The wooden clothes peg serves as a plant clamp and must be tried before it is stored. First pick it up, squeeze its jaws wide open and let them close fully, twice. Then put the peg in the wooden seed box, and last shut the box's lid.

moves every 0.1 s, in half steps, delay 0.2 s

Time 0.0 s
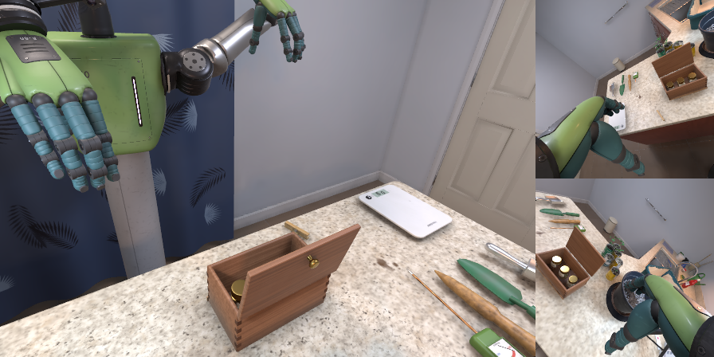C531 R446543332500600500577500436096t515488623i521606624m504606625r487607622l472604602e360547351 L503527441500600501423499564096t515512623i521394624m504394625r487393622l472396602e500507536

hold
Lm500502500
Li498500500m500519499r500511501l500502501
Li496500500m500544485r500542494l502524507
Li495500500m502554462r502563467l506554496
Lm502539457r503549448l507560468
Li498500500m502516470l505537455
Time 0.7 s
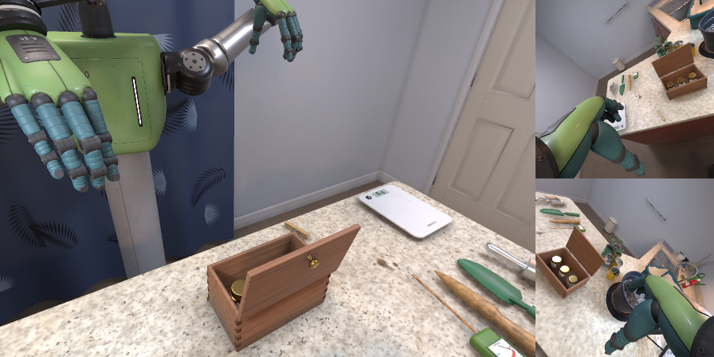C531 R446543332500600500577500436096t515488623i521606624m504606625r487607622l472604602e360547351 L503527441500600501423499564085t515512623i518395624m504430616r487425619l473412608e500507536

Ll501510466
Lm500501494
Lm500500496r500500498l500498495
Rm500498500 Lr500499496l501499497
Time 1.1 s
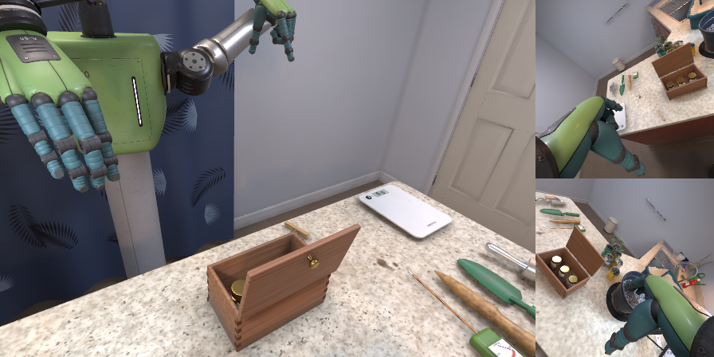C531 R446543332500600500577500436096t515488623i521606624m504606625r487607622l472604602e360547351 L503527441500600501423499564072t515512623i515395624m506456578r490460571l478462564e500507536

Ri498500500m500481499r500489501l500498501
Ri496500500m500456485r500458494l502476507 Lr500500498l500500499
Ri495500500m502446462r502437467l506446496 Lr500500499
Rm502461457r503451448l507440468
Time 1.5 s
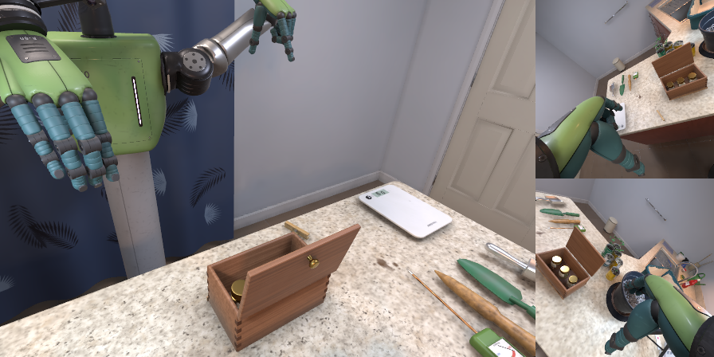C531 R446543332500600500577500436096t515488623i520606624m504593625r487598623l472602604e360547351 L503527441500600501423499564072t515512623i515394624m506456575r490460567l479461560e500507536

Ri498500500m502484470l504463455
Rl501490466
Rm500499494l500500487
Ri500499500m500500496r500501495l501501494
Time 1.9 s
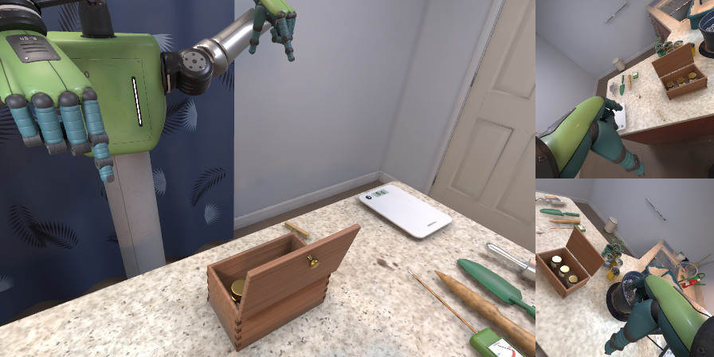C531 R446543332500600500577500436072t515488623i516605624m506544579r490539572l478537569e360547351 L503527441500600501423499564072t515512623i515394624m506456575r490460566l479461560e500507536

R500500500502502499500t500506501i500494501m500500497 L502510496500496500500t500494502i500505502
R502502499504504499500t500511501i500489501 L506524491500488500500t500489502i500511502
R503504498509506499500t500512501i500486501 L510544483500478500500t500489501i500511501
R503504498513510498500t500513500i500486500 L513562476500468500500t500489500i500512500
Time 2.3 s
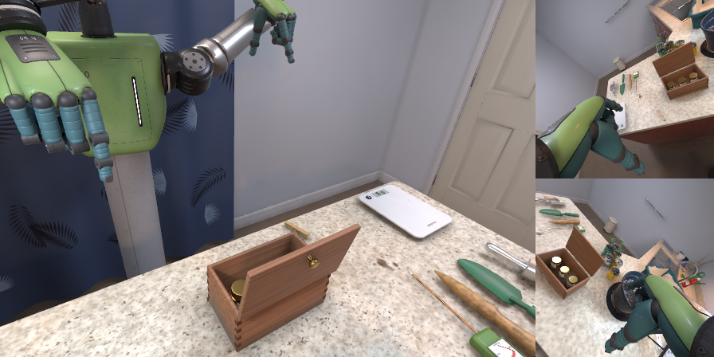C531 R446543332500600501576500435066t515492624i515601625m506544575r490540567l479539560e360547351 L503529440500600501421499562067t515509624i515398625m506456575r490460566l479461560e500507536

R503504498517512496500t500512500i500487500 L515572472500464500500t500491499i500510499
R504506499518512495500t500513500i500487500e503498500 L517574471500464500500t500490500i500511500
R506506498519514496500t500513500i500488500e494488499 L517574471499462498500t500489500i500512500
R505504497519514496500t500511500i500495500e497488500 L517576471499462498500t500489500i500512500e522464431
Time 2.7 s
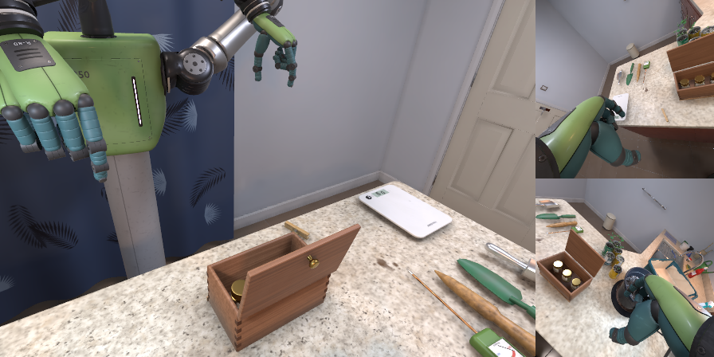C531 R447544332503599511571506430040t515508624i515582625m506544574r490540566l479539560e361548351 L506543435499600501409499541044t515495624i515414625m506456575r490460566l479461560e499500532

R502504496519514496500t500503500e503498500 L517574471498462501500t500490500i500511500e536478422
R506506498519514496500t500504499i500492499m500500499r500500499l500501499 L518576470498462501500t500491500i500505500e527472413
R505506497519514496500t499500500i500498500m501500500r499500500l500501500 L517574471499462498500t500496500e530478406
R503506498518514495500t500503500i500497500m501500500r499500500e500502500 L517572471499464498500t500494499i500509499m500500499r500500499l500500499e540498404
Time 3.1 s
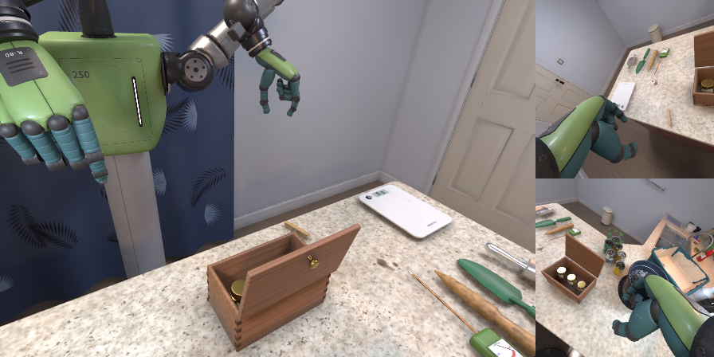C531 R448545333508596525564515424026t515518624i515575625m506544574r490540566l479539560e361546351 L510559429499600501401499513024t515482625i516428625m506456575r490460566l479461560e503492517

R504508499519514496500t501513498i501490498m500500498r500500498l500500499e492494499 L518576470498462501500t500499500i500502500m500500499r499500500l501500500e538504400
R503506498518514497500t500501500i499501500m499500500r501500500l500499500e492492499 L517576471498462501500t500495499i500504499r500500499e539516402
R503504498517514496500i499504501 L515574472500462500500t500499500i500497500m500500501r500500501e536524404
R504506499518514495500r500500501 L518576473500462500500e530528406
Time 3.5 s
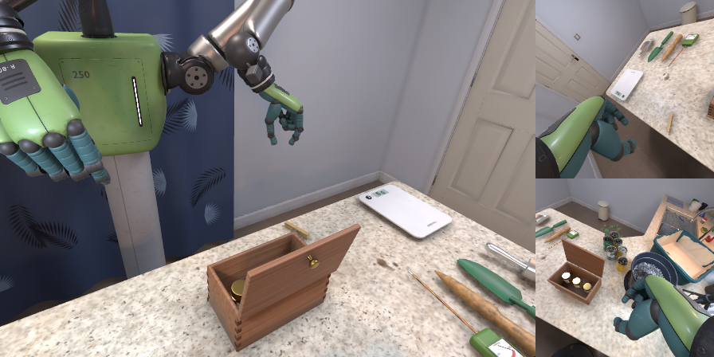C531 R449547333514591538556524421013t516527623i516566624m507544573r490540565l479539559e361546351 L513576423499600501401500485017t515477624i516433625m506456574r490460566l479461559e510489495

R505508497519514496500m500500501 L517576471500462500500i499498501e533542414
R503508498519512496500 L515576472500462500500e526544418
R504506499519512496500 L516578474498462501500r500500499e518544421
R503506498519514496500 L515578472497464500500e524558432
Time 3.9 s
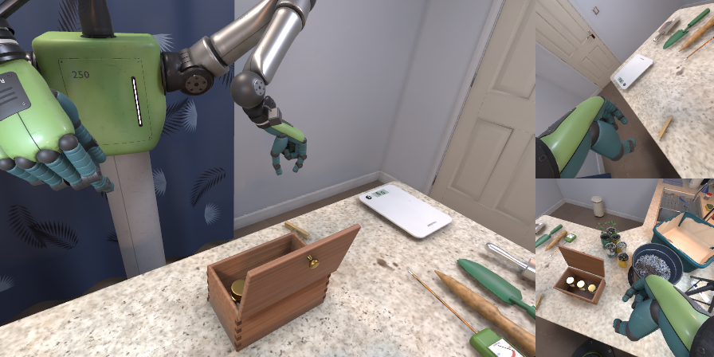C531 R450548332522585548548534419022t515521624i515572626m506544574r490540566l479539559e361547351 L517593417500600501410500457017t515475624i515430626m506456575r490460567l479461560e518496475

R504506499518514495500 L518584473500464500500e520562435
R504506499515510497500 L517584476500466500500e509552433
R502504499510508498500 L512574479500470500500e503544442
R500502500508506497500 L509556484498478501500
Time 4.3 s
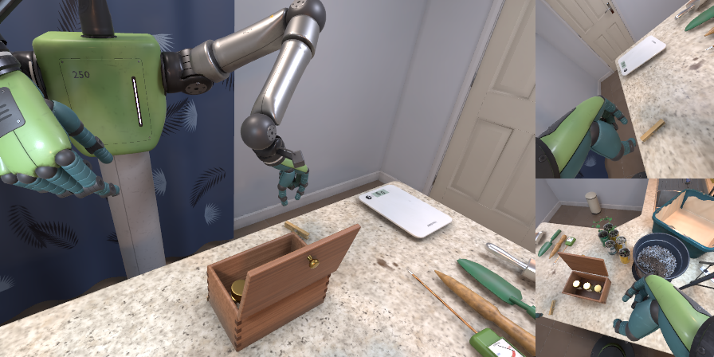C531 R452549333530576557542544420022t515521624i515572626m506543574r490540566l479539559e362550351 L521611411500600501425500434017t515475624i515430626m506456575r490460566l479461560e522508458

L506534491498488501500
R500500500
R500500500501500502500
L500500500500500500500
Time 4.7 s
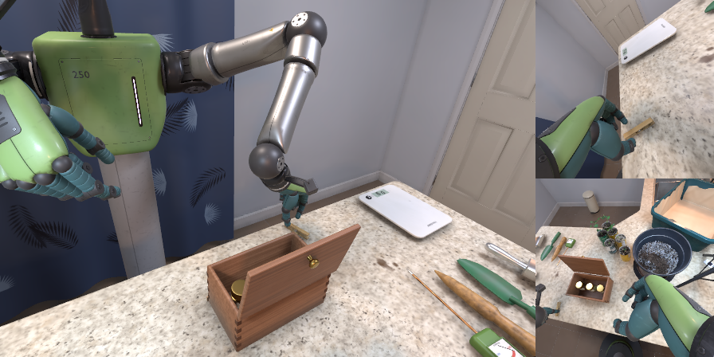C531 R452549333533573560539547421022t515521624i515572626m506543574r490540566l479539559e362551351 L523622408500600500435500424017t515475624i515430626m506456575r490460566l479461560e523516448

L500500500
hold
R500500500 L498502501
L500506503
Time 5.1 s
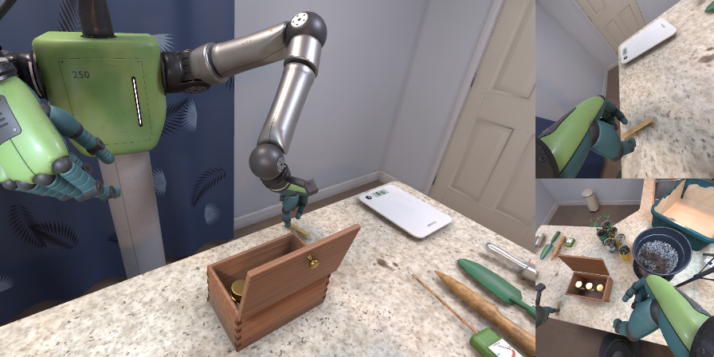C531 R452549333532573560539548421022t515521624i515572626m506543574r490540566l479539559e362551351 L523621408500600500435500424017t515475624i515430626m506456575r490460566l479461560e523516448

L501510504500502500500
L501510504
L500510503
L500510503
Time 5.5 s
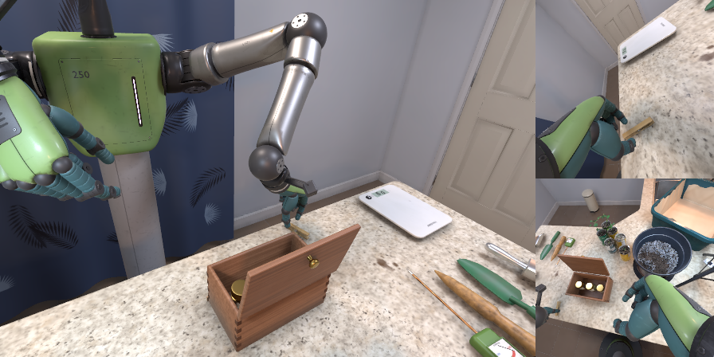C531 R452549333532573560539548421022t515521624i515572626m506543574r490540566l479539559e362551351 L522623409500600500435500424017t515475624i515430626m506456575r490460566l479461560e523516448

L500510503
L500510500
L500510500
L500510500
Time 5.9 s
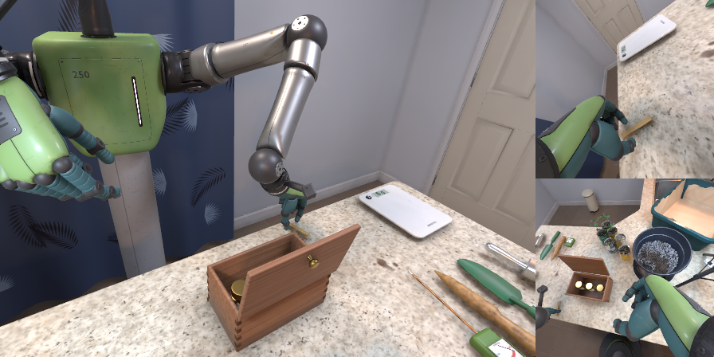C531 R452549333532573560539548421022t515521624i515572626m506543574r490540566l479539559e362551351 L522625410500600500435500424017t515475624i515430626m506456575r490460566l479461560e523517447

L500510500
L500510500
L500510500
L500510500
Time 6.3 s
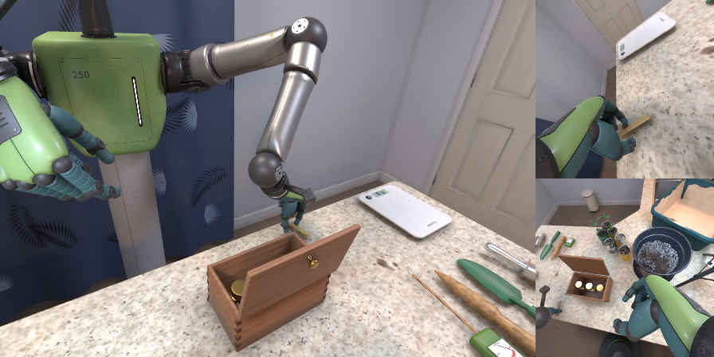C531 R452549333532573560539548421022t515521624i515572626m506543574r490540566l479539559e362551351 L522627409500600500435500424017t515475624i515430626m506456575r490460566l479461560e523519446

L500500500
hold
hold
hold
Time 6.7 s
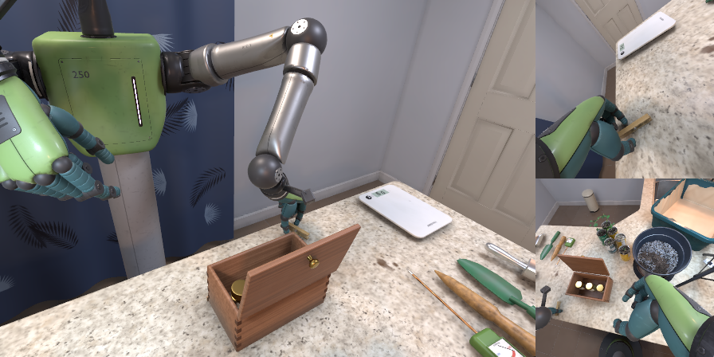C531 R452549333532573560539548421022t515521624i515572626m506543574r490540566l479539559e362551351 L522628409500600500435500424017t515475624i515430626m506456575r490460566l479461560e523519445

hold
Li500500499
Lt500498500i500505499
Lt500496500
L500498500t500496500i500504500
Lt500496500i500503500
Lt499496500i500503500
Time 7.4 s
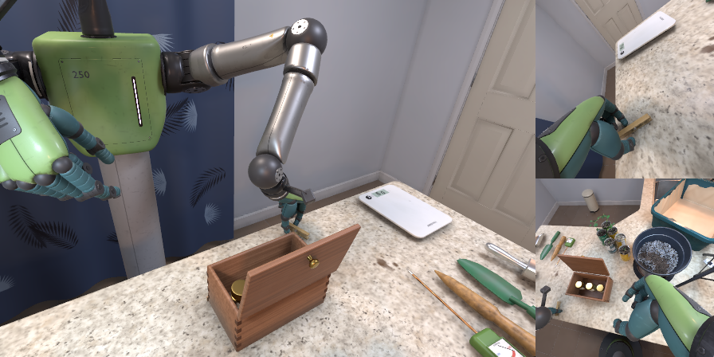C531 R452549333532573560539548421022t515521624i515572626m506543574r490540566l479539559e362551351 L522628410500600500435500424012t515473624i515435625m506456575r490460566l479461560e523519446

Li500504500
Lt500496500
Lt500496500i500504500
Lt500496500i500504500
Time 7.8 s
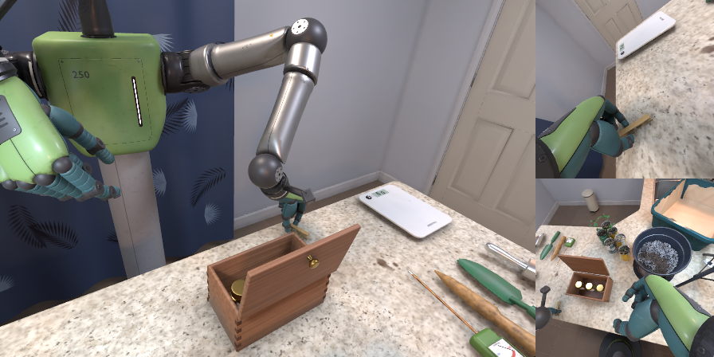C531 R452549333532573560539548421022t515521624i515572626m506543574r490540566l479539559e362551351 L522628410500600500435500424006t515468624i515438625m506456575r490460566l479461560e523519446

Lt500496500i500504500
Lt500496500i500504500
Lt500499499i500502499
Lt501494498i501506498m500500498r500500499l500500499
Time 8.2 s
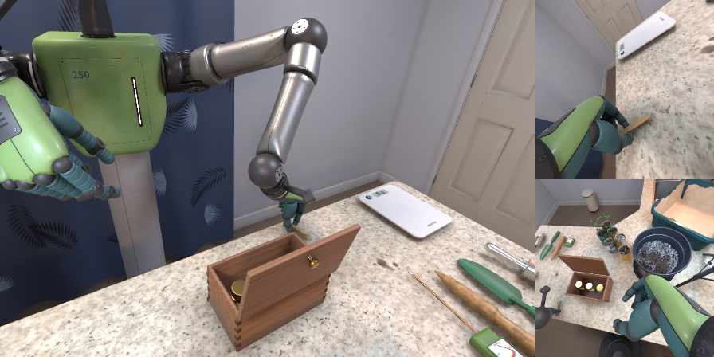C531 R452549333532573560539548421022t515521624i515572626m506543574r490540566l479539559e362551351 L522628410500600500435500424000t515464624i516442626m506456575r490460566l479461560e523519446

Lt501489496i502511496m500500497r500500497l500500497
Lt501488496i502511496m500500497
Lt501488496i502511496m500500497r500500497l501500497
Lm500500497r500500497
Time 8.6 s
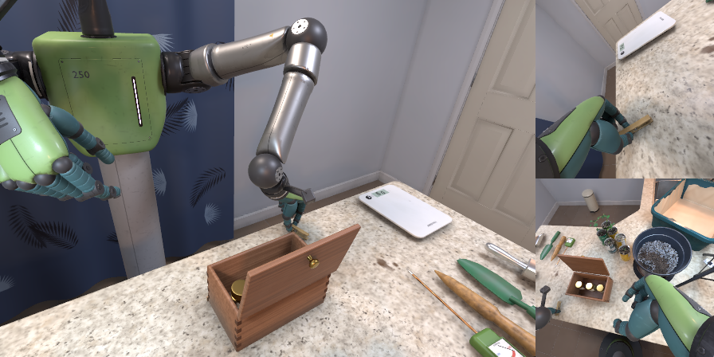C531 R452549333532573560539548421022t515521624i515572626m506543574r490540566l479539559e362551351 L522628410500600500435500424000t515464624i516443625m506456572r490460564l479461558e523519446

Lm500500497r500500497l501500498
Lm500500497r500500497l500500498
L500496500500502500500
R503504500503502500500 L499480498t502488496m500500497r500499497l500500498
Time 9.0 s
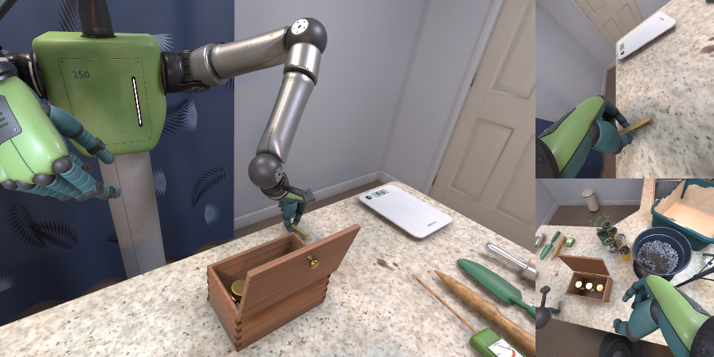C531 R452549333532573560539548421022t515521624i515572626m506543574r490540566l479539559e362551351 L522628410500600500435500424000t515463624i516443625m506456569r490460561l479461555e523519446

R504510502506504498500e494500499 L498462497499506498500
R508516504510506498500e489502498 L494450492499516496500m500500497l500499498
R509518506512510496500e492508499 L494442487497524492500
R512522506515512497500e497518500 L493440483498530490500m500499498r499499499l500499499e492468520
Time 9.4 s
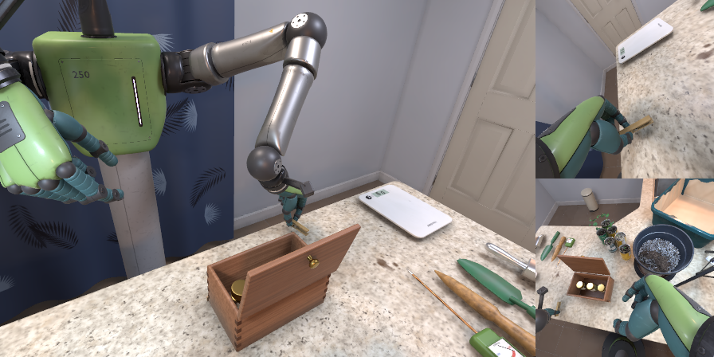C531 R453550333534571562538550422022t515521624i515572626m506543574r490540566l479539559e362551351 L522622409501600500431500427000t515463624i516443625m506456566r491459558l479461553e523516448

R515526507517512496500 L490438482498534490500e502482528
R515528507517512496500 L488442479498536490500e501482526
R516528509518514497500 L490446478498536490500m500500499r500498499l500499499
R515528507518514497500 L487452475498536490500e493480515
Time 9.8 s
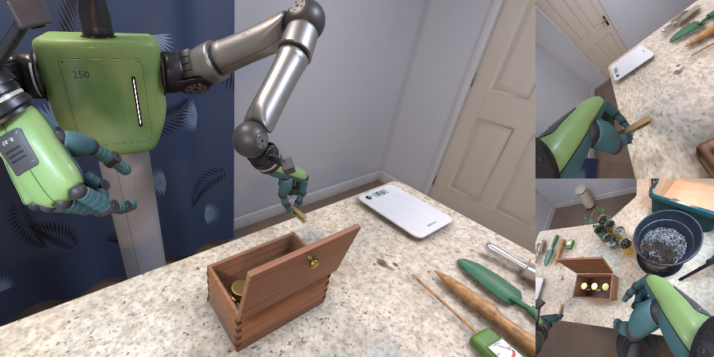C531 R456555335541562566533558425022t515521624i515572626m506543574r490540566l479539559e361555351 L520609405507600497416504445000t515463624i516443625m506455563r490459557l478459552e522510452

R515526507517512496500 L487460475498536490500e505498518
R514526510517512496500 L489466474498534490500e506500515
R516528509518512497500 L487468470496534491500
R515526507518512497500 L485472469496536491500
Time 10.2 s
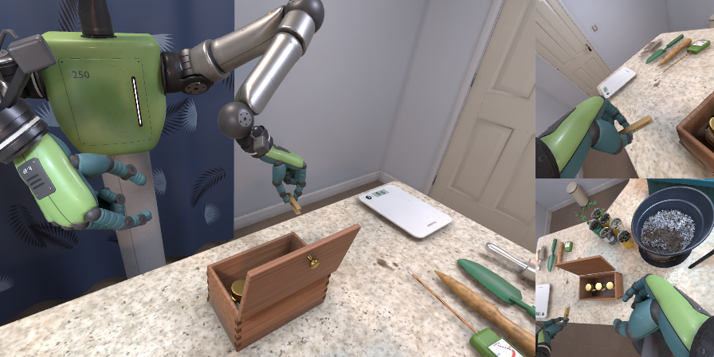C531 R459561336550552569527567430022t515521624i515572626m506543574r490540566l479539559e361561352 L518599399514599492405511470000t515463624i516443625m506455563r490457556l478458551e521506457

R513526508517514496500 L487478470498536490500
R514528510518514495500 L487480470498536490500e499496506
R513528508517512496500 L485482469498534490500e512516511
R516528509517512496500 L487482468496534491500e512516511
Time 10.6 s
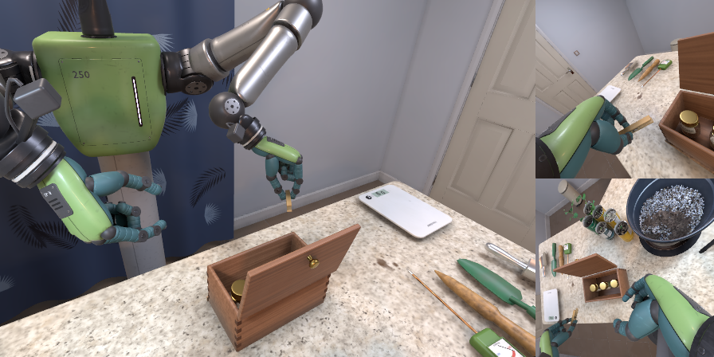C531 R463566338558541570522575437022t515521624i515572626m506543574r490540566l479539559e361567353 L515593392518597486402517497000t515463624i516443625m506455563r490457556l478458551e520504458

R516526509518514497500 L487486468496534491500e504502509
R516526509518514497500 L484486467496536491500e499496506
R517528510517512496500 L486486466498536490500e500498507
R521528512517512496500 L486486466498536490500
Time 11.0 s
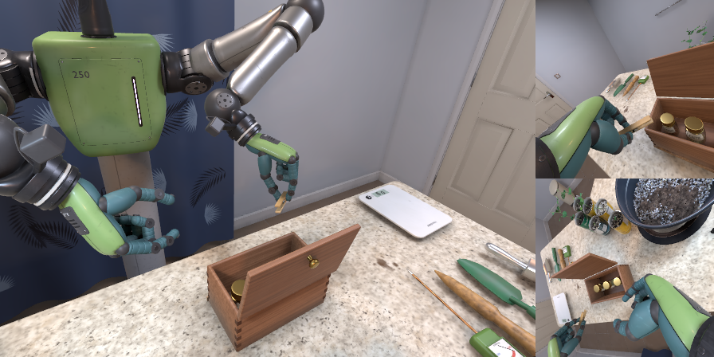C531 R467572340566530569519582446022t515521624i515572626m506543574r490540566l479539559e361574355 L512589384520596478406525523000t515463624i516443625m506455563r490457556l478458551e521505460

R522526514517512496500 L486488466496534491500
R526524516515512497500 L487488468496536491500
R528520519513510498500 L487486468496536491500t503489496
R531516520509506499500 L487486468496536491500
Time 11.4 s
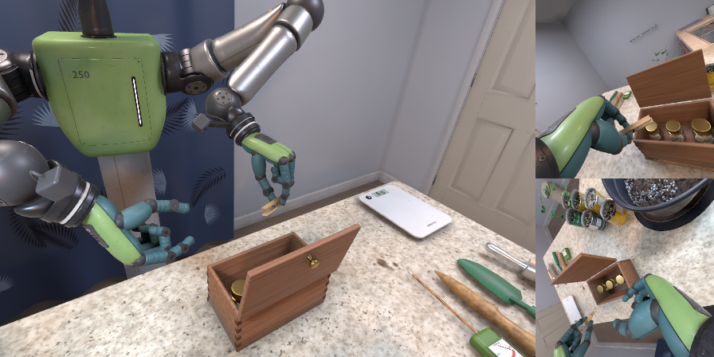C531 R472578343573520566517588455022t515521624i515572626m506543574r490540566l479539559e362581358 L509586377520594471417532547000t515463624i516443625m506455563r490457556l478458551e521505461

R531512520506504498500 L486486466498534490500
R532508522 L487488468498534490500
R531506520 L488488469496532491500
R534504520 L491490477495524493500
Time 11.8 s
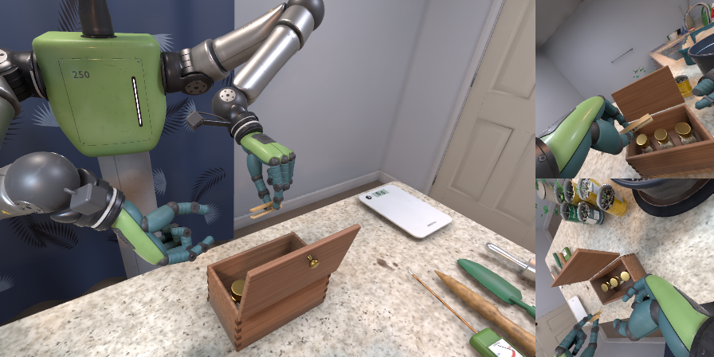C531 R479581347576515564516590460022t515521624i515572626m506543574r490540566l479539559e366584360 L505583369518592464435538566000t516463624i516443625m506455563r490457556l478458551e522505464

R531504520 L495494486498514497500
R526502516 L498496494499508498500
R518500512 L499498498
R510500508
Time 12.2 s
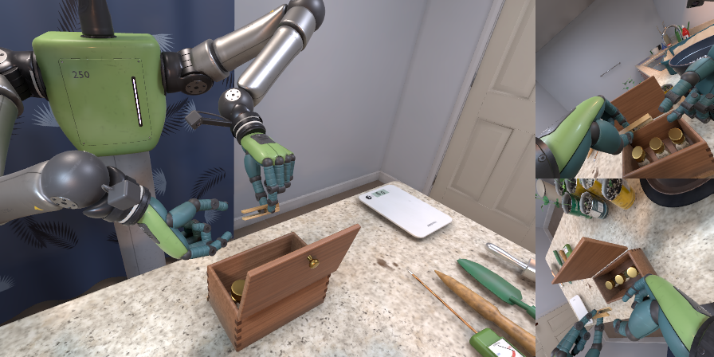C531 R485582352576515564516590460022t515521624i515572626m506543574r490540566l479539559e371584362 L504582364516590460449542575000t516463624i516443625m506455563r490457556l478458551e523505465

hold
hold
hold
R508494501500500497500t500502500i500498500
R518488502504500495500t501507499i501493498m500500499r500500499
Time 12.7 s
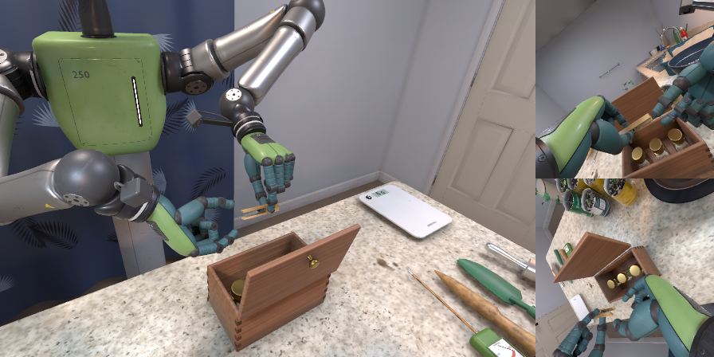C531 R487582353576515564516590460022t515521624i515572626m506543574r490540566l479539559e373584363 L504582364516590459449543575000t516463624i516443625m506455563r490457556l478458551e523506466

R521488505t500502500i500497500m500501500r499500500
R519492506500498497500t500502500i500496500m500501500r499500500e513490501
R517496507t501509498i501490498m500500498r500500498l500501498e510492500
R515500507t500500501i500499500m500499500r501500500l500501500
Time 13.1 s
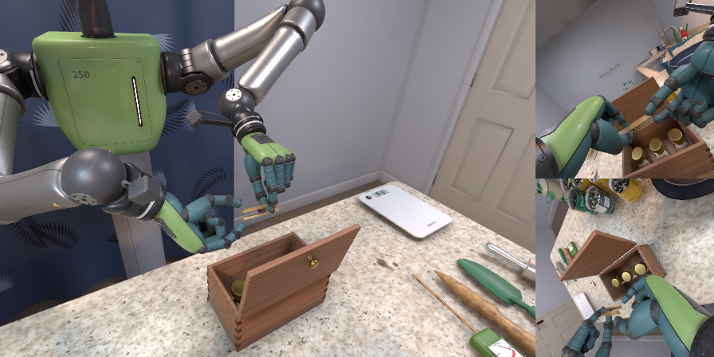C531 R491579354576512564518591462016t515525624i515568625m506544574r490540566l479539559e375583363 L504582364516590460449543575000t516463624i516443625m506455563r490457556l478458551e523506466

R507502507t499499501i499503501
R502500503t499496501
hold
Rt500504500i500497500 Lt501489497i502512496
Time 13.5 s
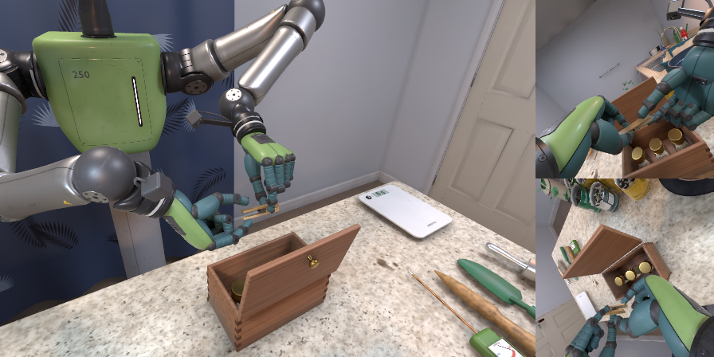C531 R493579355576511564519590462013t515526624i515566625m506543574r490540566l478540559e377582364 L504582364516590460449543575000t516463624i516443625m506455563r490457556l478458551e523506466

Rt500506500i500494500
Ri500494500
Rt500505500i501493500
Rt500504500i501493500
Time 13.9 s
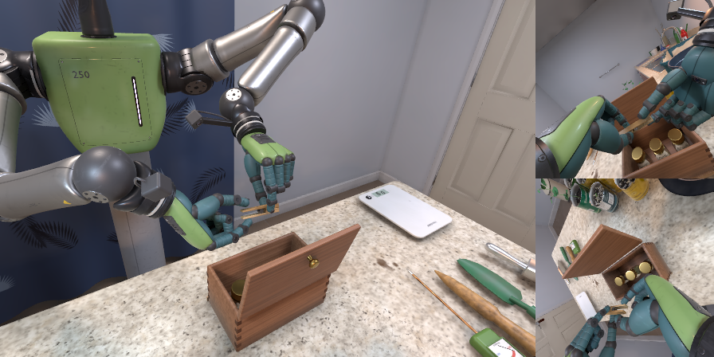C531 R493579355576511564519590462008t515530624i515563626m506543574r490540566l478540559e378582364 L504582364516590460449543575000t516463624i517444625m506455563r490457556l478458551e523506466

Rt500501499i500497499
Rt501512496i502487495m500500499r500500499l501500499
Rt502523491i504478490m500500497r500500497l501500497
Rt503530487i505472486
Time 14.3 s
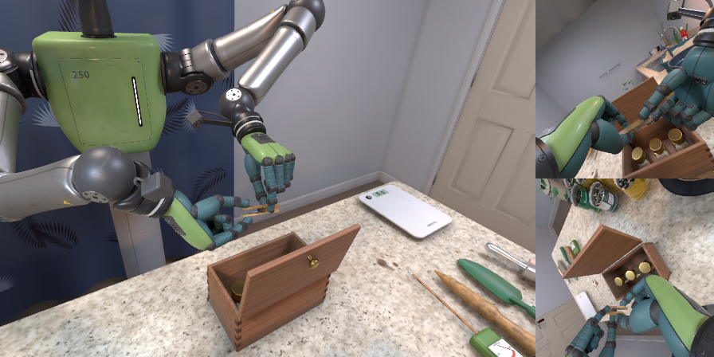C531 R493579355576511564519590462005t515531625i516559626m506543574r490540566l478540559e377582364 L504582364516590459449543575000t516463624i517444625m506455563r490457556l478458551e523506466

Rt503529488m500500497r500500497l500500497
Rt503525489m500500497r500500497
Rm500500497l500500498
Rm500500497r500500497l501501498
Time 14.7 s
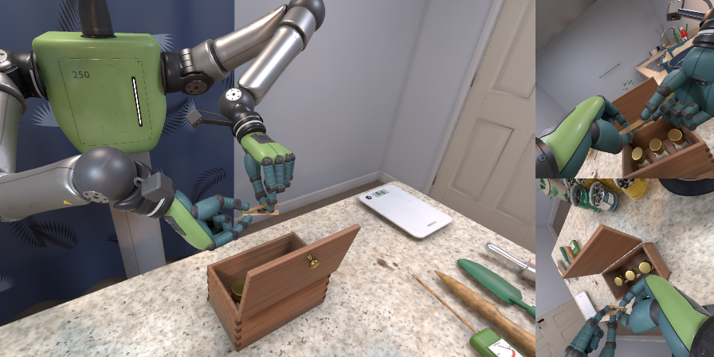C531 R493579355576511564519590462000t515537623i517556625m506543570r491540562l479540556e378582364 L504582364516590459449543575000t516464624i517444625m506455563r490457556l478458551e523506466

Rt502518493i502480491l500500499
Rt501506498i501493498m500500501r500500501
Rt500499500i499500500l500499501
Ri498500500
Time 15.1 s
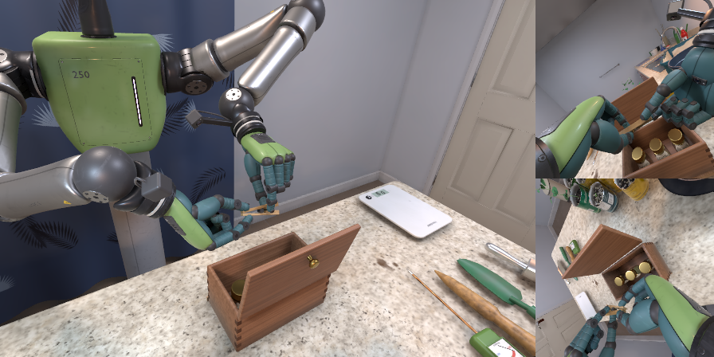C531 R493579355576511564519590462000t516537623i520556625m506543567r491540559l479540554e378582364 L504582364516590459449543575000t516464624i517444625m506455563r490457556l478458551e523506466

Rt500501499i499499499l500500501
Rt500500499i499499498
Rt500497500i499503499m500500501r500500501l500500501
Rt499496500i498504499m500500502r500500502l500500502
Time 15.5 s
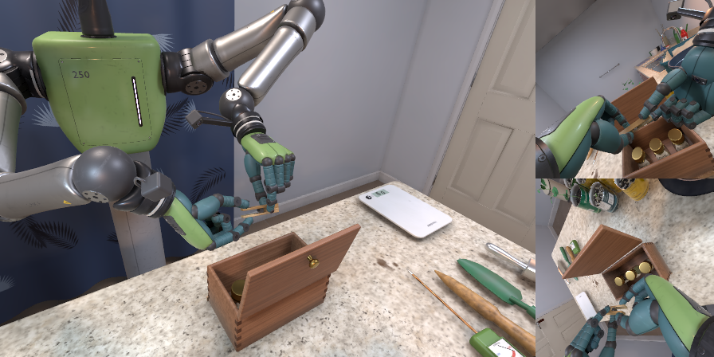C531 R493579355576511564519590462005t515532624i518561626m506543569r491540561l479539555e378582364 L504582364516590459449543575000t516464624i517444625m506455563r490457556l478458551e523506466

Rt500496501i498505500m500500502l501499502
Rt500498500i499503500m500500502r500500502l501499502
Rt500500501m500500502r500500502l500500502
Rm500500502
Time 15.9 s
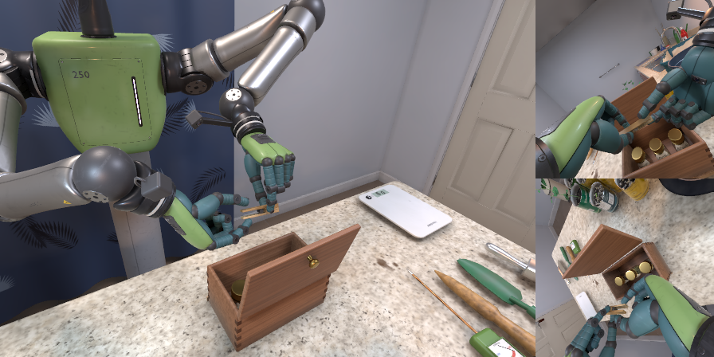C531 R493579355576511564519590462012t515528624i516565625m506543571r491540563l479539557e378582364 L504582364516590460449543575000t516464624i517444625m506455563r490457556l478458551e523506466

Rm500500502r499500502
Rm500500502l500500501
hold
Rt500504500
Rt500506500i499497501
Rt500506500
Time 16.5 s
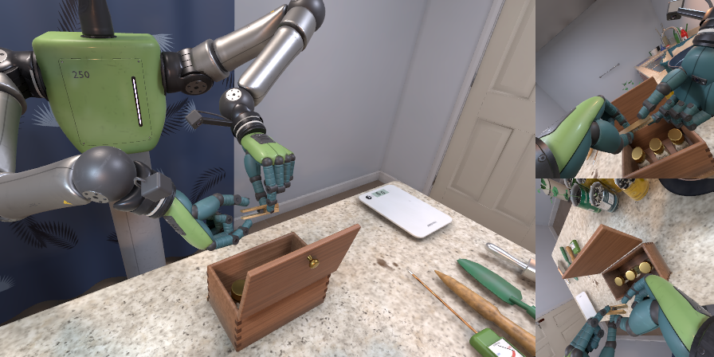C531 R493579355576511564519590462011t515528625i516566625m506543574r490540566l478539559e378582364 L504582364516590460449543575000t516464624i517444625m506455563r490457556l478458551e523506466

Rt500506500i500495500
Rt500506500i501493500
Rt500505498i501493498
Rt502516494i503483494m500500498r500501498l501501498
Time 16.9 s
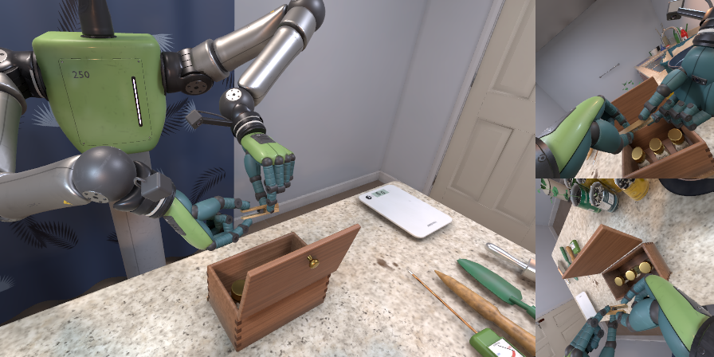C531 R493579355576511564519590462004t515535625i515564626m506543574r490540566l478539559e378582364 L504582364516590460449543575000t516464624i517444625m506455563r490457556l478458551e523506466

Rt503526488i505474488m500500497r500500497
Rt503530486i505472487m500500497l501500497
Rm500500497r500500497l501500498
R500500500t503526488m500500497r500500497l501500498
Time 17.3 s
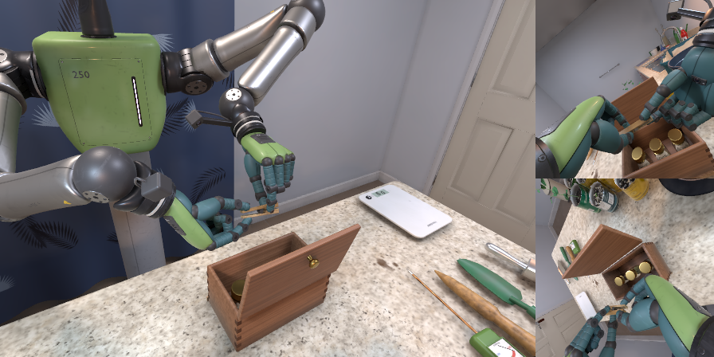C531 R493579355576511564519590462000t516538624i516558625m507543572r490540564l479540558e378582364 L504582364516590459449543575000t516464624i517444625m506455563r490457556l478458551e523506466

Rm500500497r500500497l500500498
Rm500500497r500500497l500500498
Rt502520492i503480492
Rt501507498i501493498m500500501r500500501l501500500
Rt500499500i499500500l500500501
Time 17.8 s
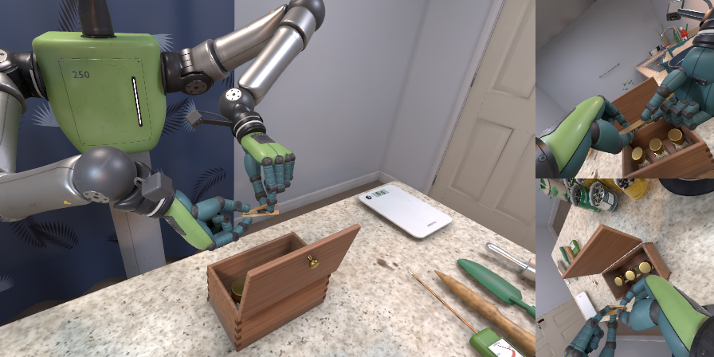C531 R493579355576511564519590462000t516539623i517558625m507544568r490540560l479540554e378582364 L504582364516590459449543575000t516464624i517444625m506455563r490457556l478458551e523506466

Rt500499499i499500499
Rt500501499i500499499
Rt500501499i500499499
Rt500496500i500502500m500500501r500500501l501500501
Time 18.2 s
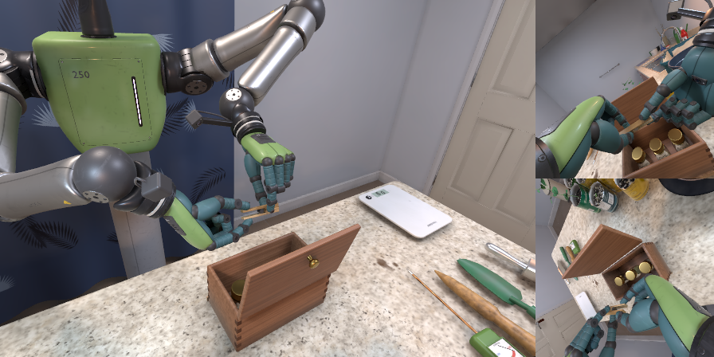C531 R493579355576511564519590462003t516535624i516563626m507544569r490540561l478540555e378582364 L504582364516590459449543575000t516464624i517444625m506455563r490457556l478458551e523506466

Rt500493500i499504500m500500502r500500502l500500502
Rt499493500i498505500m500500502
Rt500497500i499502500m500500502r500500502l500500502
Rt500499500i500499500m500500502r500500502
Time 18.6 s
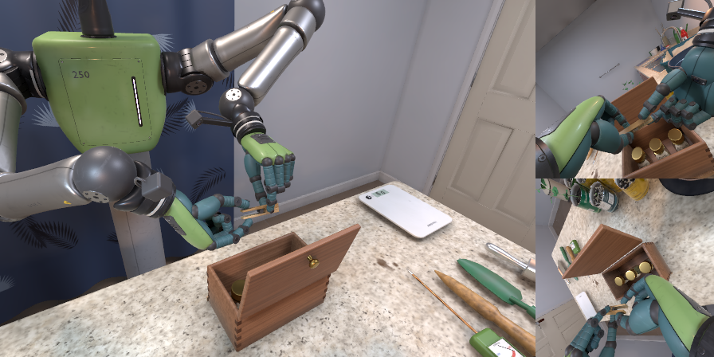C531 R493579355576511564519590462008t516531624i516565625m507544570r490539562l479540556e378582364 L504582364516590460449543575000t516464624i517444625m506455563r490457556l478458551e523506466

Ri500498500m500500502r500500502l500500502
Rm500500502r500500502
hold
Rr500501501l501500501
R496500498t500496500i500504500
R482498488t500493500i500507500
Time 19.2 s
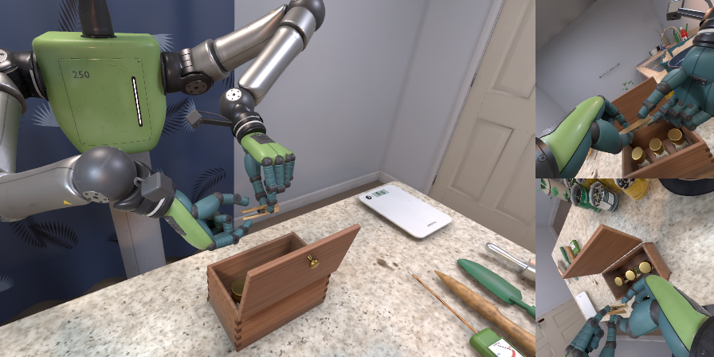C531 R493579355576511564519590462012t515527624i515566625m507543573r490539565l478540559e378582364 L504582364516590460449543575000t516464624i517444625m506455563r490457556l478458551e523506466

R464498476
R457494467491496501500
R458490464479490505500 L499502496503500500500
R465486468473486507500 L498508480508500501500
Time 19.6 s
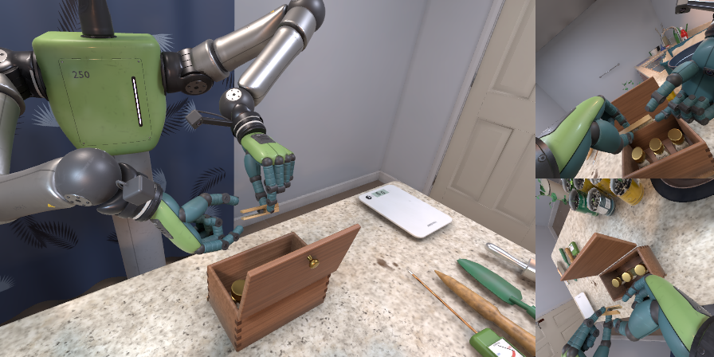C531 R488579352575512565519590461022t515521624i515572625m507543574r490540566l479540560e374583363 L504582364516590459449543575000t516464624i517444625m506455563r490457556l478458551e523506466

R472486471470484509500 L497514461517500503500e485492454
R477486470468484510500 L495526440528502505500e483502434
R480486475469484507500 L495538433531502505500e481512421
R481486477469484507500 L494548446522502504500e484520428
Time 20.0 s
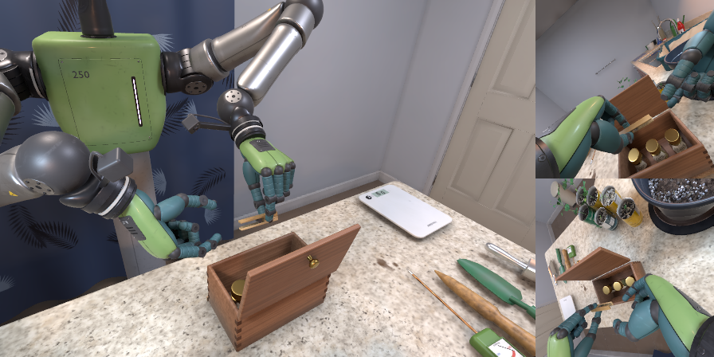C531 R480577344567530568519581445023t515521624i515573625m507543574r490540566l479540560e371577359 L503584359514594468448534578000t516464624i517444625m506455563r490457556l478458551e521504460

R480486475470484509500 L494556467512500504500
R480486478470484509500 L499554484
R480486478469484507500 L499548491
R481486477467484508500 L500528497
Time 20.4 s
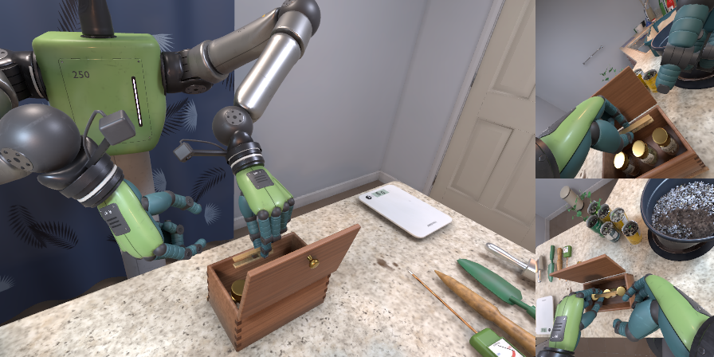C531 R476574339556550566523568430023t515521624i515573625m507543574r490540566l479540560e370569356 L502595349511598482448521583000t516464624i517444625m506455563r490457556l478458551e517508445

R482488478469484507500
R481486479469484507500
R480488478469484507500
R480486478469486507500
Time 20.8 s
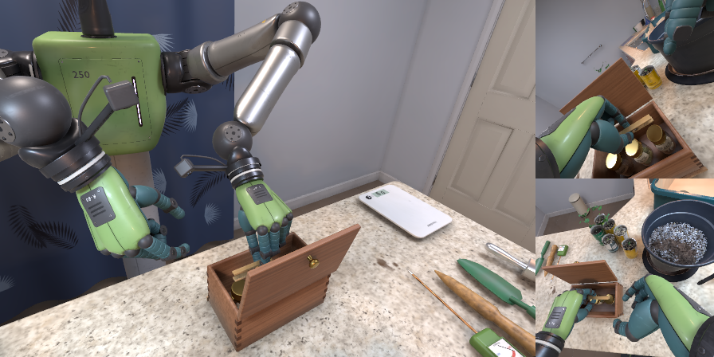C531 R471572334545568558529550419023t515521624i515573625m507543574r490540566l479540560e368563354 L502600348511598482448521583000t516464624i517444625m506455563r490457556l478458551e517511442

R481488479470486509500 Lt502487496i501510496
R481488479470484509500
R481488479469484507500
R481486479469484507500
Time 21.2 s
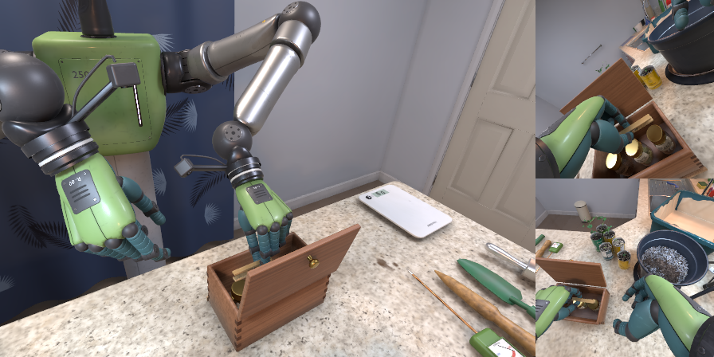C531 R466570328534583544536532412023t515521624i515573625m507543574r490540566l479540560e366558353 L502600348511598482448521583000t516463624i516444625m506455563r490457556l478458551e518511442

R479488480469484507500e478478493
R479490480467484508500
R479488480469484507500
R481488479470484509500
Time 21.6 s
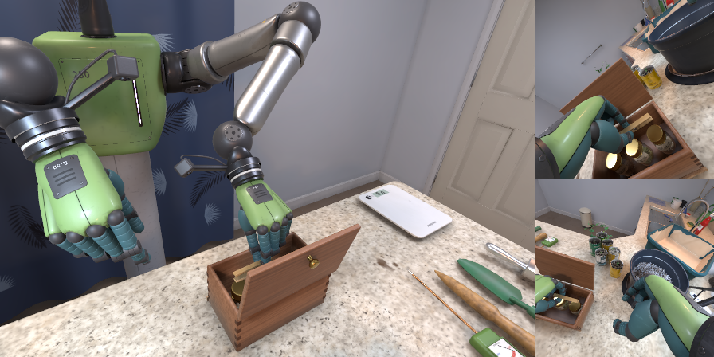C531 R461568323525593526546513412023t515521624i515573625m507543574r490540566l479540560e362554351 L502600348511598482448521583000t516463624i516443625m506455563r490457556l478458551e518511442

R481490479470484509500
R479490480469484507500
R479490480469484507500
R480492482471486508500
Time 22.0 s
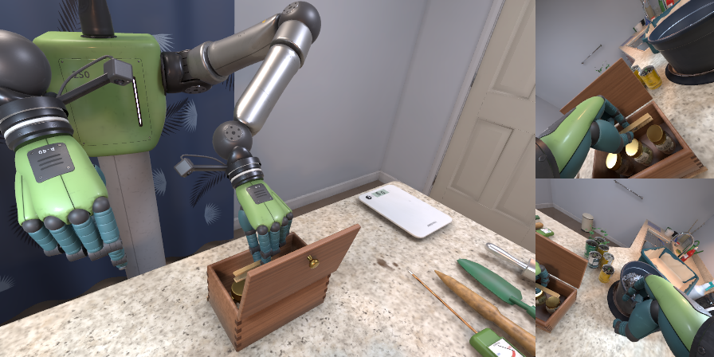C531 R456565318516599506556496417023t515521624i515573625m507543574r490540566l479540560e357551350 L502600348511598482448521583000t516463624i516443625m506455563r490457556l478458551e518511442

R483492483473488507500
R486494488481490504500 Lt501489496i502511496
R493496493490494502500
R498500497496498501500
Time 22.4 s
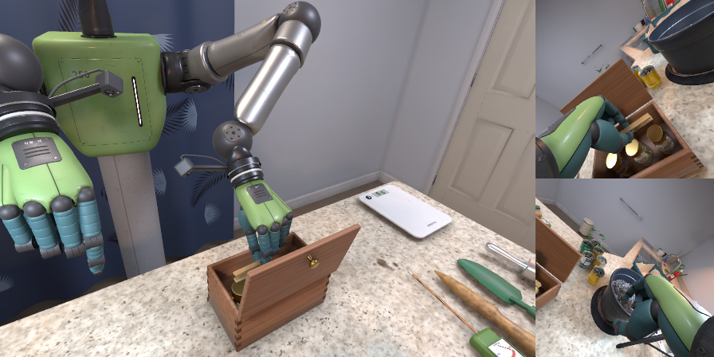C531 R452564313511598486565482426023t515521624i515573625m507543574r490540566l479540560e351550350 L502600348511598482448521583000t516463624i516443625m506455563r490457556l478458551e518511442

hold
R500500500500500500500
hold
L500502500
L496514505
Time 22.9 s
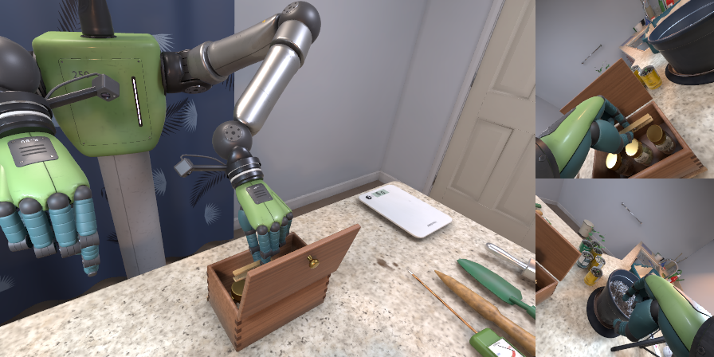C531 R451563312511598483566480428023t515521624i515573625m507543574r490540566l479540560e350550350 L502600348511598482448521583000t516463624i517443625m506455563r490457556l478458551e518511442

L492526510
L494526509
L498520504
L498516501
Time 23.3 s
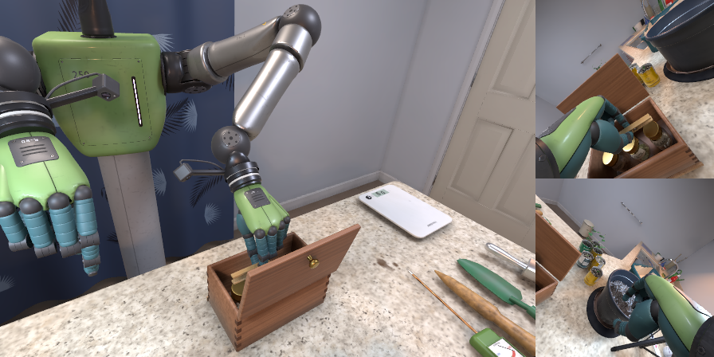C531 R451563312511598483566480428023t515521624i515573625m507543574r490540566l479540560e350550350 L501604350511598482448521583000t516463624i517443625m506455563r490457556l478458551e518513441

L500514500t501491497i501509497
Lt500497499i500503499
Lt500501500i500499500
Lt500501500i500499500
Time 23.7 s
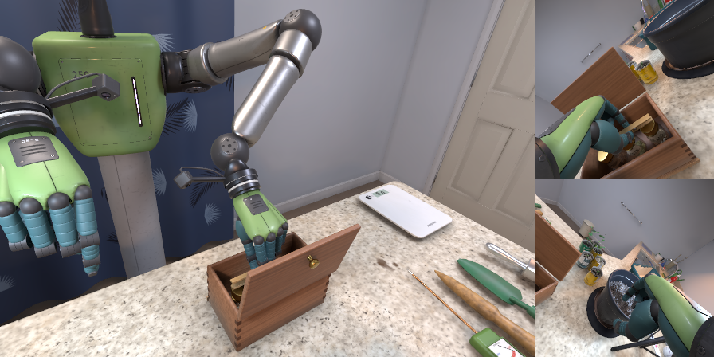C531 R451563312511598483566480428023t515521624i515573625m507543574r490540566l479540560e350550350 L501607350511598482448521583000t516463624i516443625m506455563r490457556l478458551e518515440

Lt500502500i500498500
Lt500502500i500498500
Lt500505500i499494500m500500502r500501501l500501501
Lt500505500r500500503
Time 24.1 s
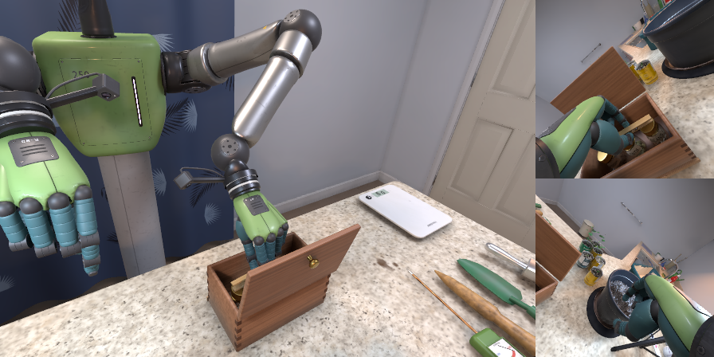C531 R451563312511598483566480428023t515521624i515573625m507543574r490540566l479540560e350550350 L501607350511598482448521583003t516466624i516441625m506455563r490457556l478458551e518515440

Lt500504500m500501507r500501504l500501504
Lm500501504r500503504
Lm500501507r500502505l501501506
Lm500500505r500500504l501500503
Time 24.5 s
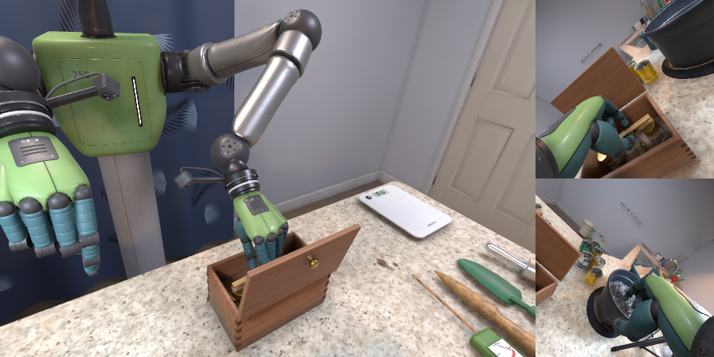C531 R451563313511598483566480428023t515521624i515573625m507543574r490540566l479540560e350550350 L501607350511598482448521583010t515471624i515435625m506456567r490458559l478460553e518515440

Lm500500505r500499503l500500503
Lr500500502l500500502
hold
R503500500 L500496500t500503500i500497500r500501501
R523500506 L500478500t500509500i500492500r500500501l501501501
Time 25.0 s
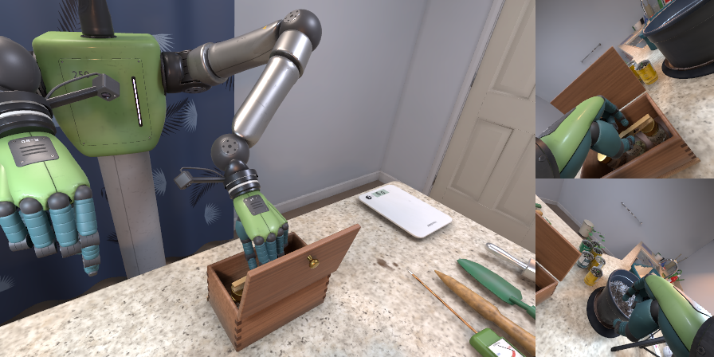C531 R451563312511598483566480428023t515521624i515573625m507543574r490540566l479540560e350550350 L501607350511598482448521583010t515471624i515435625m507457574r490459565l478460558e518515440

R548502513 L498454501r500500501e499476520
R574502519 L501432504e499466530
R592502524 L506422508e505472543
R600504525 L517424520e518486558
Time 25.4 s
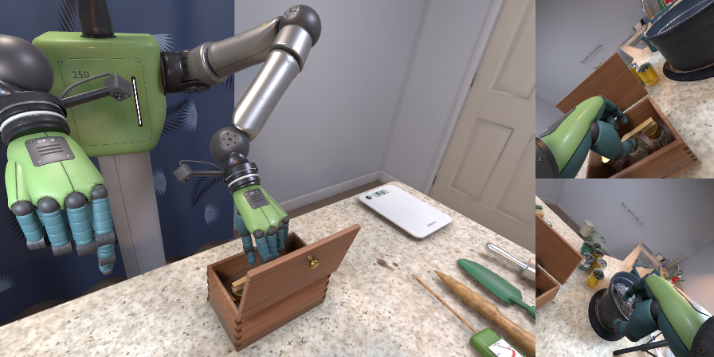C531 R456564314511598483566480428023t515521624i515573625m507543574r490540566l479540560e355550350 L501602350511598482448521583021t515478624i515429626m507456574r490460566l479461560e518512442

R603504526 L532434536e523488574
R602504527e595478538 L549450556e526496589
R603508528e593462545 L561466570
R598514529e587454551 L566478573
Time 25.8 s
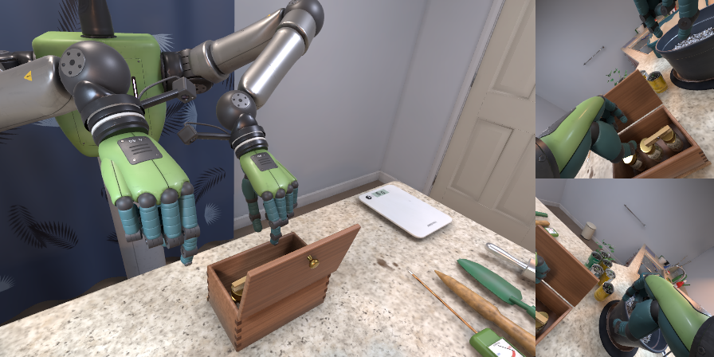C531 R478564319511598483566480428023t515521624i515573625m507543574r490540566l479540560e375547355 L504586354511598482448521583023t515480624i515427626m507456574r490460566l479461560e521508454

R593516528e586460560 L567482575
R572514523e572480555 L567482575
R550512516e553496544 L568482577
R525508507500500500500 L565484576502500499500
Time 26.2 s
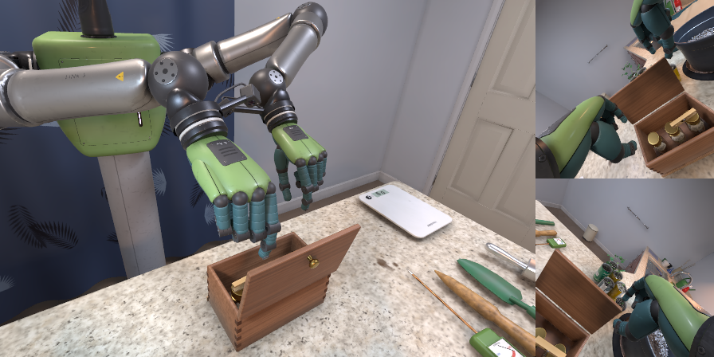C531 R499567325511598483566480428023t515521624i515573625m507543574r490540566l479540560e395538367 L518580370511598482448521583023t515480624i515427626m507456574r490460566l479461560e527512478

L565484576
L567482578
L564484575
L565486572e487666531
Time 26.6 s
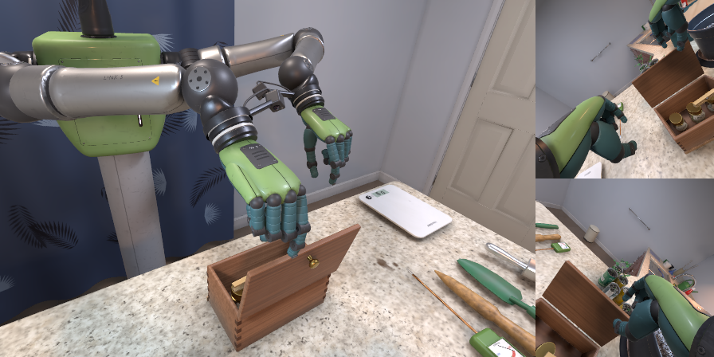C531 R506568327511598483566480428023t515521624i515573625m507543574r490540566l479540560e403538373 L533576387511598482448522583023t515480624i515427626m507456574r490460566l479461560e530530501

R500500500 L560486568503500500500
L547490557
L532494539
L518496519
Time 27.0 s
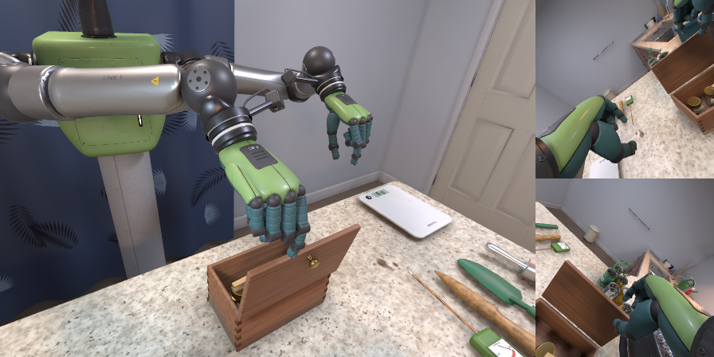C531 R506568327511598483566480428023t515521624i515573625m507543574r490540566l479540560e402538373 L546572402511598481449522583023t515480624i515427626m507456574r490460566l479461560e528565510

hold
hold
hold
R505504489500498500500
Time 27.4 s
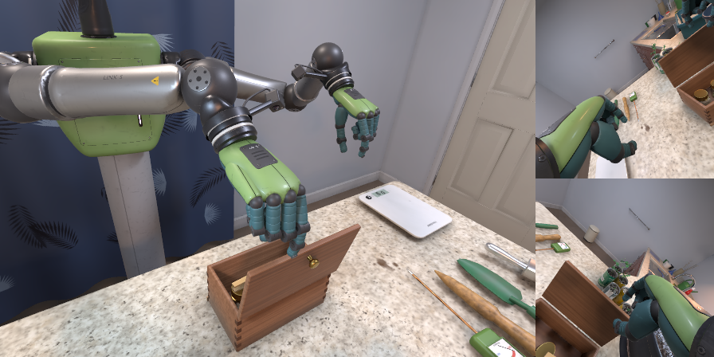C531 R506568327511598483566480428023t515521624i515573625m507543574r490540566l479540560e402538373 L551571407511598482449521583023t515480624i515427626m507456574r490460566l479461560e526570511

R508512480
R505526487500498500500
R502536499
R495538506
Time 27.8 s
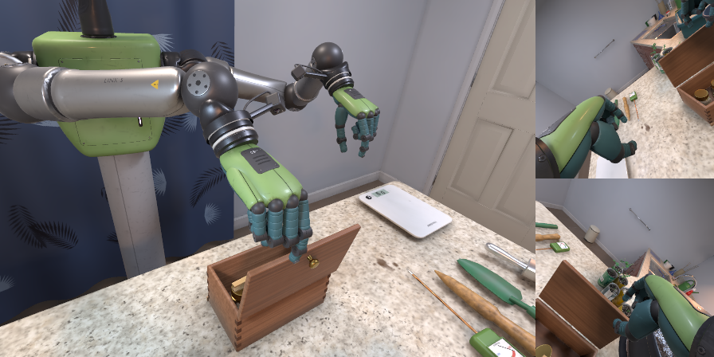C531 R507569325511598483567480428023t515521624i515573625m507543574r490540566l479540560e404539375 L551571407511598482448521583023t515480624i515427626m507456574r490460566l479461560e526570511

R491534516
R485514535499500498500
R474498550496500498500
R467500555491500494500e445492460
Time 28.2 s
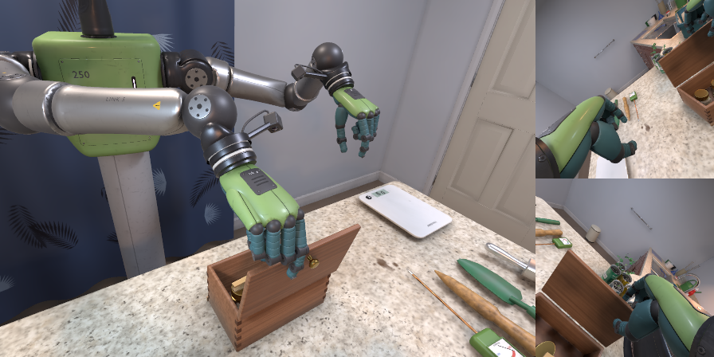C531 R506577326511598483567480429023t515521624i515573625m507543574r490540566l479540560e402543372 L551571407511598482448521583023t515480624i515427626m507456574r490460566l479461560e526570511

R466514556486500490500
R466528553481500487500
R469540551477500484500
R472548547474500484500e470552482
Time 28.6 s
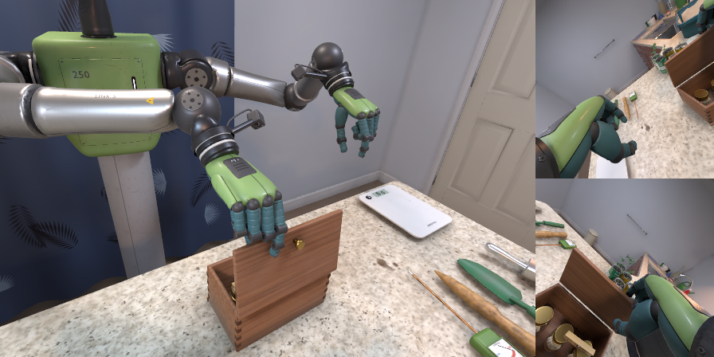C531 R500579337516596476566472430023t515521624i515573625m507543574r490540566l479540560e390543363 L551571407511598482448521583023t515480624i515427626m507456574r490460566l479461560e526570511

R476548539476500483500e478564489
R480542531481500487500
R486536525483500490500
R489532522486500490500t500500501
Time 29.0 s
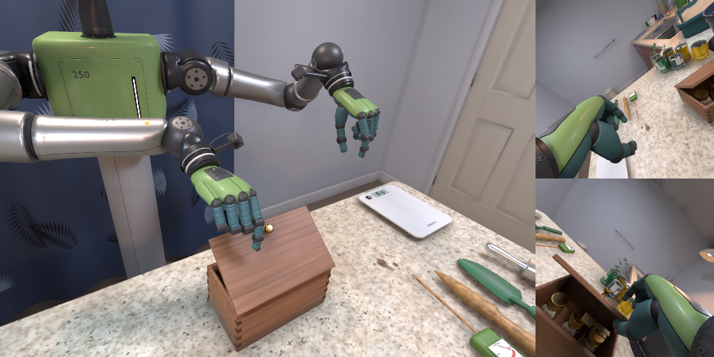C531 R494588347527587459561451438023t515520624i515573625m507543574r490540566l479540560e383553359 L551571407511598482448521583023t515480624i515427626m507456574r490460566l479461560e526570511

R490528517488500494500
R492516510493500497500
R498506504499500498500
Rt500501500
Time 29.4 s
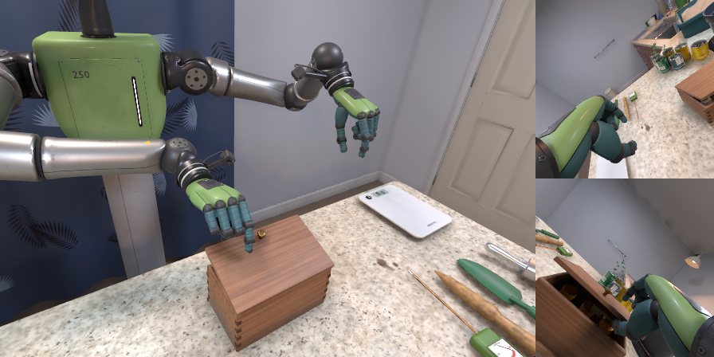C531 R491595351533580449557440444024t515519625i515573625m507543574r490540566l479540560e382560359 L551571407511598482448521583023t515480624i515427626m507456574r490460566l479461560e526570511

hold
Rt500502499
R498500504
R494504509
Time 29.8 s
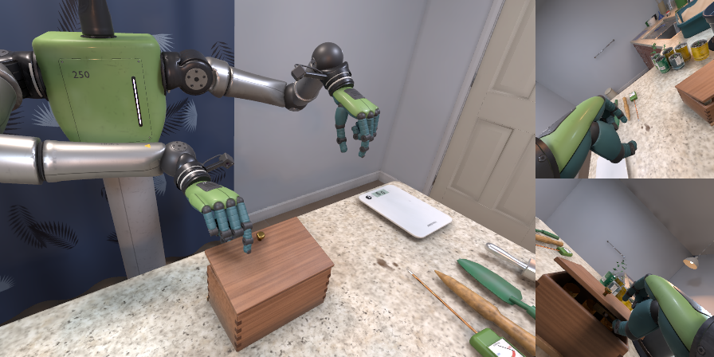C531 R491596352534579449557440444024t515520625i515573625m507543574r490540566l479540560e382560359 L551571407511598482448521583023t515480624i515427626m507456574r490460566l479461560e526570511

R492508510t499501500
R493512507
R496512505
R500512503
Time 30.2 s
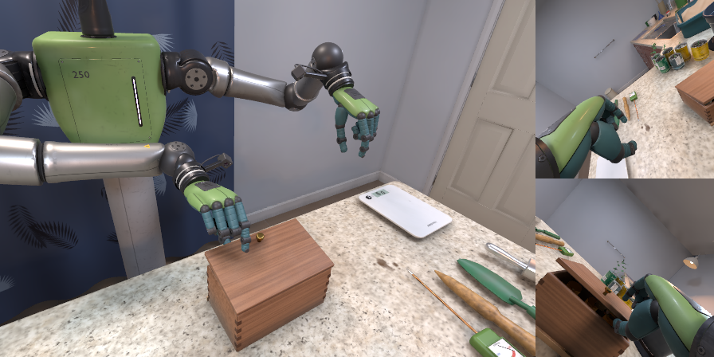C531 R490597353534579449557440444023t515521624i515573625m507543574r490540566l479540560e381561359 L551571407511598482448521583023t515480624i515427626m507456574r490460566l479461560e526570511

R501510502
R500508500e503496500
R500506500t501500500
R500504500
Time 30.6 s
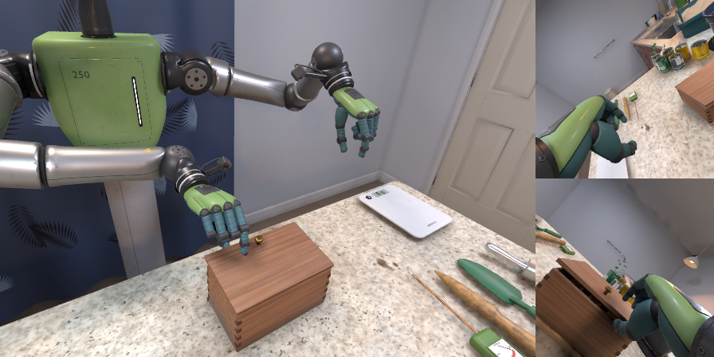C531 R490599354534579449557440444022t514521624i515573625m507543574r490540566l479540560e381563359 L551571407511598482448521583023t515480624i515427626m507456574r490460566l479461560e526570511

R502504499
R502504499
R500504500
R499504498
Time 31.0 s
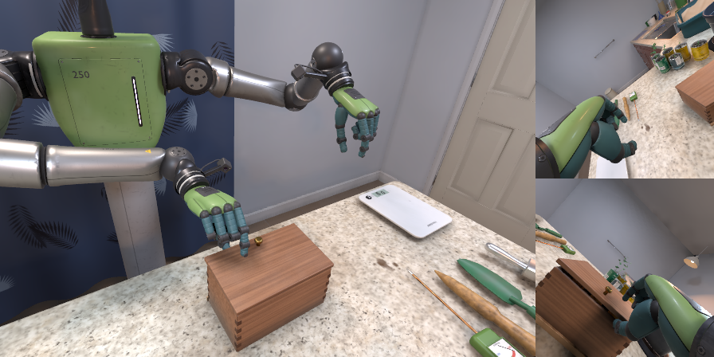C531 R490600354534579449557440444023t515520624i515573625m507543574r490540566l479540560e382562359 L551571407511598482448521583023t515480624i515427626m507456574r490460566l479461560e526570511

hold
R502502499
R502504499
hold
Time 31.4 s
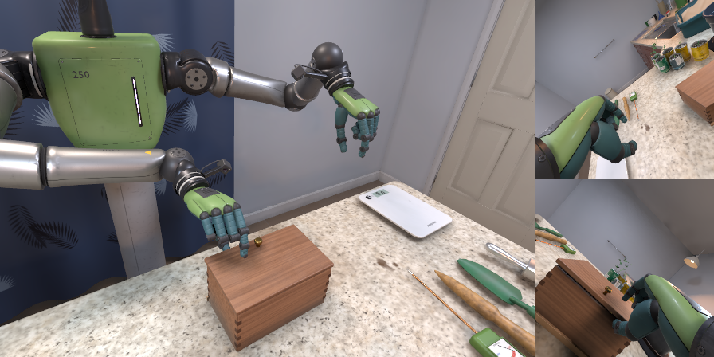C531 R490601354534579449557440444024t515520624i515573625m507543574r490540566l479540560e381563359 L551571407511598482448521583023t515480624i515427626m507456574r490460566l479461560e526570511

R499502498
R500502500
R500504500
Rt499502499
R502502499
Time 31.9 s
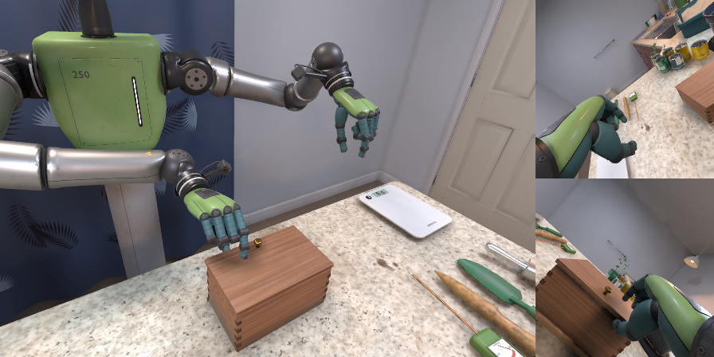C531 R490602354534579449557440444024t516519625i515573625m507543574r490540566l479540560e381563359 L551571407511598482448521583023t515480624i515427626m507456574r490460566l479461560e526570511

Rt499503499
R500500500
Rt500503500
R498498501t500499500i500504500
R490492514t500492500i500509500
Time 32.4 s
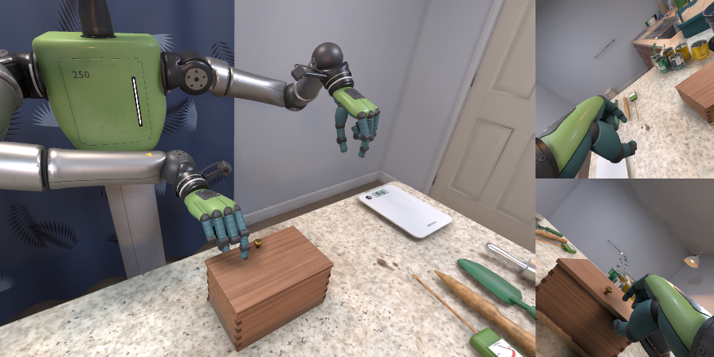C531 R490602354534579449557440444023t515520624i515573625m507543574r490540566l479540560e382564360 L551571407511598482448521583023t515480624i515427626m507456574r490460566l479461560e526570511

R481480528501500502500t500488500i500510500
R477454533509500506500e494470492
R480428531517500510500t500496500e496450491
R482416530519500513500e497444492
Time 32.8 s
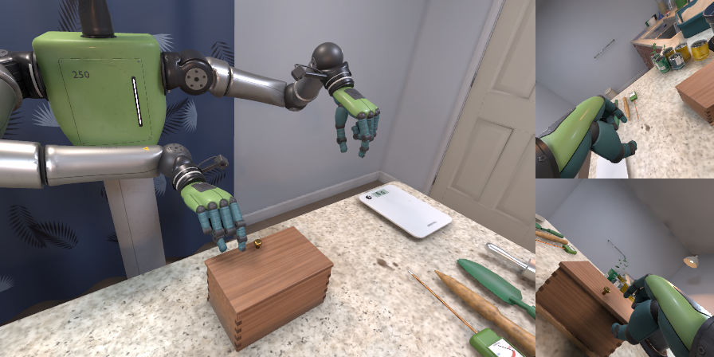C531 R487599358533580450558441443037t515511624i515582625m507543574r490540566l479540560e381563359 L551571407511598482448521583023t515480624i515427626m507456574r490460566l479461560e526570511

R482416527519500513500e499446496
R485432520515500511500
R492454513510500508500
R497476507505500504500
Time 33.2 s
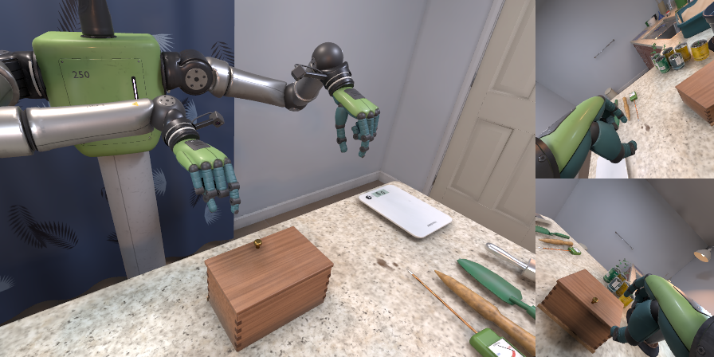C531 R482581365525589462562455436040t515509624i515584625m507543574r490540566l479540560e380552357 L551571407511598482448521583023t515480624i515427626m507456574r490460566l479461560e526570511

hold
hold
hold
hold
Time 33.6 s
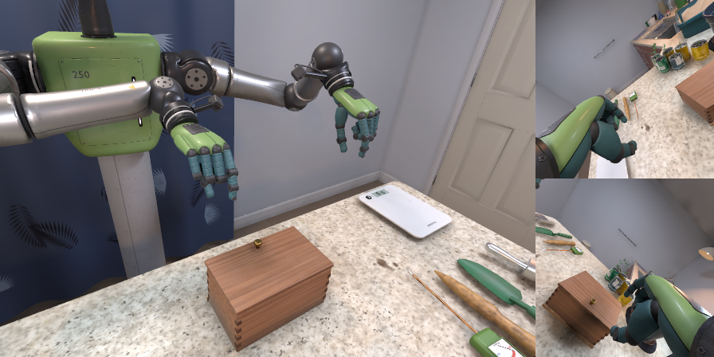C531 R482577366523591465563458435040t515509624i515584625m507543574r490540566l479540560e380548357 L551571407511598482448521583023t515480624i515427626m507456574r490460566l479461560e526570511

hold
hold
hold
hold
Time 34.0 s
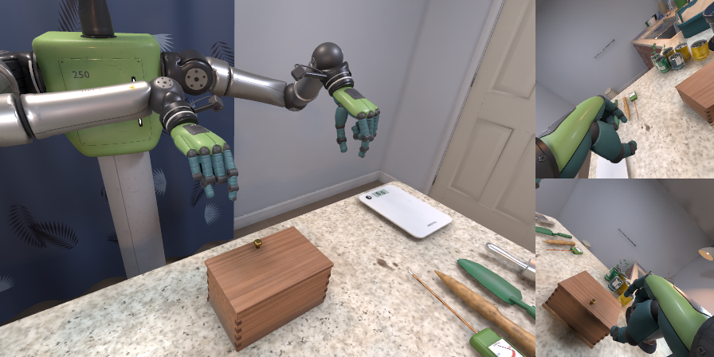C531 R482577366523591465563458435040t515509624i515584625m507543574r490540566l479540560e380548357 L551571407511598482448521583023t515480624i515427626m507456574r490460566l479461560e526570511

hold
hold
hold
hold
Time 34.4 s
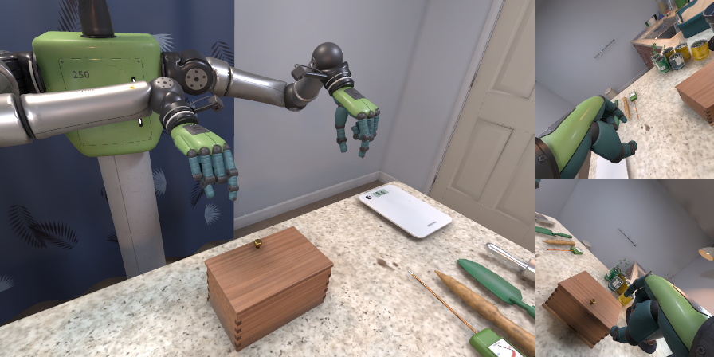C531 R482577366523591465563458435040t515509624i515584625m507543574r490540566l479540560e380548357 L551571407511598482448521583023t515480624i515427626m507456574r490460566l479461560e526570511

done
